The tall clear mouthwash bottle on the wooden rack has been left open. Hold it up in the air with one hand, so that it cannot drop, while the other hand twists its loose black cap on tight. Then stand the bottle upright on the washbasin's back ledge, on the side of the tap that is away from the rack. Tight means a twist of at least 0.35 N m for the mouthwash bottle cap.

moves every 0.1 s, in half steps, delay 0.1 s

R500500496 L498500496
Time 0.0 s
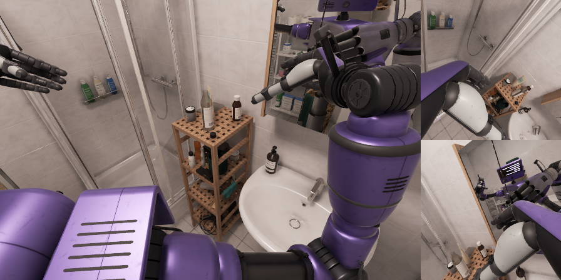C537 R547565408442550564565481574168t526482716i537682718m507683719r478684713l451681680e568652300 L358550418588547495514465407168t526518716i537318718m507317719r478316713l451319680e212585385

hold
Ri501500500m501500500r500482502l500496502
Ri503500500m502500500r501428488l503461511
R498496496i504500500m503500500r503398448l510407492
Rm503500500r504417408l513396443
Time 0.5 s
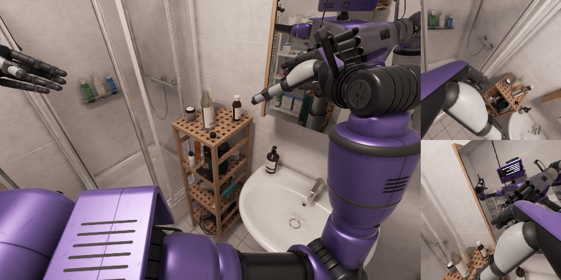C537 R547565408441550564564481574168t526482716i538682718m508683719r478652714l452668686e568652300 L358550418588547495514465407168t526518716i537318718m507317719r478316713l451319680e211586385

Rr503464422l508437421
Rr501494461l502485441
Rl500502479
Rr501501497
Rl501500497
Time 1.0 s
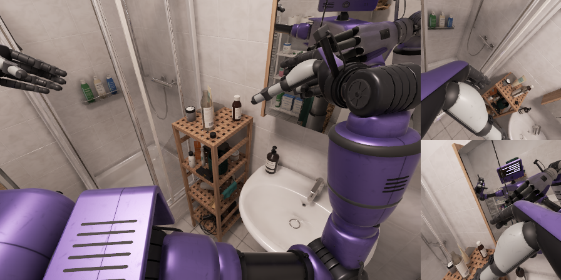C537 R546565408442550564565481574168t526481716i541682718m511683719r482570617l462567610e568652300 L358550418588547495514465407168t526518716i537318718m507317719r478316713l451319680e211586385

Li501500500m501500500r500518502l500504502
Rl501500497 Li503500500m502500500r501572489l503539511
Rl501501498 Li504500500m503500500r503602448l510593492
R500498496 Lm503500500r504584408l513604443
Rl500501498 Lr503536422l508563421
Lr501505461l502515441
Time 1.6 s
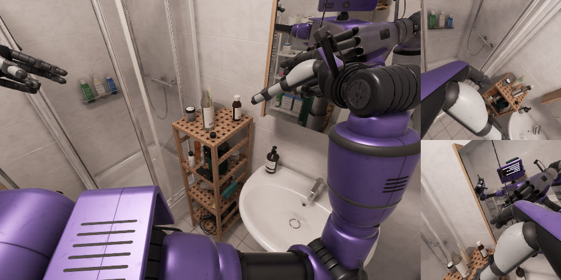C537 R546565408441550564565481574168t526481716i541682718m511683719r483571616l463568606e568652300 L358550418588547495513465407168t526519716i541318718m510317719r481425657l460418667e211586385

Ll500498479
Rt500501500i501498501m500499500 Lr501500497
R487510507502500502500t500509502i501488501m500491500 Ll501500497
R470528522504500506500t500514502i500486501m500488500
R455550539505500512500t500514501i500489500m500488500 Ll501500497
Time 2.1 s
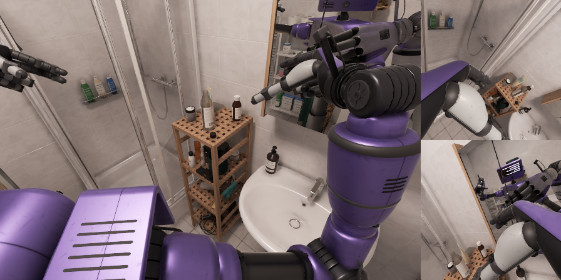C537 R546566408441550564565481574168t526483716i542677720m511680719r483571616l463568604e568653300 L358550418588547495513465407168t526519716i541318718m511317719r483430617l463433609e212586385

R446562552507500517500t500508500i500490499m500488500 Ll501499498
R444568558507502519500i500489500m500488500
R443570560507504519500i500489500m500488500 Ll500499498
R444570558505506518500t500503498i500488500m500488500
R444572558501508518500t500510500i500489500m500488500
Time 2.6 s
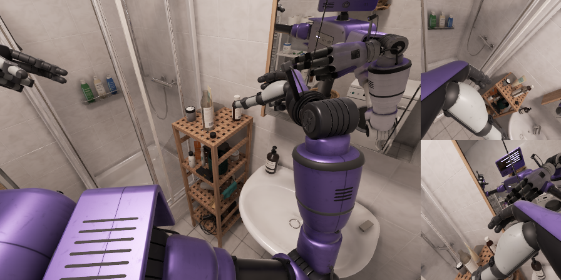C537 R532581423436538567568487572134t527498718i541657720m511659719r483571616l463568604e556672301 L358550418588547495514465407168t526519716i541318718m511317719r483430616l463432605e212585385

R443572560499508516500t500512500i500488500m500488500
R443570560499508512500t500511500i500495500m500488500
R445570562499508512500t500510500i500495500m500495500
R449570564501506510500t500511500i500496500m500496500
R457570571501504510500t500511500
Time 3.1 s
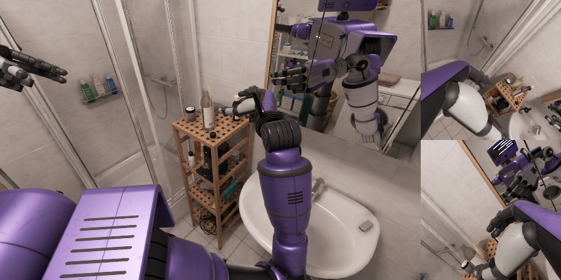C537 R518598439436531571573495568105t527511718i541643719m511642719r483571616l463568604e543686303 L358550418588547495514465407168t526519716i541318718m511317719r483430616l463432604e212585385

R466566576503504508500t500501500m500497500
R477560572503504508500t500508499i500494499m500494499r500500496l501501497
R485550565506504506500t500501500i500499500m500499500r499500500l501500500
R490538553506504506500t500509500i500497500m500497500r500500498l500500498
R495530542504504504500t499500500i500503500m500503500r500500502l500500502
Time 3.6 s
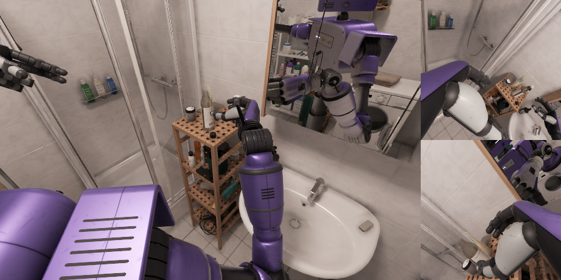C537 R508616462435524572575499567085t527525717i541636719m511636719r483571613l463569603e530696307 L358550418588547495514465407168t526519716i541318718m511317719r483430616l463432604e212585385

R496518524502504504500l500500501
R500506506502504502500t500497500i500503500
Rt500499500
R502498496 L500496494
hold
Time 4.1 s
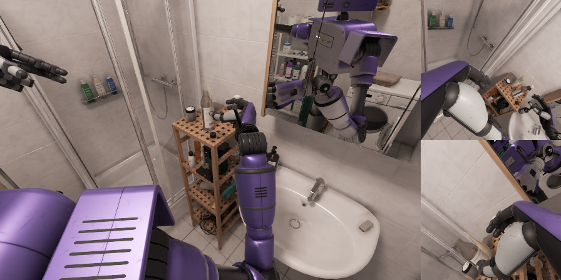C537 R507621468436520574575500566088t526525718i541639719m511639719r483571615l462568604e525699309 L358550418588547495513465407168t526519716i541318718m511317719r483430616l463432604e211586385

R491504509
R476512524
R463518539
R456522547
R459520545
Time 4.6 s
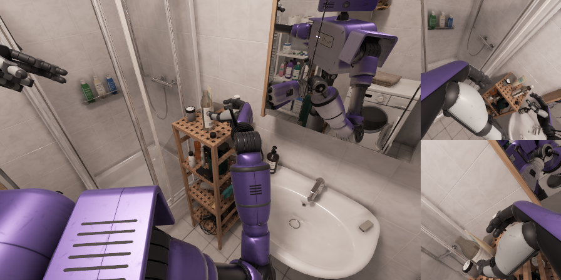C537 R503623473436521574575500566088t526525718i541639719m511639719r483571615l462568604e522700313 L358550418588547495514465407168t526519716i541318718m511317719r483430616l463432604e212585385

R463514537
R468508532
R470500532
R472498530
R476498526
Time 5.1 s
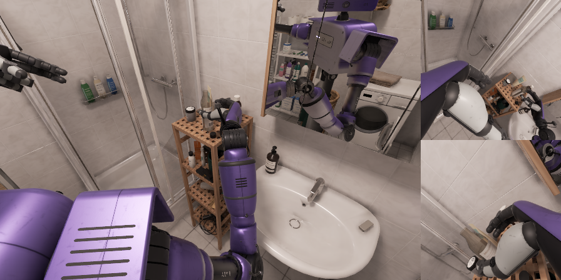C537 R493627485436521574575500566088t526525718i541639719m511639719r483571615l462568604e515702322 L358550418588547495514465407168t526519716i541318718m511317719r483430616l463432604e212585385

R485500515
R494496504
hold
hold
hold
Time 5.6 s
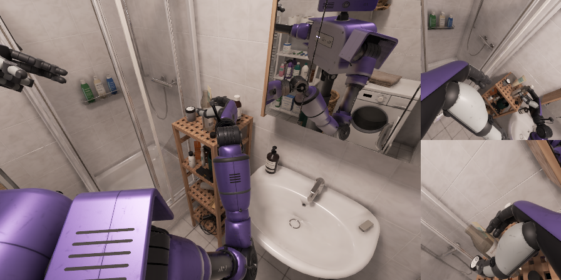C537 R489627489436521574576500565088t526525718i541639719m511639719r483571615l462568604e511702326 L358550418588547495513465407168t526519716i541318718m511317719r483430616l463432604e212585385

hold
R500498496
R502496494
R502496494
hold
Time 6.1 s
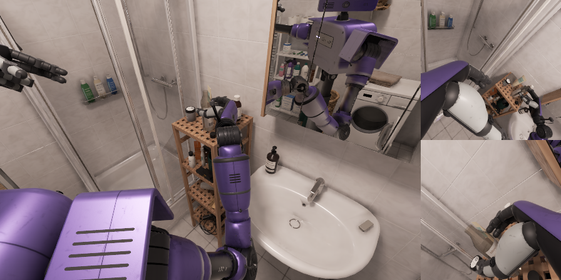C537 R489627489436521574576500565088t526525718i541639719m511639719r483571615l462568604e511702326 L358550418588547495513465407168t526519716i541318718m511317719r483430616l463432604e212585385

hold
Rt500505500i500495500m500496500
hold
R500498496t500505500i500495500m500496500
Rt500504500i500495500m500496500
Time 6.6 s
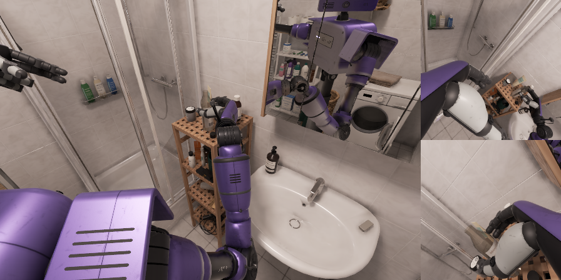C537 R489627489436521574576500565083t526527718i541636719m511637719r483571615l462568604e512702326 L358550418588547495514465407168t526519716i541318718m511317719r483430616l463432604e212585385

Rt500504500i500495500m500496500
Ri500495500m500496500
Rt500504500i500496500m500496500
Rt500504500i500496500m500496500
Rt500504500i500496500m500496500
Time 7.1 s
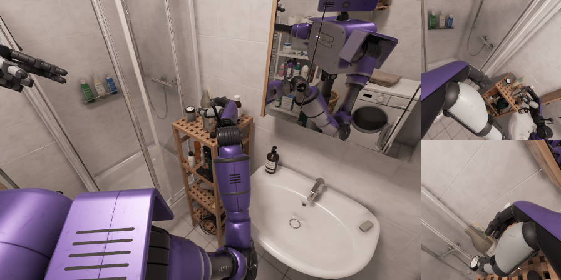C537 R489627489436521574576500565069t526534718i541628719m511630719r483571615l462568604e512702326 L358550418588547495514465407168t526519716i541318718m511317719r483430616l463432604e212585385

Rt500504500i500501500m500496500
Rt500504500m500496501
Rt500504500m500496501
Rt500504500m500501500
Rt500504500
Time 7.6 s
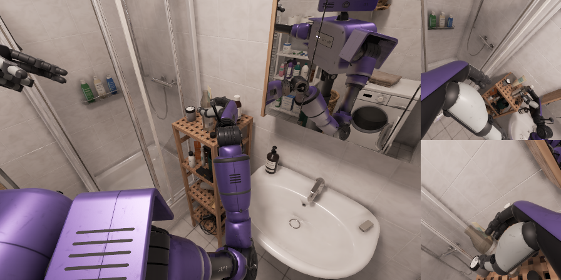C537 R489627489436521574576500565061t527539718i541628719m511625720r483571615l462568604e512702326 L358550418588547495514465407168t526519716i541318718m511317719r483430616l463432604e212585385

Rt500505499i500497500m500495499r500500499l501500499
Rt501513497i499492499m500489498r500500495l501501496
Rt501522495i499488498m500485496
Rt502524495i499489498r500500495l501501496
Rt502525495i499488498m500485496r500500495l501501496
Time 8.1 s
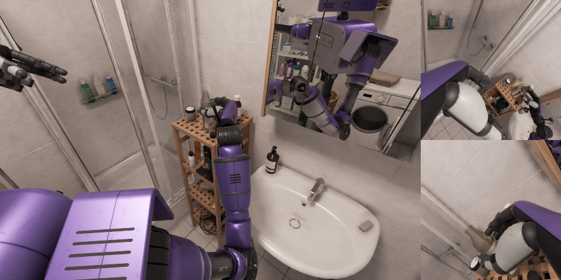C537 R489627489436521574576500565056t527542717i541625719m511624719r483571611l463569601e512702326 L358550418588547495514465407168t526519716i541318718m511317719r483430616l463432604e212585385

Rt502525494r500501495l501501496
Rr500501495l501501496
Rr499501495l500501496
hold
Rr499501495l500501496
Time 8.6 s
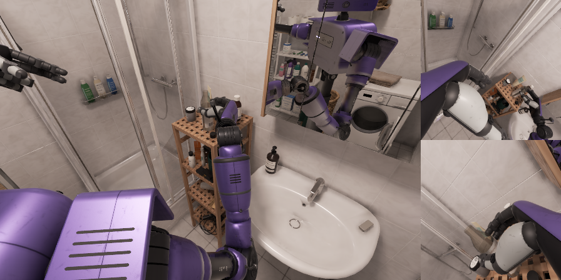C537 R490627489436521574576500565055t527543718i542625719m511623720r483571604l463571594e512702326 L358550418588547495514465407168t526519716i541318718m511317719r483430616l463432604e212585385

Lt506499500i497501500m497501500
Rr500502497l500501497 Lt504501499i497500499m496512501
Lt500487503i499512503m496512501
Rr499503499l500501499 Lt497481505i501512503m496510501
Lt498487504i501512503m498512500
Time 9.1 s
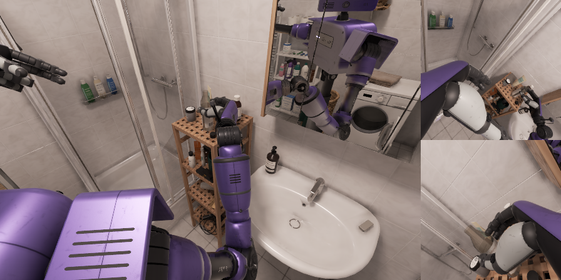C537 R489627489436521574576500565055t527543717i542625719m511623720r483573599l462573589e512702326 L358550418588547495514465407166t530517716i538321719m507327720r483430616l463432604e212585385

Lt499491502i500512502m500512500
Lt500489502i499512502m501512500
Lt501486502i499512502m501512500
Lt501486501i499512501m501512499
Lt501491500i499512501m501512499
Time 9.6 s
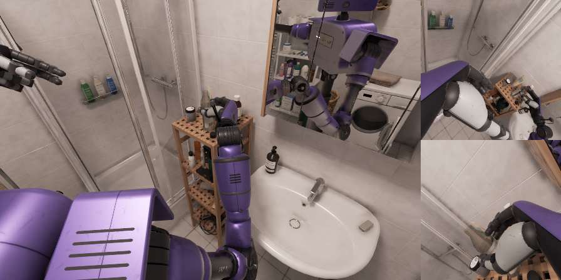C537 R489627489436521574576500565055t527543717i542625719m511623720r482575598l461573589e512702326 L358550418588547495514465407122t528492722i539343723m506345720r483430616l463432604e212585385

Lt501491499i499512500m500511498
Lt502490499i500512500m500511498
Lt502488499i500512500m500511498
Lt502488499i500510499m501511497
Lt501488499i499507499m501511497
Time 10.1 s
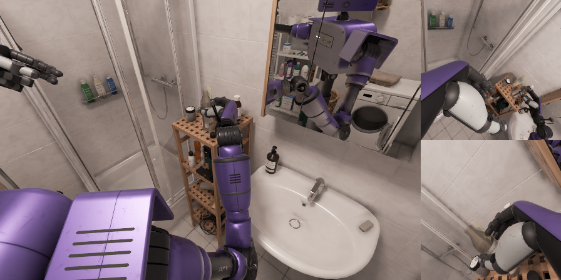C537 R489627489436521574576500565055t527543717i542625719m511623720r482575598l461573589e512702326 L358550418588547495514465407084t531474721i538363724m506364717r483430616l463432604e212585385

Lt501490498i500505499m500511497
L500496494t501491498i500505499m500511496
L501494492t501492498m500510496
Lt501494499i500504499m501510496
Li500503499m501510496
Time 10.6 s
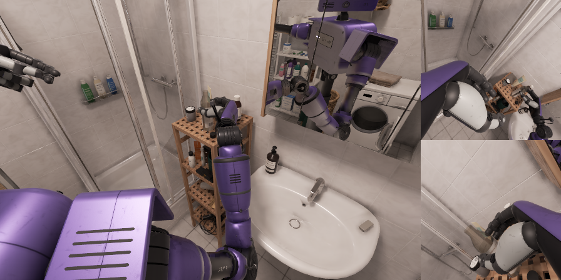C537 R489627489436521574576500565055t527543717i542625719m511623720r482575598l461573589e512702326 L358550417588547495513465407054t533458719i537374722m507382711r483430616l463432604e212585385

Li500503499m500510496
R500494496 Li500503499m500510495
R501474490 Li500503499m500510495
R501452480e516478531 L500498496i500503499m500509495
R505440458 Lm500509495
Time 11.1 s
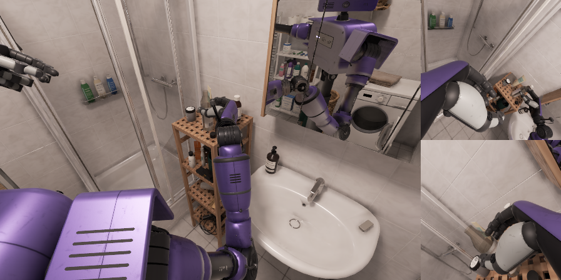C537 R489626488436521574576500565055t526543717i541625719m511624720r482575598l461573589e512702326 L358550417588547495514465407039t533454718i537379721m508399704r483430616l463432604e212585385

R505446436 L502498494m501509494
R485460427500492500500 L522512496504498500500m501509494
R461474431500486500500 L548530502508498501500m500508494
R434492449500480500500 L571546509510496501500m500508494
R416504466502476500500 L583554514512496501500m500508493
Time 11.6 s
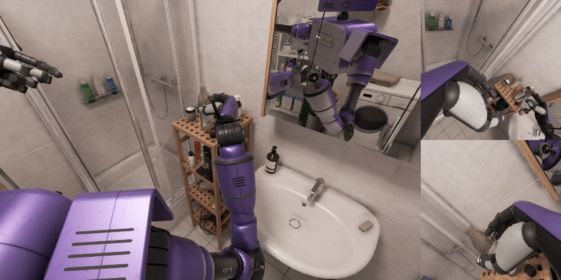C537 R486615473434521572574501567055t525543717i542625719m511624720r482575598l461573589e517700324 L363553418588548497514468406031t533454718i537380720m508414695r483430616l463432604e214586386

R405516477502474500500 L587558513512498503500m500508493
R405526479502476500500 L587560513512498503500m500507493
R407536477502478500500 L587560517512498503500m499507493
R412544475502482500500t505525494m499485495r500501499e473520482 L587562519512500503500m500507493
R416550476500486502500 L585562520510502503500m501507493
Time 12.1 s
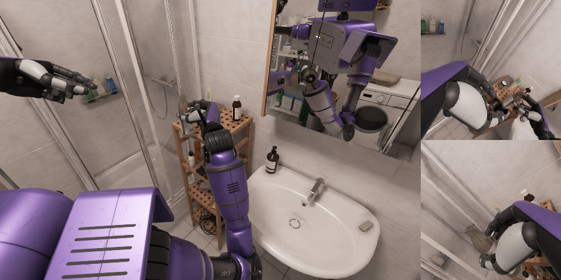C537 R462621466422522559560500580055t525543717i542625719m511624720r482575598l461573589e514703320 L386569424586551503516478404024t533454718i537381720m509426683r483430616l463432604e229590395

R418556476500488502500 L585562520510502503500m500506493
R420560474500490502500 L582562524510502503500m501506492
R422560474 L582564526508504503500m501506492
R422560474500494502500 L582564526508506503500m501506492
R418560474 L578566528508504501500m500505492
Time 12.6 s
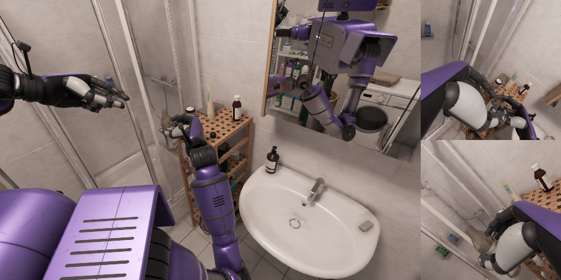C537 R440637460417521552553500585055t527543717i541625719m511623720r482575598l461573589e502712309 L409587431584555502511487402019t533454718i537380720m509437671r483430616l463432604e245597401

R420560472500496500500 L578566528508504501500m500505492
R420558470 L580564528506504500500m500505492
R418554470 L580564528506502500500m500503493e560554506
R414550469e454514470 L580564528506502500500m500501495
R414548465e482508475 L580564528m500500496
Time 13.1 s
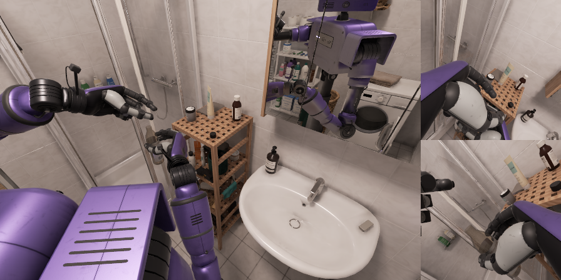C537 R418654453416521551552499586055t527543717i541625719m511623720r482575598l461573589e484719294 L430605440582558499504492400015t533454718i537380720m510445658r483430616l463432604e261606404

R415548462e501504482 L580564530504498498500m500499497
R417544460e507500484 L580562530506500496500m500499497
R415542456e503500486 L580562532506500496500m500499497
R415538452e507500490 L578562534506498496500m500499497
R420536446e509500493 L580562532506498498500m500499497
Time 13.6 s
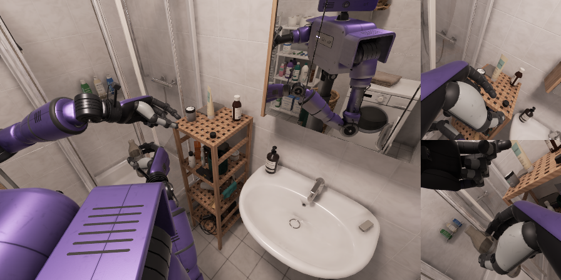C537 R395667444417521551552499585055t527543718i541625719m511623720r482575598l461573589e478721282 L453622449581559497499495400016t533454718i537380720m510444652r483430616l463432604e278615404

R434528447500496502500e512498495 L580560532506498498500m500499497e567518493
R444522450e516498501 L578558532506498498500m500499497e560478499
R455516457e527496514 L568550531506500496500m500499497e552454500
R468512468e525498520 L556544528506498498500m500499497e550452500
R483506481e522500528 L540532525506496498500e546476495
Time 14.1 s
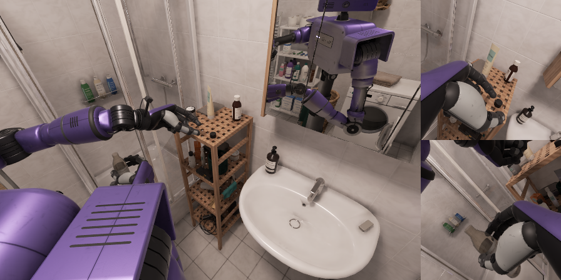C537 R378675432417521552553499585055t527543718i541625719m511623720r482575598l461573589e476721271 L474640458581559495495498400017t533454718i537380720m510442647r483430616l463432604e295612404

R493500491e521500536 L529522516504496500500e541502493
Re521500540 L516510507m500500499
L504500502502496500500
hold
hold
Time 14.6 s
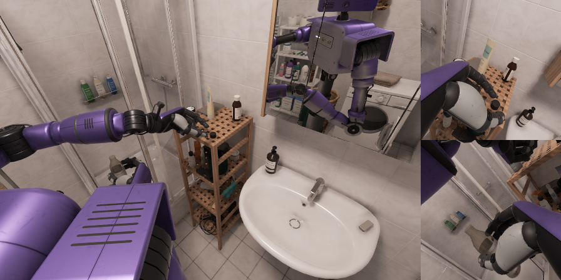C537 R376676430416521550552500586055t527543718i541625719m511623720r482575598l461573589e477721271 L482646462581559496495500400017t533454718i537380720m510442644r483430616l463432604e302608403

L517510515
L536522533
L539530537
Rt502525494 L530528532
L512528521
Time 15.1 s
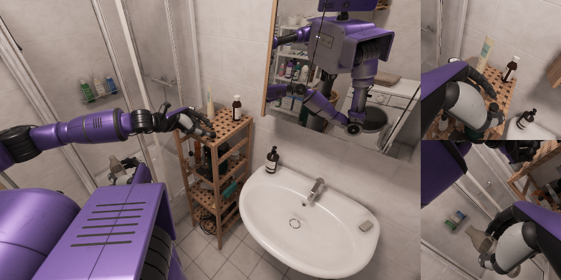C537 R376676430416521550551500586055t527543718i541625719m511623720r482575598l461573589e478721271 L488650468580559495494499400017t533454718i537380720m510442644r483430616l463432604e309609402

L505530508
R500496496 L502530500
L502526496
L502526494
hold
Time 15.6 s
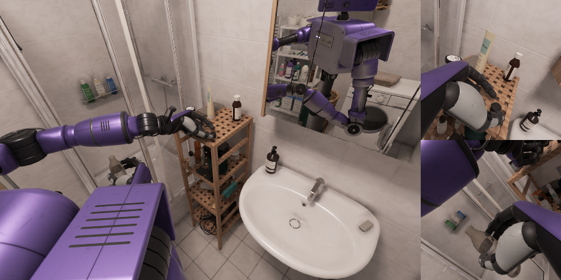C537 R376676429416521550551500586055t526543717i541625719m511623720r482575598l461573589e478720271 L490656472579561497495501400017t533454718i537380720m510442644r483430616l464432604e314611400

hold
L500516498
Lt500487500i500505500
Lt498488500i501505500
Lt498487499i501505500
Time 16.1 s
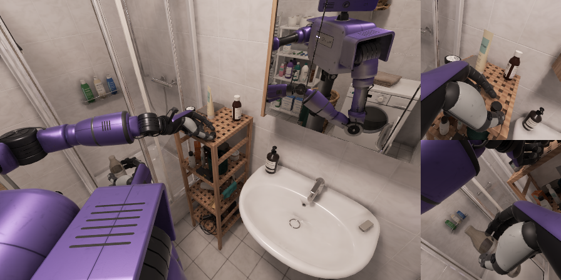C537 R376676429416521550551500586055t526543717i541625719m511623720r482575598l461573589e478721271 L490657471577563498495503400014t533451719i537382720m510442644r483430616l464432604e315610400

Lt500486498i501505500
Lt502485498i500505500
Lt502484497i500505500
Lt501481495i500505500
Lt501479494
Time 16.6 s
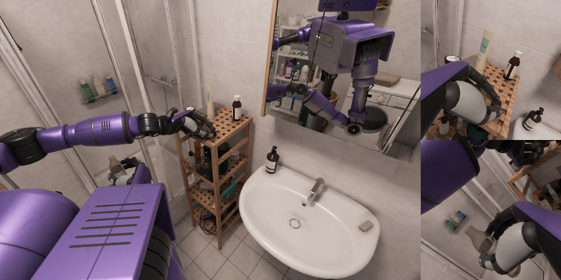C537 R376676429416521550551500586055t526543717i541625719m511623720r482575598l461573589e478721271 L490657471578563497495503400000t533436718i539384721m510442644r483430616l464432604e315610400

Lt503479494
Lt504480493
R500498498500502500500 Lt503480493
hold
hold
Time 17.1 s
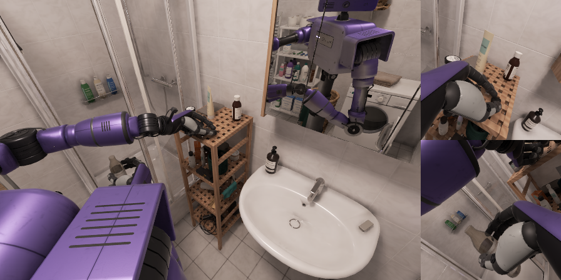C537 R376676429416521550552500586055t526543717i541625719m511623720r482575598l461573589e478721271 L490656471579562498495503400000t538421715i540379723m510442644r483430616l463432604e314611400

Lt498519505i497495499l499500500
Lt503513502
Rt504525494 Lt506514502i497495499
Lt502513501i497495499
Lt497515502i497496499
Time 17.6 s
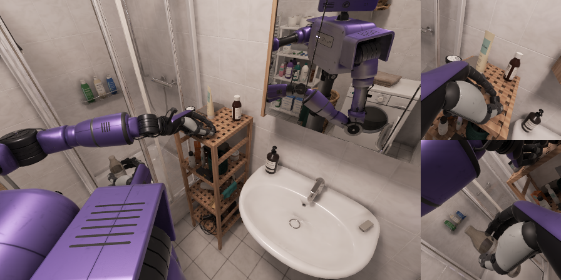C537 R376676429416521551552500585055t526543717i541625719m511623720r482575598l461573589e477721271 L490656472579562498496503400000t542431716i538373722m510442644r483430616l464432603e314611400

Lt495515502i497499499
Lt496514501i500505499
Li502508498
Li502507499
hold
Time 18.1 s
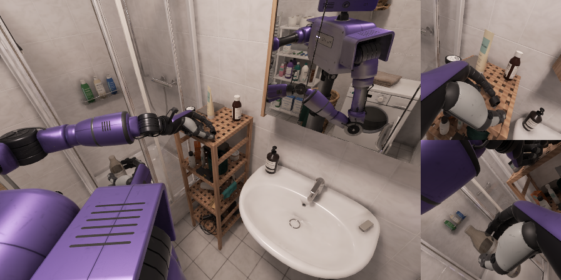C537 R376676429416521551552500585055t526543718i541625719m511623720r482575598l461573589e477721271 L490657472578563498495502400019t538454718i536375720m510442644r483430616l464432603e315610400

hold
L500506496496500494500i500501500
L499498492500500498500
L499494490500500498500
L499492488
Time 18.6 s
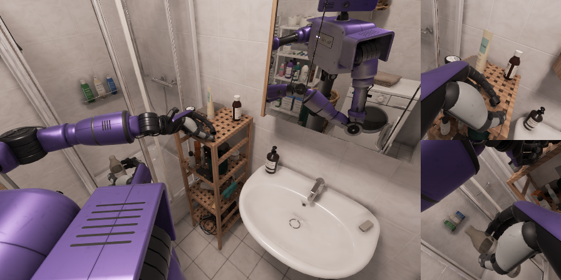C537 R376676429416521551552500585055t526543718i541625719m511623720r482575598l461573589e477721271 L490657471576564498495503400019t537455718i537378720m510442644r483430616l463432604e315609400

L501492486
L501494484t498500500
L501494482t497499500
L501494482
L503496482t498500500
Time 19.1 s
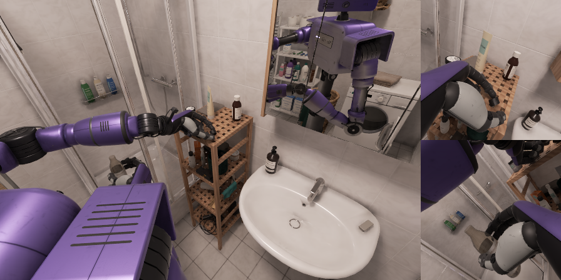C537 R376676429416521551552500586055t526543718i541625719m511623720r482575598l461573589e477721271 L490655469577563498495503400018t536455718i537379720m510442644r483430616l462432604e314609400

L503496482t499500500
L503498480
L501494482t499500500
L497488486500500504500
L495480492499500510500
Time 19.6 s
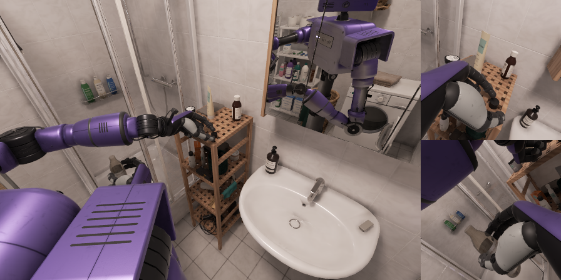C537 R376676429416521551552500586055t526543718i541625719m511623720r482575598l461573589e477721271 L490654465578563498495503400018t534454718i537379720m510442644r483430616l462432604e314609400

L491470491499500516500
L489464491499502518500
L489468491501502518500
L490474493501500516500
hold
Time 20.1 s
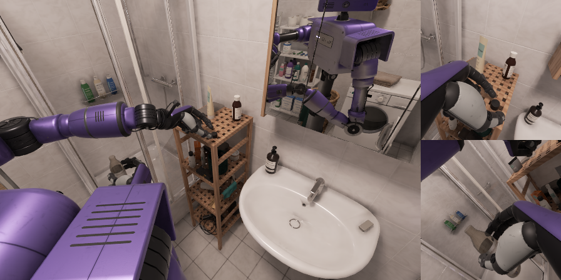C537 R376676429416521551552500586055t526543718i541625719m511623720r482575598l461573589e477721271 L488648464571570498496502400018t533454718i537379720m510442644r483430616l462432604e316598400

hold
L500500496
hold
L502500498
L511508513
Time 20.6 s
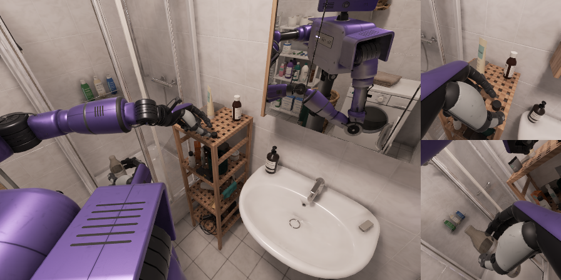C537 R376676429416521551552500585055t526543718i541625719m511623720r482575598l461573589e477721271 L487646464567574498496502400018t533454718i537379720m510442644r483430616l462432604e317594400

L520518528
L522526532
L518526527
L509526515
L502526502
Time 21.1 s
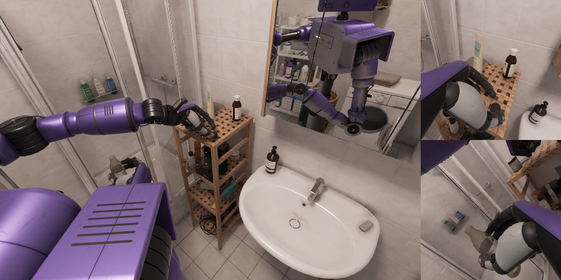C537 R376676430416521551552500585055t526543718i541625719m511623720r482575598l461573589e477721271 L492652470566575496494500400018t533454718i537379720m510442644r483430616l462432604e324598397

L498528496
L498524496
L498512496
hold
hold
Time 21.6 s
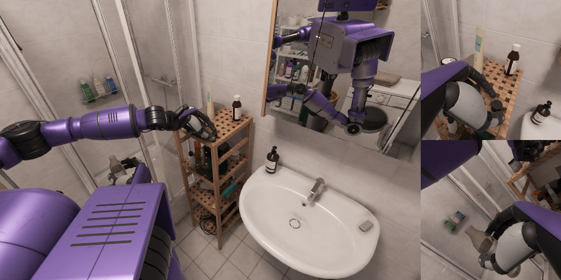C537 R376676429416521551552500585055t526543718i541625719m511623720r482575598l461573589e477721271 L492658471567574498495502400018t533455718i537379720m510442644r483430616l462432604e325602397

hold
L500502496
L500504496
Lt500499499
Lt500498499
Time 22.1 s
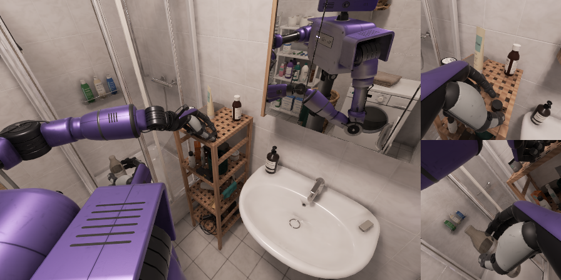C537 R376676429416521551552500585055t526543718i541625719m511623720r482575598l461573589e477721271 L492658471567574498495502400019t533455718i537379720m510442644r483430616l462432604e325602397

hold
Lt500496499
Lt504500500i500505501
Lt507495500i503505501
Lt505491501i503505501
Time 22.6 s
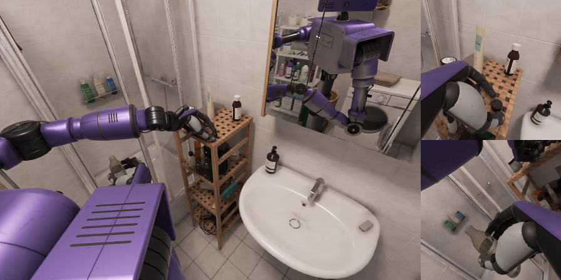C537 R376676429416521551552500585055t526543718i541625719m511623720r482575598l461573589e477721271 L492659471567574498495502400018t533455718i537379720m510442644r483430616l462432604e325602397

Lt501490500i502505500
Lt498491500i500505500
Lt496492499i499506500
Lt495492499i498507499
Lt494492499i499508499
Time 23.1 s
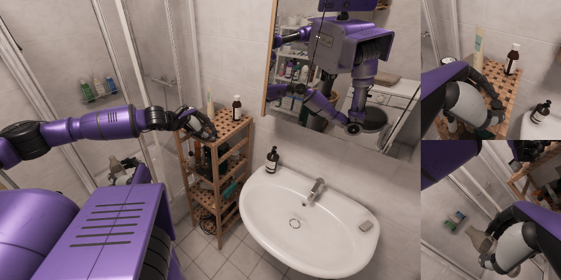C537 R376676429416521551552500585055t526543718i541625719m511623720r482575598l461573589e477721271 L492658471567574497495501400011t535452720i539388721m510442644r483430616l462432604e325602397

Li499509498
Li499508498
Lt498493498i499509497
Lt500493498i499509497
Lt501493499i499509498
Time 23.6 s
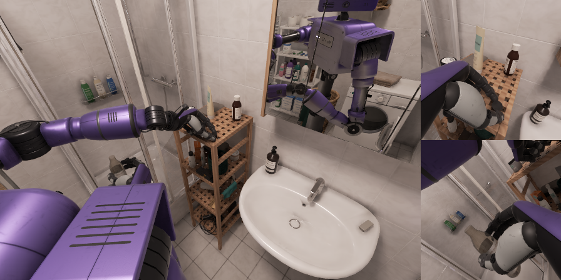C537 R376676429416521551552500585055t526543718i541625719m511623720r482575598l461573589e477721271 L492658471567574497495501400006t531452720i538397719m510442644r483430616l462432604e325602397

L498500498t503493499
L494478494t504493499i499507498
L489452487t504493499i500510497
L469440480502498502500i500511496
L446448474502494502500
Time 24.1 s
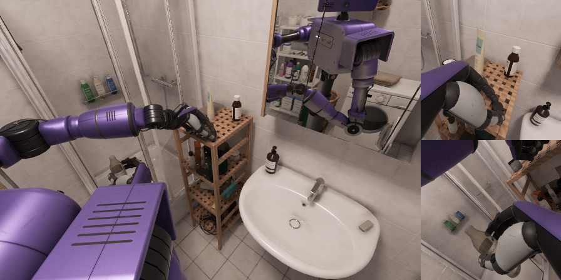C537 R376676430416521551552500586055t526543718i541625719m511623720r482575598l461573589e477721271 L491654471568574499496502400006t534454720i537401719m510442644r483430616l462432604e323599398

L426460468500492502500t500491498i499511496
L412468467498492502500t499490498
L404474465494492502500t498490498i498511496
L402476465492492501500
L400482466488492501500
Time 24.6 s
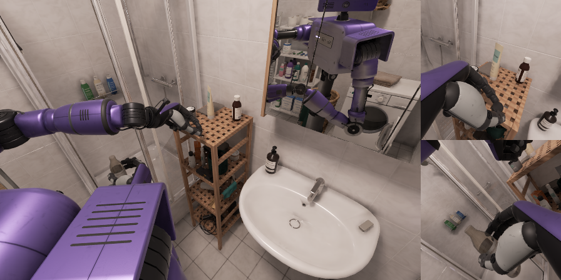C537 R376676429416521551552500586055t526543718i541625719m511623720r482575598l461573589e477721271 L470643464568573508507505400008t533456720i537403718m510442644r483430616l462432604e302592403

L400488468484494503500
L398496470480492502500
L398498472480492500500
L398500470480492500500
L396500470480490500500
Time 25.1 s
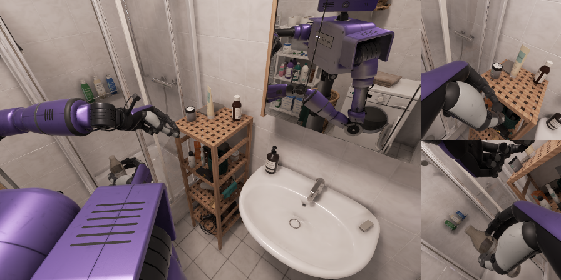C537 R376676429416521550552500586055t526543718i541625719m511623720r482575598l461573589e477721271 L443639456570571509518494402008t532456720i537403718m510442644r483430616l462432604e278590405

L398498468482490501500
L398498466484492501500
L398498464488492503500
L398496464490492503500
L400494464490492501500
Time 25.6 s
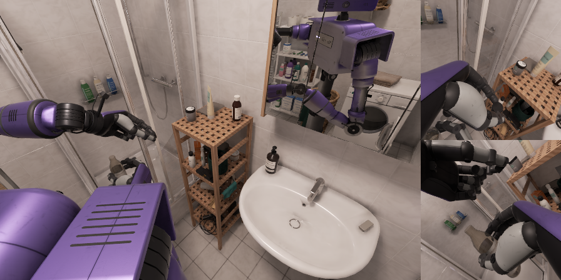C537 R376676429416521551552500586055t526543718i541625719m511623720r482575598l461573589e477721271 L415638449572569509529481406008t532456720i537403718m510442644r483430616l462432604e253591403

L400494464488492501500
L398496464488492501500
L398496464488492499500
L398500466486492499500
L402502469486492499500
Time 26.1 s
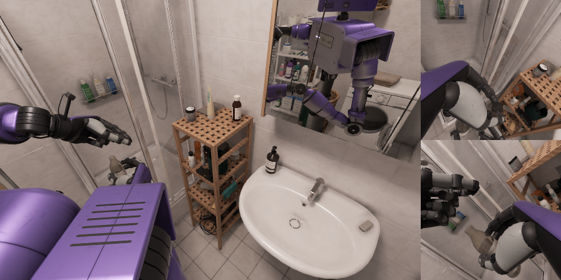C537 R376676429416521550552500586055t526543718i541625719m511623720r482575598l461573589e477721271 L388637440573568511538474411008t532456720i537403718m510442644r483430616l462432604e229592395

L414504471486494499500
L432510475488496499500
L459522485492498501500
L485530491
L500522496
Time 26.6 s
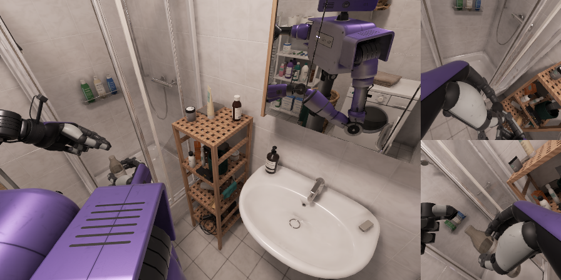C537 R376676429416521551552500586055t526543718i541625719m511623720r482575598l461573589e477721271 L367640434575566510542465417008t531456720i537403718m510442644r483430616l462432604e210596385

hold
hold
hold
L500522500492500495500e494522496
Re510500531 L500544502485500489500e483540489
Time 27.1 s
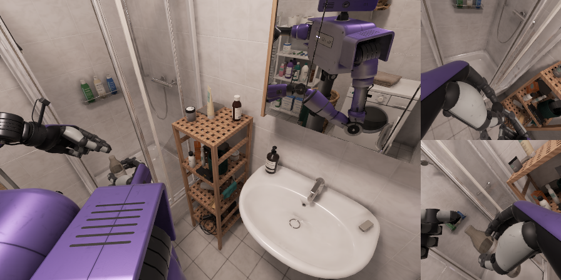C537 R376676429416521551552500585055t527543718i541625719m511623720r482575598l461573589e477721271 L367643434574567509542464417008t531456720i537403718m510442644r483430616l462432604e210597385

L498544502489500491500
L496524500
L499514492
L503510490500498500500
L505506488498490504500
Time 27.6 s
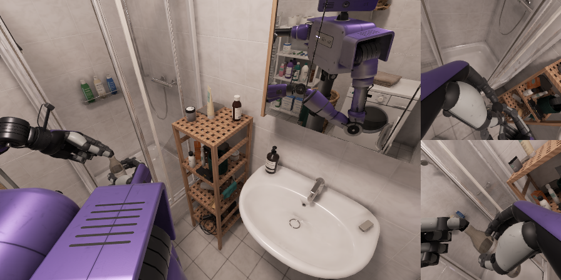C537 R376676429416521551552500585055t527543718i541625719m511623720r482575598l461573589e478720271 L367651434577563504540456419008t531456720i537403718m510442644r483430616l462432604e207603382

L507502482498484506500
L514496475501478512500
L516494471507474517500
L518494473514474523500
L516496477520474528500
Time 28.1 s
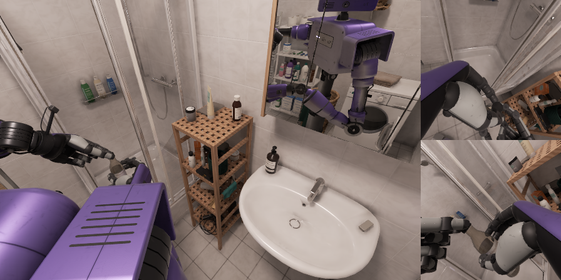C537 R376676429416521551552500586055t525542717i541624719m511623720r482575598l461573589e478720271 L368652432573567514553459426008t531456720i537403718m510442644r483430616l462432604e218600390

Rt506525494m499486496 L516498477524474528500e630452552
L516500477524474524500e635426540
L513504483521474520500e622426529
L507506488513474515500e607438516
L502508496505480510500e570460507
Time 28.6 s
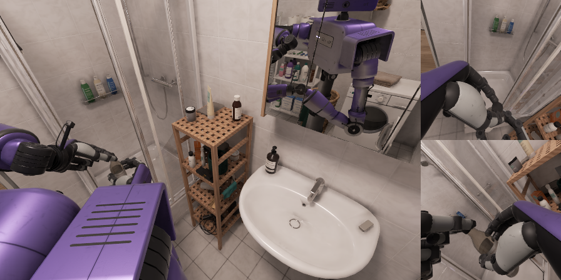C537 R376676429416520551552500585055t525542717i541624719m510623720r482575598l461573589e478720271 L370652429550572548577488438008t531456720i537403718m510442644r483430616l462432604e252584402

L498508498500488506500e530474500
L498504500
L498500496
L500498494498500502500
hold
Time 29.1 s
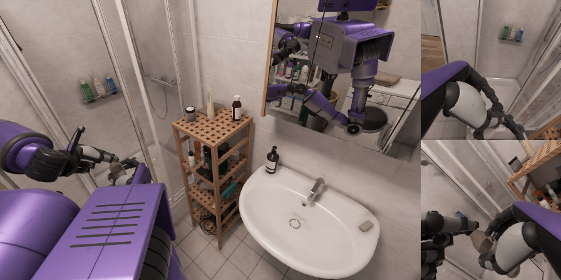C537 R376676429416521551552500585055t526542717i541624719m510622720r482575598l461573589e478721272 L369654430542573555584493446008t531456720i537403718m510442644r483430616l462432604e263577403

hold
hold
hold
Lt501495499i500505498
Lt499500500i500501500
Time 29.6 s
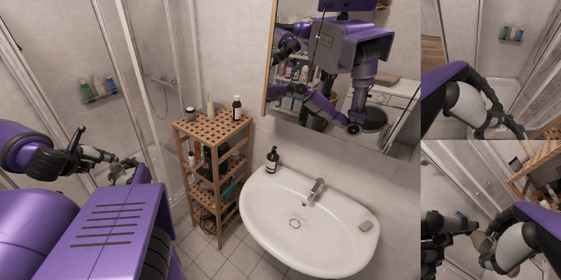C537 R376676429416521551552500586055t526542717i541624719m510622720r482575598l461573589e478721272 L369654430541573555584493446008t531456720i537403718m510442644r483430616l462432604e263576403

Lt500501500i500498500m500499501
Lt500502500i499497500m500498501
Lt500503500i499496500m500497502
Lt499505499i500487501m499488525
Lt497506498i503478501m499466552
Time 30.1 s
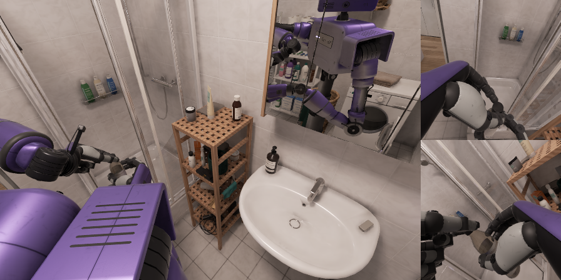C537 R376676429416521551552500585055t527542717i541624719m510622720r482575598l461573589e478721272 L369654430541573555584493446013t531459720i536400718m510440645r483430616l462432604e263576403

Lt497502498i504482501m500462550
Lt497499498i504488500m501466537
L500498496m501477517l501500501
Lt499498500m501480513
Lt499499500m501485508
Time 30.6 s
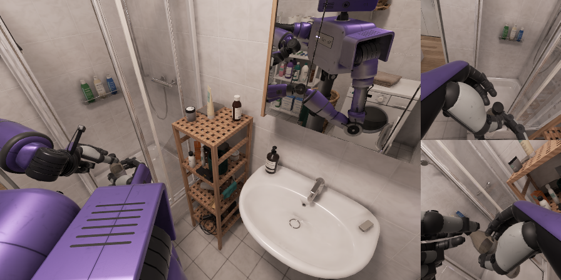C537 R376676429416521551552500585055t527542717i541624719m510622720r482575598l461573589e478721272 L369654430541573555584493446051t527462718i541376719m510393710r483430616l462432604e263576403

L497486490498500500500m501490506e488480493
L490462475498498500500e491430483
L492450473490488503500e510404479
L505460486473472508500m500499500e535434487
L516474503461460509500
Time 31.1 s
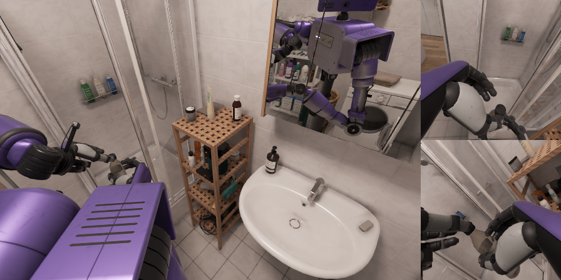C537 R375676429416521551552500586055t527542717i541624719m510622720r482575598l461573589e478720272 L367648426540574555586491449059t526461718i541376719m511376719r483430616l463432605e265564400

L521486512455456511500e560484499
L521488516455456511500e569456487
L521484514457456509500e574442479
L521484512461458507500e571462483
L519488515464460505500e564506497
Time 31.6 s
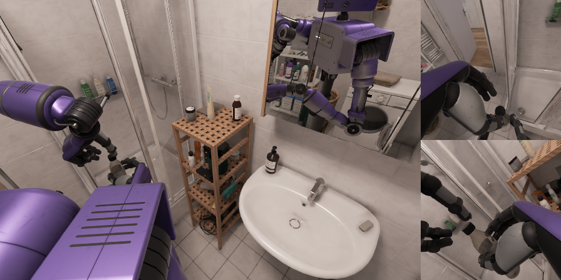C537 R376676429416521551552500585055t527542717i541624719m510622720r482575598l461573589e478721271 L370645428512594532599489494059t526461718i541376719m511376719r483430616l463432605e284551396

L513494519464460503500e562536507
L511498517468448502500e566524499
L509498509476436500500e569502489
L508498503490426497500e544508495
L504496498500420496500e503534512
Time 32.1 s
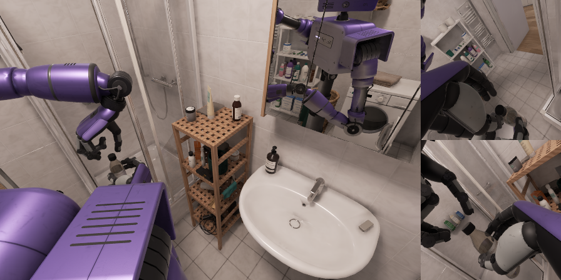C537 R376676430417521551552500585055t527542717i541624719m510622720r482575598l461573589e478721271 L373644430498600500589502545059t526461718i541376719m511376719r483430616l463432605e304550394

L498500498504420494500e462566531
L496502498504420494500e439586542
L496502496502418494500
L496500496498416494500
L496496496499416492500
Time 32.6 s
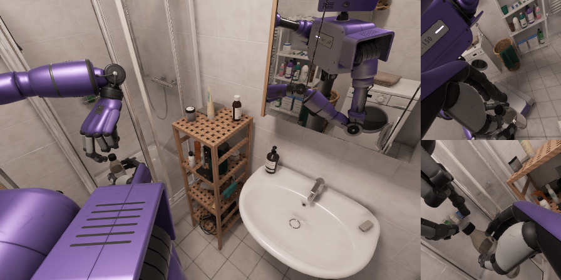C537 R376676429416521551552500585055t527542717i541624719m510622720r482575598l461573589e478721272 L374644430497600501538500592059t526461718i541376719m511376719r483430616l463432605e294559399

L496498498499416492500
Rt503525494i499488497m500488496 L498498500499416492500
L498496498499414490500
L498494496499414490500e387494485
L498492496499414490500
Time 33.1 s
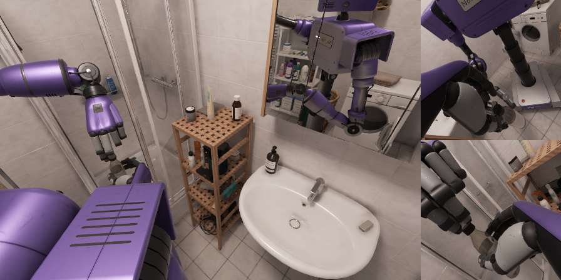C537 R376676429416521551552500586055t527542717i541624719m510622720r482575598l461573589e478721272 L374644430496600501459497591059t526461718i541376719m511376719r483430616l463432605e268556398

L498494498501416490500
L498494498503418490500
L498494496503424490500
L498494494503434490500
L500506494503452492500
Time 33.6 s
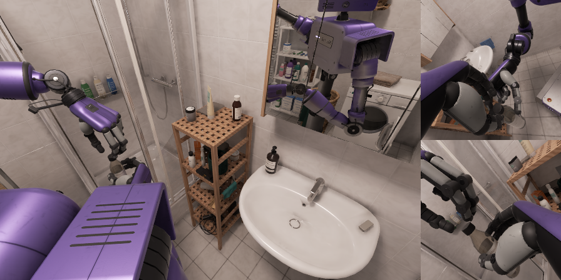C537 R376676429416521551552500586055t526542717i541624719m510622720r482575598l461573589e479721272 L374644431496600499405496532059t526461718i541376719m511376719r483430616l463432605e245539385

L500520494502470494500
L500532494502486496500
L500536496504496498500
L500524494
L500510494
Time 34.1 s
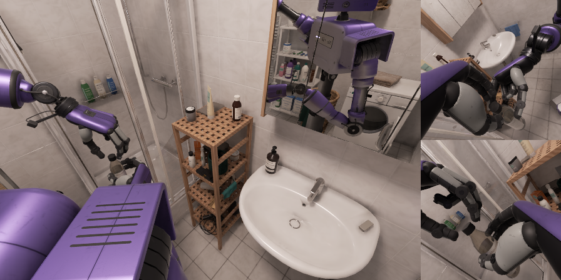C537 R376676429416521551552500586055t526542717i541624719m510622720r482575598l461573589e478721272 L374650431500600500400500497059t526461718i541376719m511376719r483430616l463432605e242531379

L500498496
hold
Lt500498500i501501500m500501500
Lt500495500i501504500m500504500
Lt500495500i500504500
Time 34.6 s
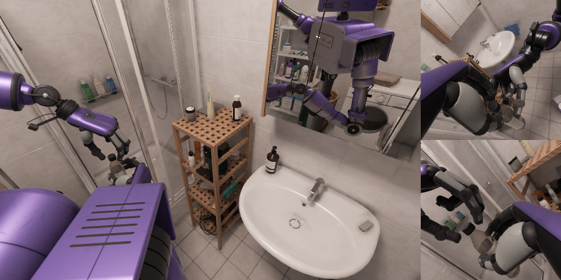C537 R376676429416521551552500585055t526542717i541624719m510622720r482575598l461573589e478721272 L374652431500600500400500498059t526461718i541376719m511376719r483430616l463432605e242531380

Lt500495500i500504500m500504500
L500498496t500496500i500504500m500504500
Lt500496500i500504500m500504500
Lt500496500i500504500m500504500
Lt500496500i500504500m500504500
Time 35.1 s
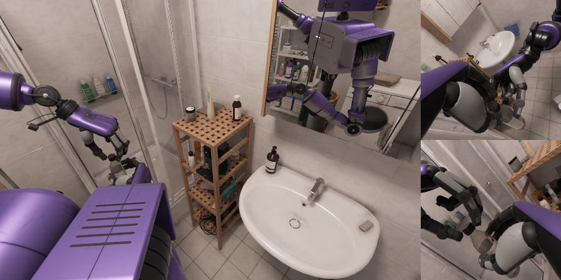C537 R376676429416521551552500585055t526542717i541624719m510622720r482575598l461573589e478721272 L374652431500600500400500498044t527453718i542383719m511383719r483430616l463432605e242531380

Lt500496500i500504500m500504500
Lt499496500i500504500m500504500
Lt499496500i500504500m500504500
Lt500496500i500504500m500504500
Lt500500499i500504500m500504500
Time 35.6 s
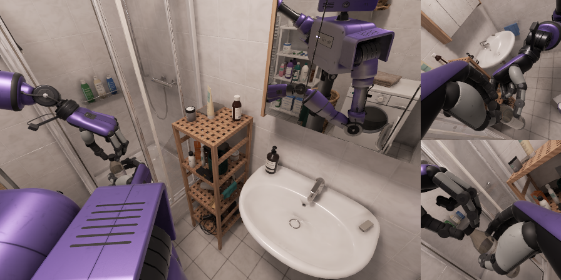C537 R376676429416521551552500585055t526542717i541624719m510622720r482575598l461573589e478721272 L374652431500600500400500498032t526447718i542389719m511389719r483430616l463432605e242531380

Lt500501500i500504500m500504500
Li500505500m500504500
Li500505500m500499500
Li500505500
Li500505500
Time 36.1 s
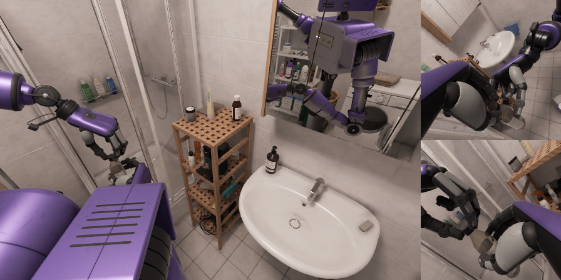C537 R376676429416521551552500585055t526542717i541624719m510622720r482575598l461573589e478721272 L374652431500600500400500498027t526448718i542395719m511394719r483430616l463432605e242531380

Lt501493498i499502499m500503499r500499499l500500499
Lt501487497i499503498m500506498r500500495l501500495
Lt501486497i499504498m500506498r500500495l501499495
Lt501487497i499506498m500506498r500500495l501499495
Lt501485496i498508497m500507497r500500495l501499496
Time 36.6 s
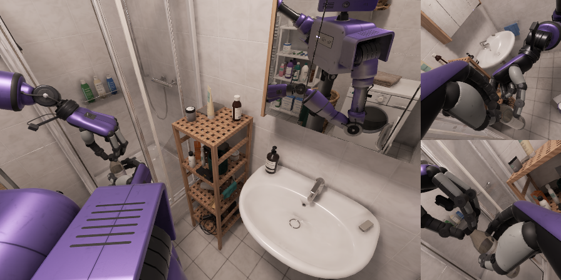C537 R376676429416521551552500585055t526542717i541624719m510622720r482575598l461573589e478721272 L374652431500600500400500498024t527445717i542397719m511393719r483430612l463431600e242531380

Lt501483495i498509497m500508497r499499495l501499496
Lr499499495l501499496
Lt501484496r500499495l500499496
L500498494500516500500r500499495l500499496
L499500492500540500500r500499495l500499496
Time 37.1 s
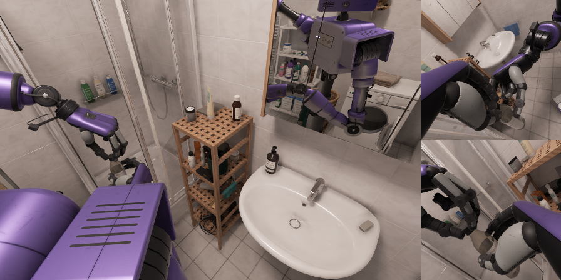C537 R376676429416521551552500585055t527542717i541624719m510622720r482575598l461573589e478721272 L374652431500600500400500498023t527445717i541397719m511394718r483429604l463429594e242531380

Rt502525494 L496502494498562500500t501482495m499509497r499498497l500499497
L498502498498578500500t502479494i498510497m499510496r499498498l500498498
L498500498496588502500t502476493i498512496m499512496r499497498
L500500498496594504500l500499499
L502500498498596504500r499497498e646574557
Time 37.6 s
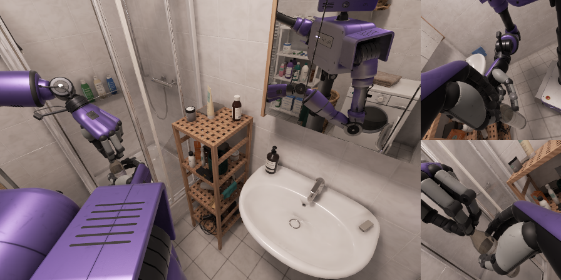C537 R376676429417521551552500585055t526542717i541624719m510622719r482575598l461573589e478721271 L373652430501600502417500556022t527444717i541398719m510394719r482427599l462427589e246554393

L502502496498598506500m500511495
L502500496499598508500
L502502496501600510500
L504500496503598510500
L504500496505590510500e636540502
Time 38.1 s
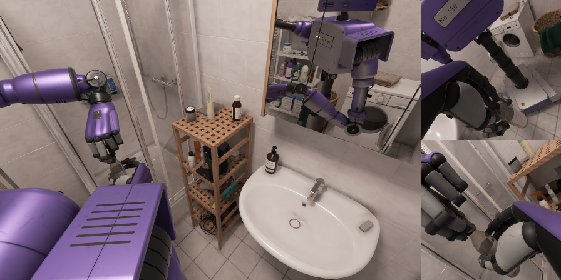C537 R376676429417521551552500585055t526542717i541624719m510622719r482575598l461573589e478721271 L373652431505600499486501599022t527444717i542398719m511394719r482425598l461427589e278566401

L502498496507582511500e615520495
L502500496505580510500e608474478
L502498496505582508500e596448471
L504496496506588506500e572456473
L502496496506594506500
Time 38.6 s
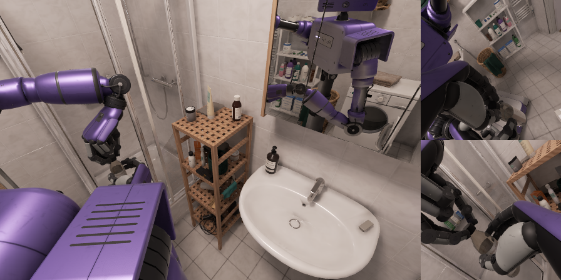C537 R376676430417521551552500585055t525542717i541624719m510623719r482575598l461573589e478721271 L373653431503600498564500577022t527445717i542398719m511394719r482424598l461427589e299561398

L502498498506598504500e516494495
L504498496506600504500e487514507
Rt505525494 L504498496504600502500
L504498496504598502500
L504496494504598502500
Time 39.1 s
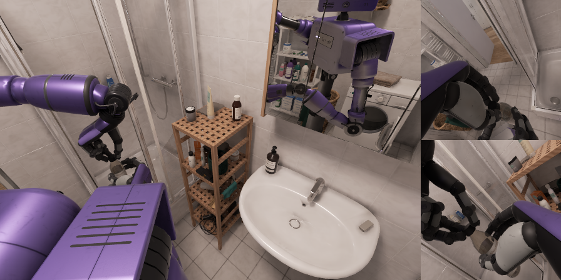C537 R376676429416521551552500585055t525542717i541624719m510622719r482575598l461573589e478721272 L374652432501600499600499494022t527445717i542398719m511395718r482424598l461427589e297555397

L505498492504598500500
L503498492502598498500
L500498494500600498500
L500498494500598496500
L501498492500592496500
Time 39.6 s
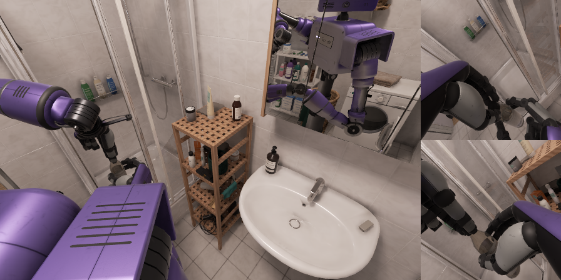C537 R376676429416521551552500586055t527542717i541624719m510622719r482575598l461573589e478721272 L374653432498600499544500410022t527445717i542398719m511395718r482424598l461427589e275547395

L501498490500588494500t498476492
L499498492498580494500e372546490
L498496494499568492500t492477493m500507498e389546488
R500496498502498500500 L498496494499558492500
Rt501524494i499490498 L501498492501550492500
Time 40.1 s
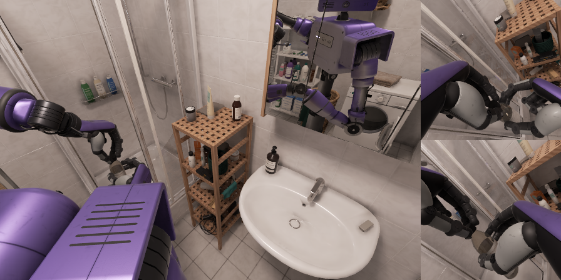C537 R376676429417521551553500585054t527542717i541623719m510621719r482575598l461573589e477721271 L374653431496600500472499404020t534444717i542397719m510398717r482424598l461427589e245552392

Rm501492498 L501498492499542492500t489478493
L501498492498532494500
L500496494498518494500
Lt487478493m501506498
Rt500524494
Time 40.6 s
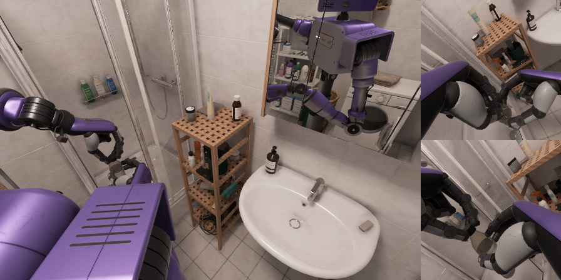C537 R376676429417521552553500585051t528543717i541621718m510619718r482575598l461573589e477721270 L374652431498600501438500422020t534443717i542396719m510398717r482424598l461427589e233557389

Lt486478493
L502498494498506498500
L503498492498520498500t484478492
L501498492498532500500
Rt499524494i500492499 L500498494498536498500
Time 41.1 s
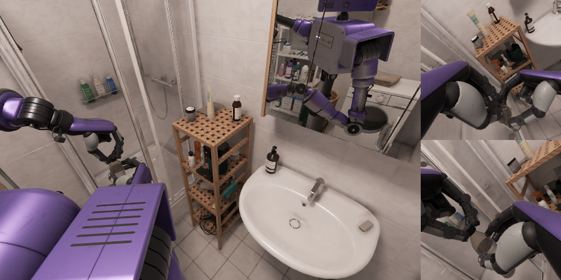C537 R376676429417521552553500585051t528543717i541621718m510619718r482575598l461573589e477721270 L374652431499600501434501425020t534443717i542396719m510398717r482424598l461427589e231559389

L500498496496530498500
L500498494496518496500
hold
L503498492498504498500
hold
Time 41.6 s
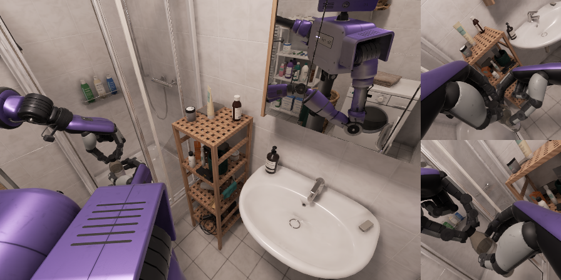C537 R376676430417521552554500584051t528543717i541621718m510619718r482575598l461573589e476721270 L374653431500600501421500439020t533443717i542396719m510398718r482424598l461427589e227562388

hold
Lt492486496i498509497m501504498
Lt497497499i500502499m500501499l500500501
Lt500501500i500499500m500499500l500500501
Lt499502500i500498500m500497501l501500500
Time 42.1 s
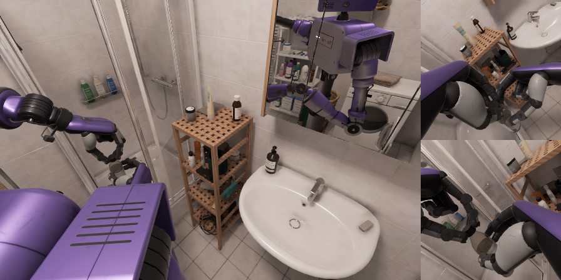C537 R376676429417521552553500585051t527544717i542621719m510620718r482575598l461573589e476721270 L374653430500600501421500439021t535444717i542396719m510398717r482424598l461427589e228562388

Lt498503500i500497500m500495501l501500500
Lt497504500i500493500m500493501r500501502l501501501
Lt495514500i500485500m501484501r501503507l502503505
Lt493524499i499481500m501478501r500502505l502504510
Lt495517500i500483500r500503510l501502505
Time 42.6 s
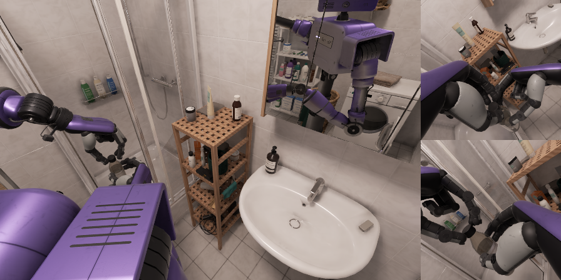C537 R376676430416521551552500586050t524545717i542622719m510621719r482575598l461573589e478721272 L374652430500600500420500440039t532452718i542387719m510388718r482426600l461428591e227563389

Lt497506500i500491500r500501507l500501503
Lt499498500m500497500r500500506l501500503
Lr500500504
Rt505522495i498490497m500489497 Lr500500504l501500503
Ll501500503
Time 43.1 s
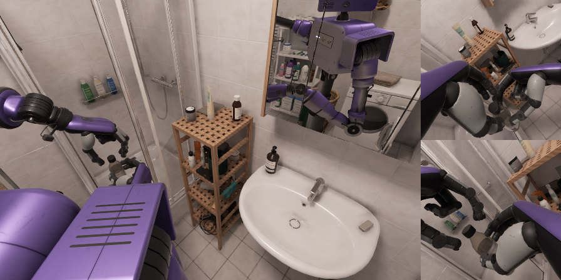C537 R376676429416521551552500586050t524545717i542622719m510621719r482575598l461573589e479721272 L374653430500600500420500440071t527467717i542370719m511370719r482428612l462431599e227563389

L500490496r500501502l501500503
L500466496r500501502l501500503e506492500
L492442493l501501502
L473436482
R506500494 L450448468
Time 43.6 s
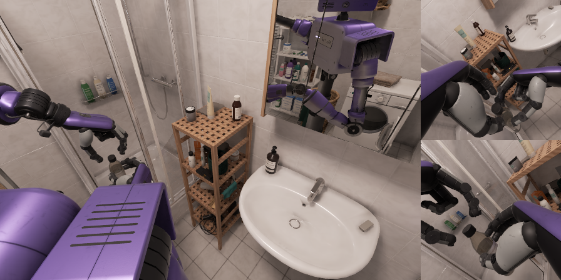C537 R376676430416521551552500586050t525545717i541622719m510621719r482575598l461573589e479721272 L374648430500600500420500440071t527467717i542370719m511370719r483429615l463431604e226559387

R531512490500502500500 L431466459
R559522486500504500500 L423482456e433512463
R583530484502506502500 L431492457e440514465
R595534487502508502500 L443494464
R601538492500510500500 L454498472
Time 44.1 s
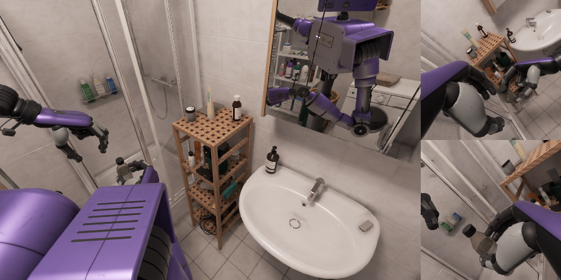C537 R387680428417521552553500585050t525545717i541622719m510621719r482575598l461573589e487718264 L357638421502600502420503440071t527467717i542370719m511370719r483429616l463432604e208557375

R603532496500510500500e552476470 L467498482
R604528498500510500500e550476478 L483500489
R608526500500512500500t505522495m500490498e540478479
R608524502500514500500e533482482 L502500496
R606518504500514500500e529484488
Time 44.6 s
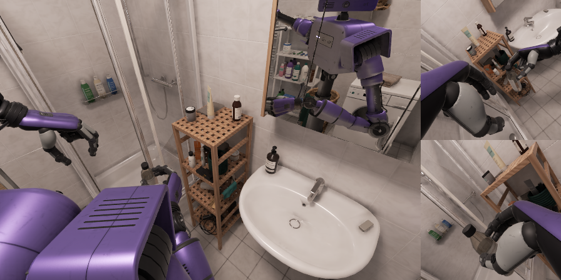C537 R415690427421520558559500581050t525545717i541622719m510621719r482575598l461573589e504708250 L349637417501600501420501440071t527467717i542370719m511370719r483429616l463432604e202559370

R606512504500514500500
R608508504500514498500
R610504502500514498500
R610502498502514500500
R609498492502516500500e513486487
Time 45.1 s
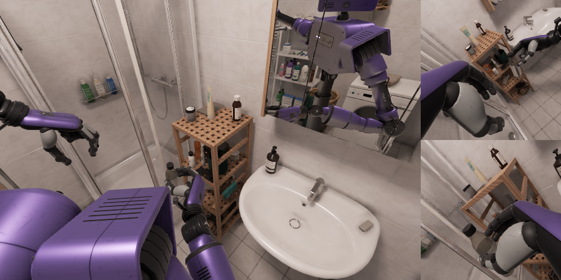C537 R444693429427521565566500575050t526546717i541623719m510621719r482575598l461573589e515700241 L350637417500600500420500440071t527467717i542370719m511370719r483429616l463432604e202558371

R607496484500516500500e509488485
R606492478500518500500e501490480
R606492474502518500500e498490476
R605488470502518500500e492490473
R603488466502518500500
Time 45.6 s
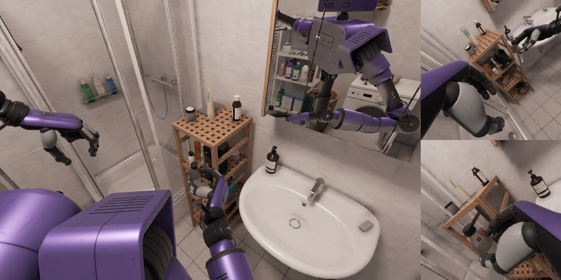C537 R474692426435521573574500567050t526546717i541623719m510621719r482575598l461573589e521690229 L350638417500600500420500440071t527467717i542370719m511370719r483429616l463432604e202558371

R601486461502518500500
R601484457502518502500
R600482455502518502500
R598484455502520500500
R598486453504520500500e471504480
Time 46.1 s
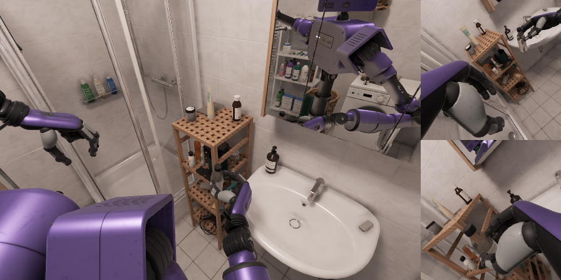C537 R499689417444521580582500558050t526546717i541623719m510621719r482575598l461573589e520681214 L350638417500600500420500440071t527467717i542370719m511370719r483429616l463432604e203558371

R598486451504520500500e471504482
R598486451504522502500e467510485
R596486451502524502500e463516491
R596488449502524500500
R596486449504524500500
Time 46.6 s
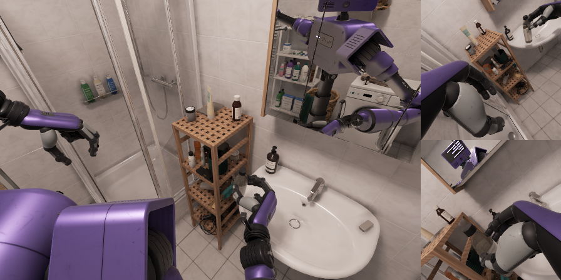C537 R529686404459522589591500542050t526546717i541623719m510621719r482575598l461573589e513675202 L350638417500600500420500440071t527467717i542370719m511370719r483429616l463432604e203558371

R596490449504524500500
R596492451502526500500
R598492453502528500500e458548521
R598494455504530500500e460556531
R599496459504530500500e461566543
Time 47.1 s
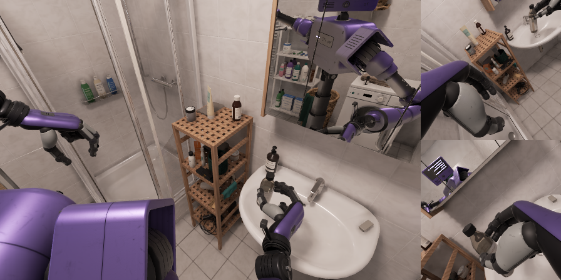C537 R555683392478522595597500522050t526546717i541623719m510621719r482575598l461573589e503676197 L350638417500600500420500440071t527467717i542370719m511370719r483429616l463432604e203558371

R599498465502530500500e464574555
R600498473502532500500e471580572
R602502482502534500500e473586586
R603502490502534500500e478594603
R605504496502534500500e483596615
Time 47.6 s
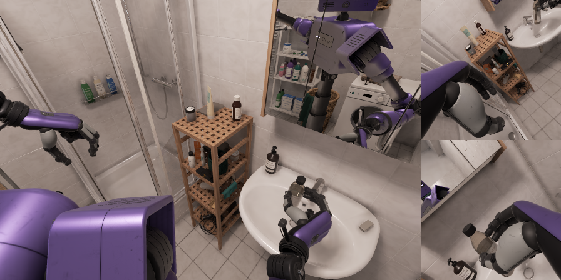C537 R584683385503522598600500497050t526546717i541623719m510621719r482575598l461573589e495687204 L350637417500600500420500440071t527467717i542370719m511370719r483429616l463432604e202558371

R602506502502534500500e488594627
R602506508502534500500e491590642
R601506514502534500500e494584654
R601504520502534498500e498578664
R601506522500534498500e499568672
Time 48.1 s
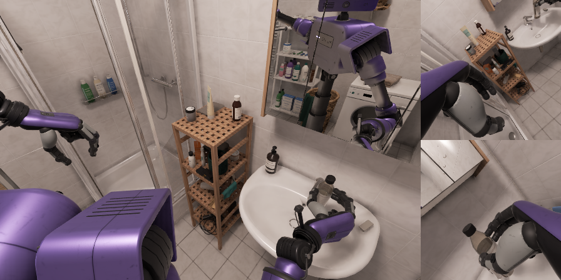C537 R613684386529521593596500471050t526546717i541623719m510621719r482575598l461573589e494704229 L350637417500600500420500440071t527467717i542370719m511370719r483429616l463432604e202558371

R598508525500534500500e501558677
R594510531502532500500e505544679
R588516535502528500500e505532669
R571526539502520500500e507518643
R551530540
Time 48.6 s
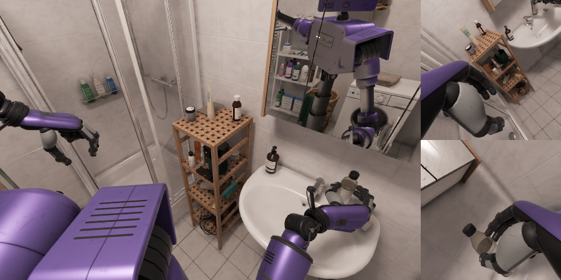C537 R641688394551521584586499448050t526546717i541623719m510621719r482575598l461573589e498714264 L350638417500600500420500440071t527467717i542370719m511370719r483429616l463432604e202558370

R534528533
R522518522
R509508509500504502500
hold
R496494498
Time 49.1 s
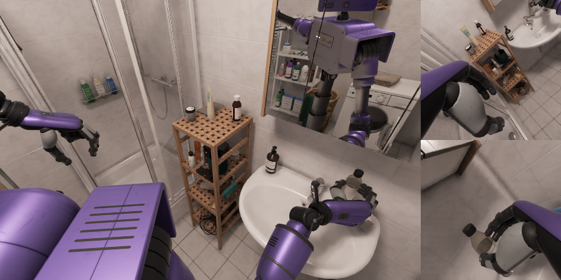C537 R651695402554520582583500445050t526546717i541623719m510621720r482575598l461573589e500715277 L350638417500600500420500440071t527467717i542370719m511370719r483429616l463432604e202558371

hold
R500496498498502500500
R502500498494500504500
R504502498491500507500
R506502498491500509500t505521495m500489496
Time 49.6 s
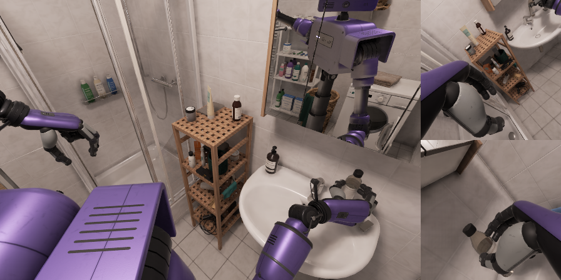C537 R651695402555524580583500444050t526546717i541623719m510621719r482575598l461573589e501715278 L350638417500600500420500440071t527467717i542370719m511370719r483429616l463432604e202558371

R504506500489500509500
R502508500492498505500e529488510
R500510498496498504500
R500512496
R500510498
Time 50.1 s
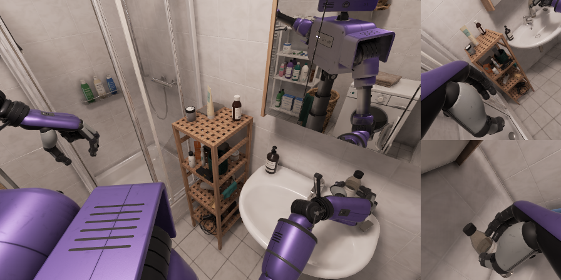C537 R652699402553534578583501444050t527545717i541623719m510620719r482575598l461573589e507712277 L350638417500600500420500440071t527467717i542370719m511370719r483429616l463432604e202558371

R500510498
R498508496500500500500
hold
Rt501522495m500491498
hold
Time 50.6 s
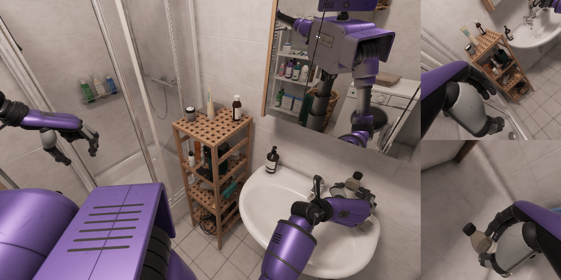C537 R652701402553533578583501444050t529545717i541623719m511620719r482575598l461573589e506712277 L349637417500600500420500440071t527467717i542370719m511370719r483429616l463432604e202558371

R500506498
R500508498t501514497i499493498m500494498
Rt500503500i500498500m500498500
Rt500499500i500501500m500501500l500500501
Rt500498500i500503500m500503500l500500501
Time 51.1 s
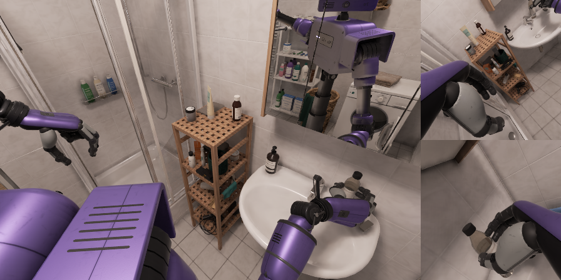C537 R652701402553534578583501444051t528544717i542623718m511620719r482575598l461573589e506712277 L349638417500600500420500440071t527467717i542370719m511370719r483429616l463432604e202558371

Rt500498500i500504500m500504500l501500500
Rt499495500i500506500m500507500r500499502l501499501
Rt498484500i500514501m500514500r500496505l501497506
Rt498481500i500513501m500514501r500497511l502496509
Rt499488500i500507500m500510500r500499508l501498505
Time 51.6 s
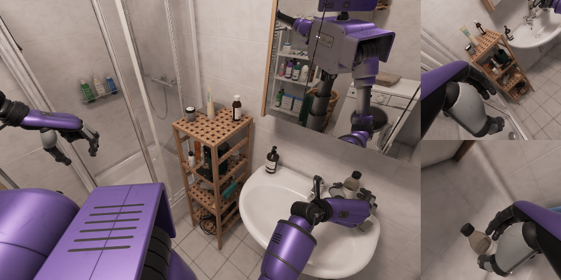C537 R652702402552534578583501444069t528535718i542632719m511629719r482573600l461572591e506713277 L350638417500600500420500440071t527467717i542370719m511370719r483429616l463432604e202558371

Rt500497500r500499505l501500503
Rr500500504l501500503
Rt500501500l501500503
Rr500500504l501500503
Rr500500503l500500503
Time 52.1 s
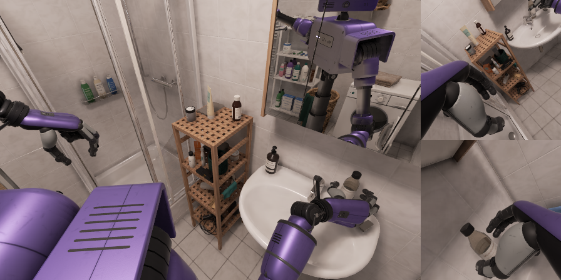C537 R652702402552534578583501444089t527524718i542639719m511639719r483572611l462569600e506713277 L350638417500600500420500440071t527467717i542370719m511370719r483429616l463432604e202558371

Rr500499503
Rr500499502l501499502
R497498492
R486496477l501499501
R473492458e486506479
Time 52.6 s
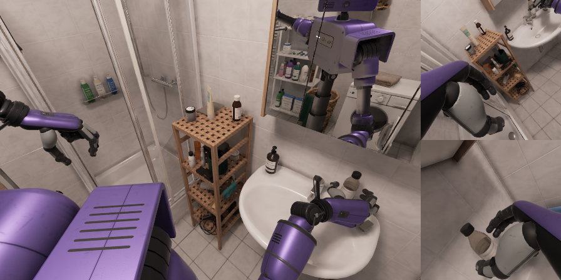C537 R652702402552534578583501444089t527524718i542639719m511639719r483570615l463569603e506713277 L350638417500600500420500440071t527467717i542370719m511370719r483429616l463432604e202558371

R462486441e479506460
R455480428e472506450
R448472422e466504443
R446464422e466500443
R449462430e472498452
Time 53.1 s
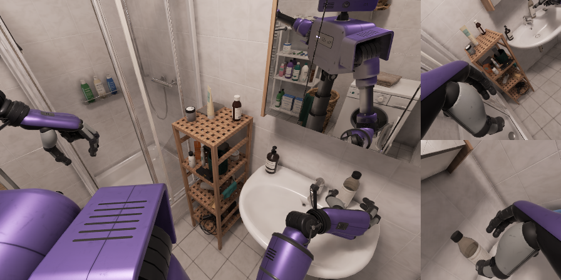C537 R641698386553534578582502443089t527524718i542639719m511639719r483570615l463568604e498714261 L350638417500600500420500440071t527467717i542370719m511370719r483429616l463432604e203558371

R458466443e479496460
R467476455
R478480468
hold
R498496494
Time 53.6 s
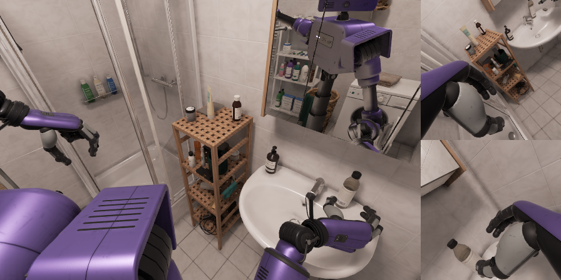C537 R630690372553534578582502443089t527524718i542639719m511639719r483570615l463568604e490713247 L350638417500600500420500440071t527467717i542370719m511370719r483429616l463432604e203558371

hold
hold
hold
hold
hold
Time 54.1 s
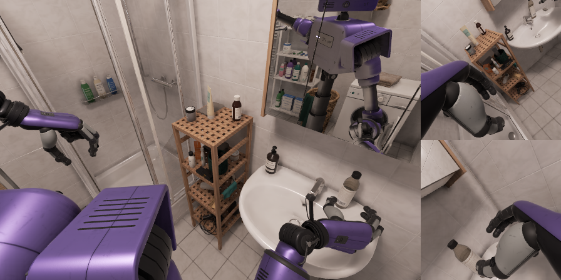C537 R630689372552534578583501444089t527524718i542639719m511639719r483570615l463568604e490713247 L349638417500600500420500440071t527467717i542370719m511370719r483429616l463432604e203558371

hold
hold
hold
hold
hold
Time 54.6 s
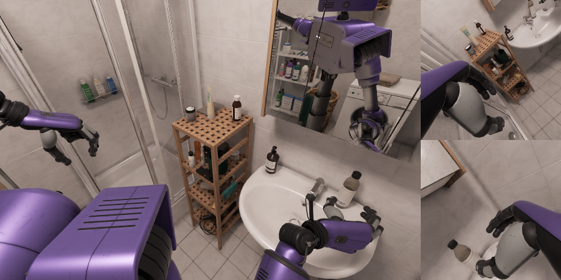C537 R630689372552534578583501444089t527524718i542639719m511639719r483570615l463568604e490713247 L349638417500600500420500440071t527467717i542370719m511370719r483429616l463432604e202558371

hold
hold
hold
hold
hold
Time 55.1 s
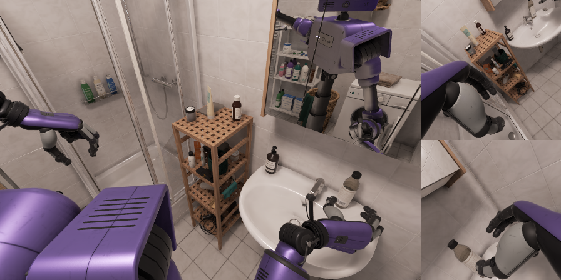C537 R630689372552534578583501444089t527524718i542639719m511639719r483570615l463568604e490713247 L350638417500600500420500440071t527467717i542370719m511370719r483429616l463432604e202558371

done
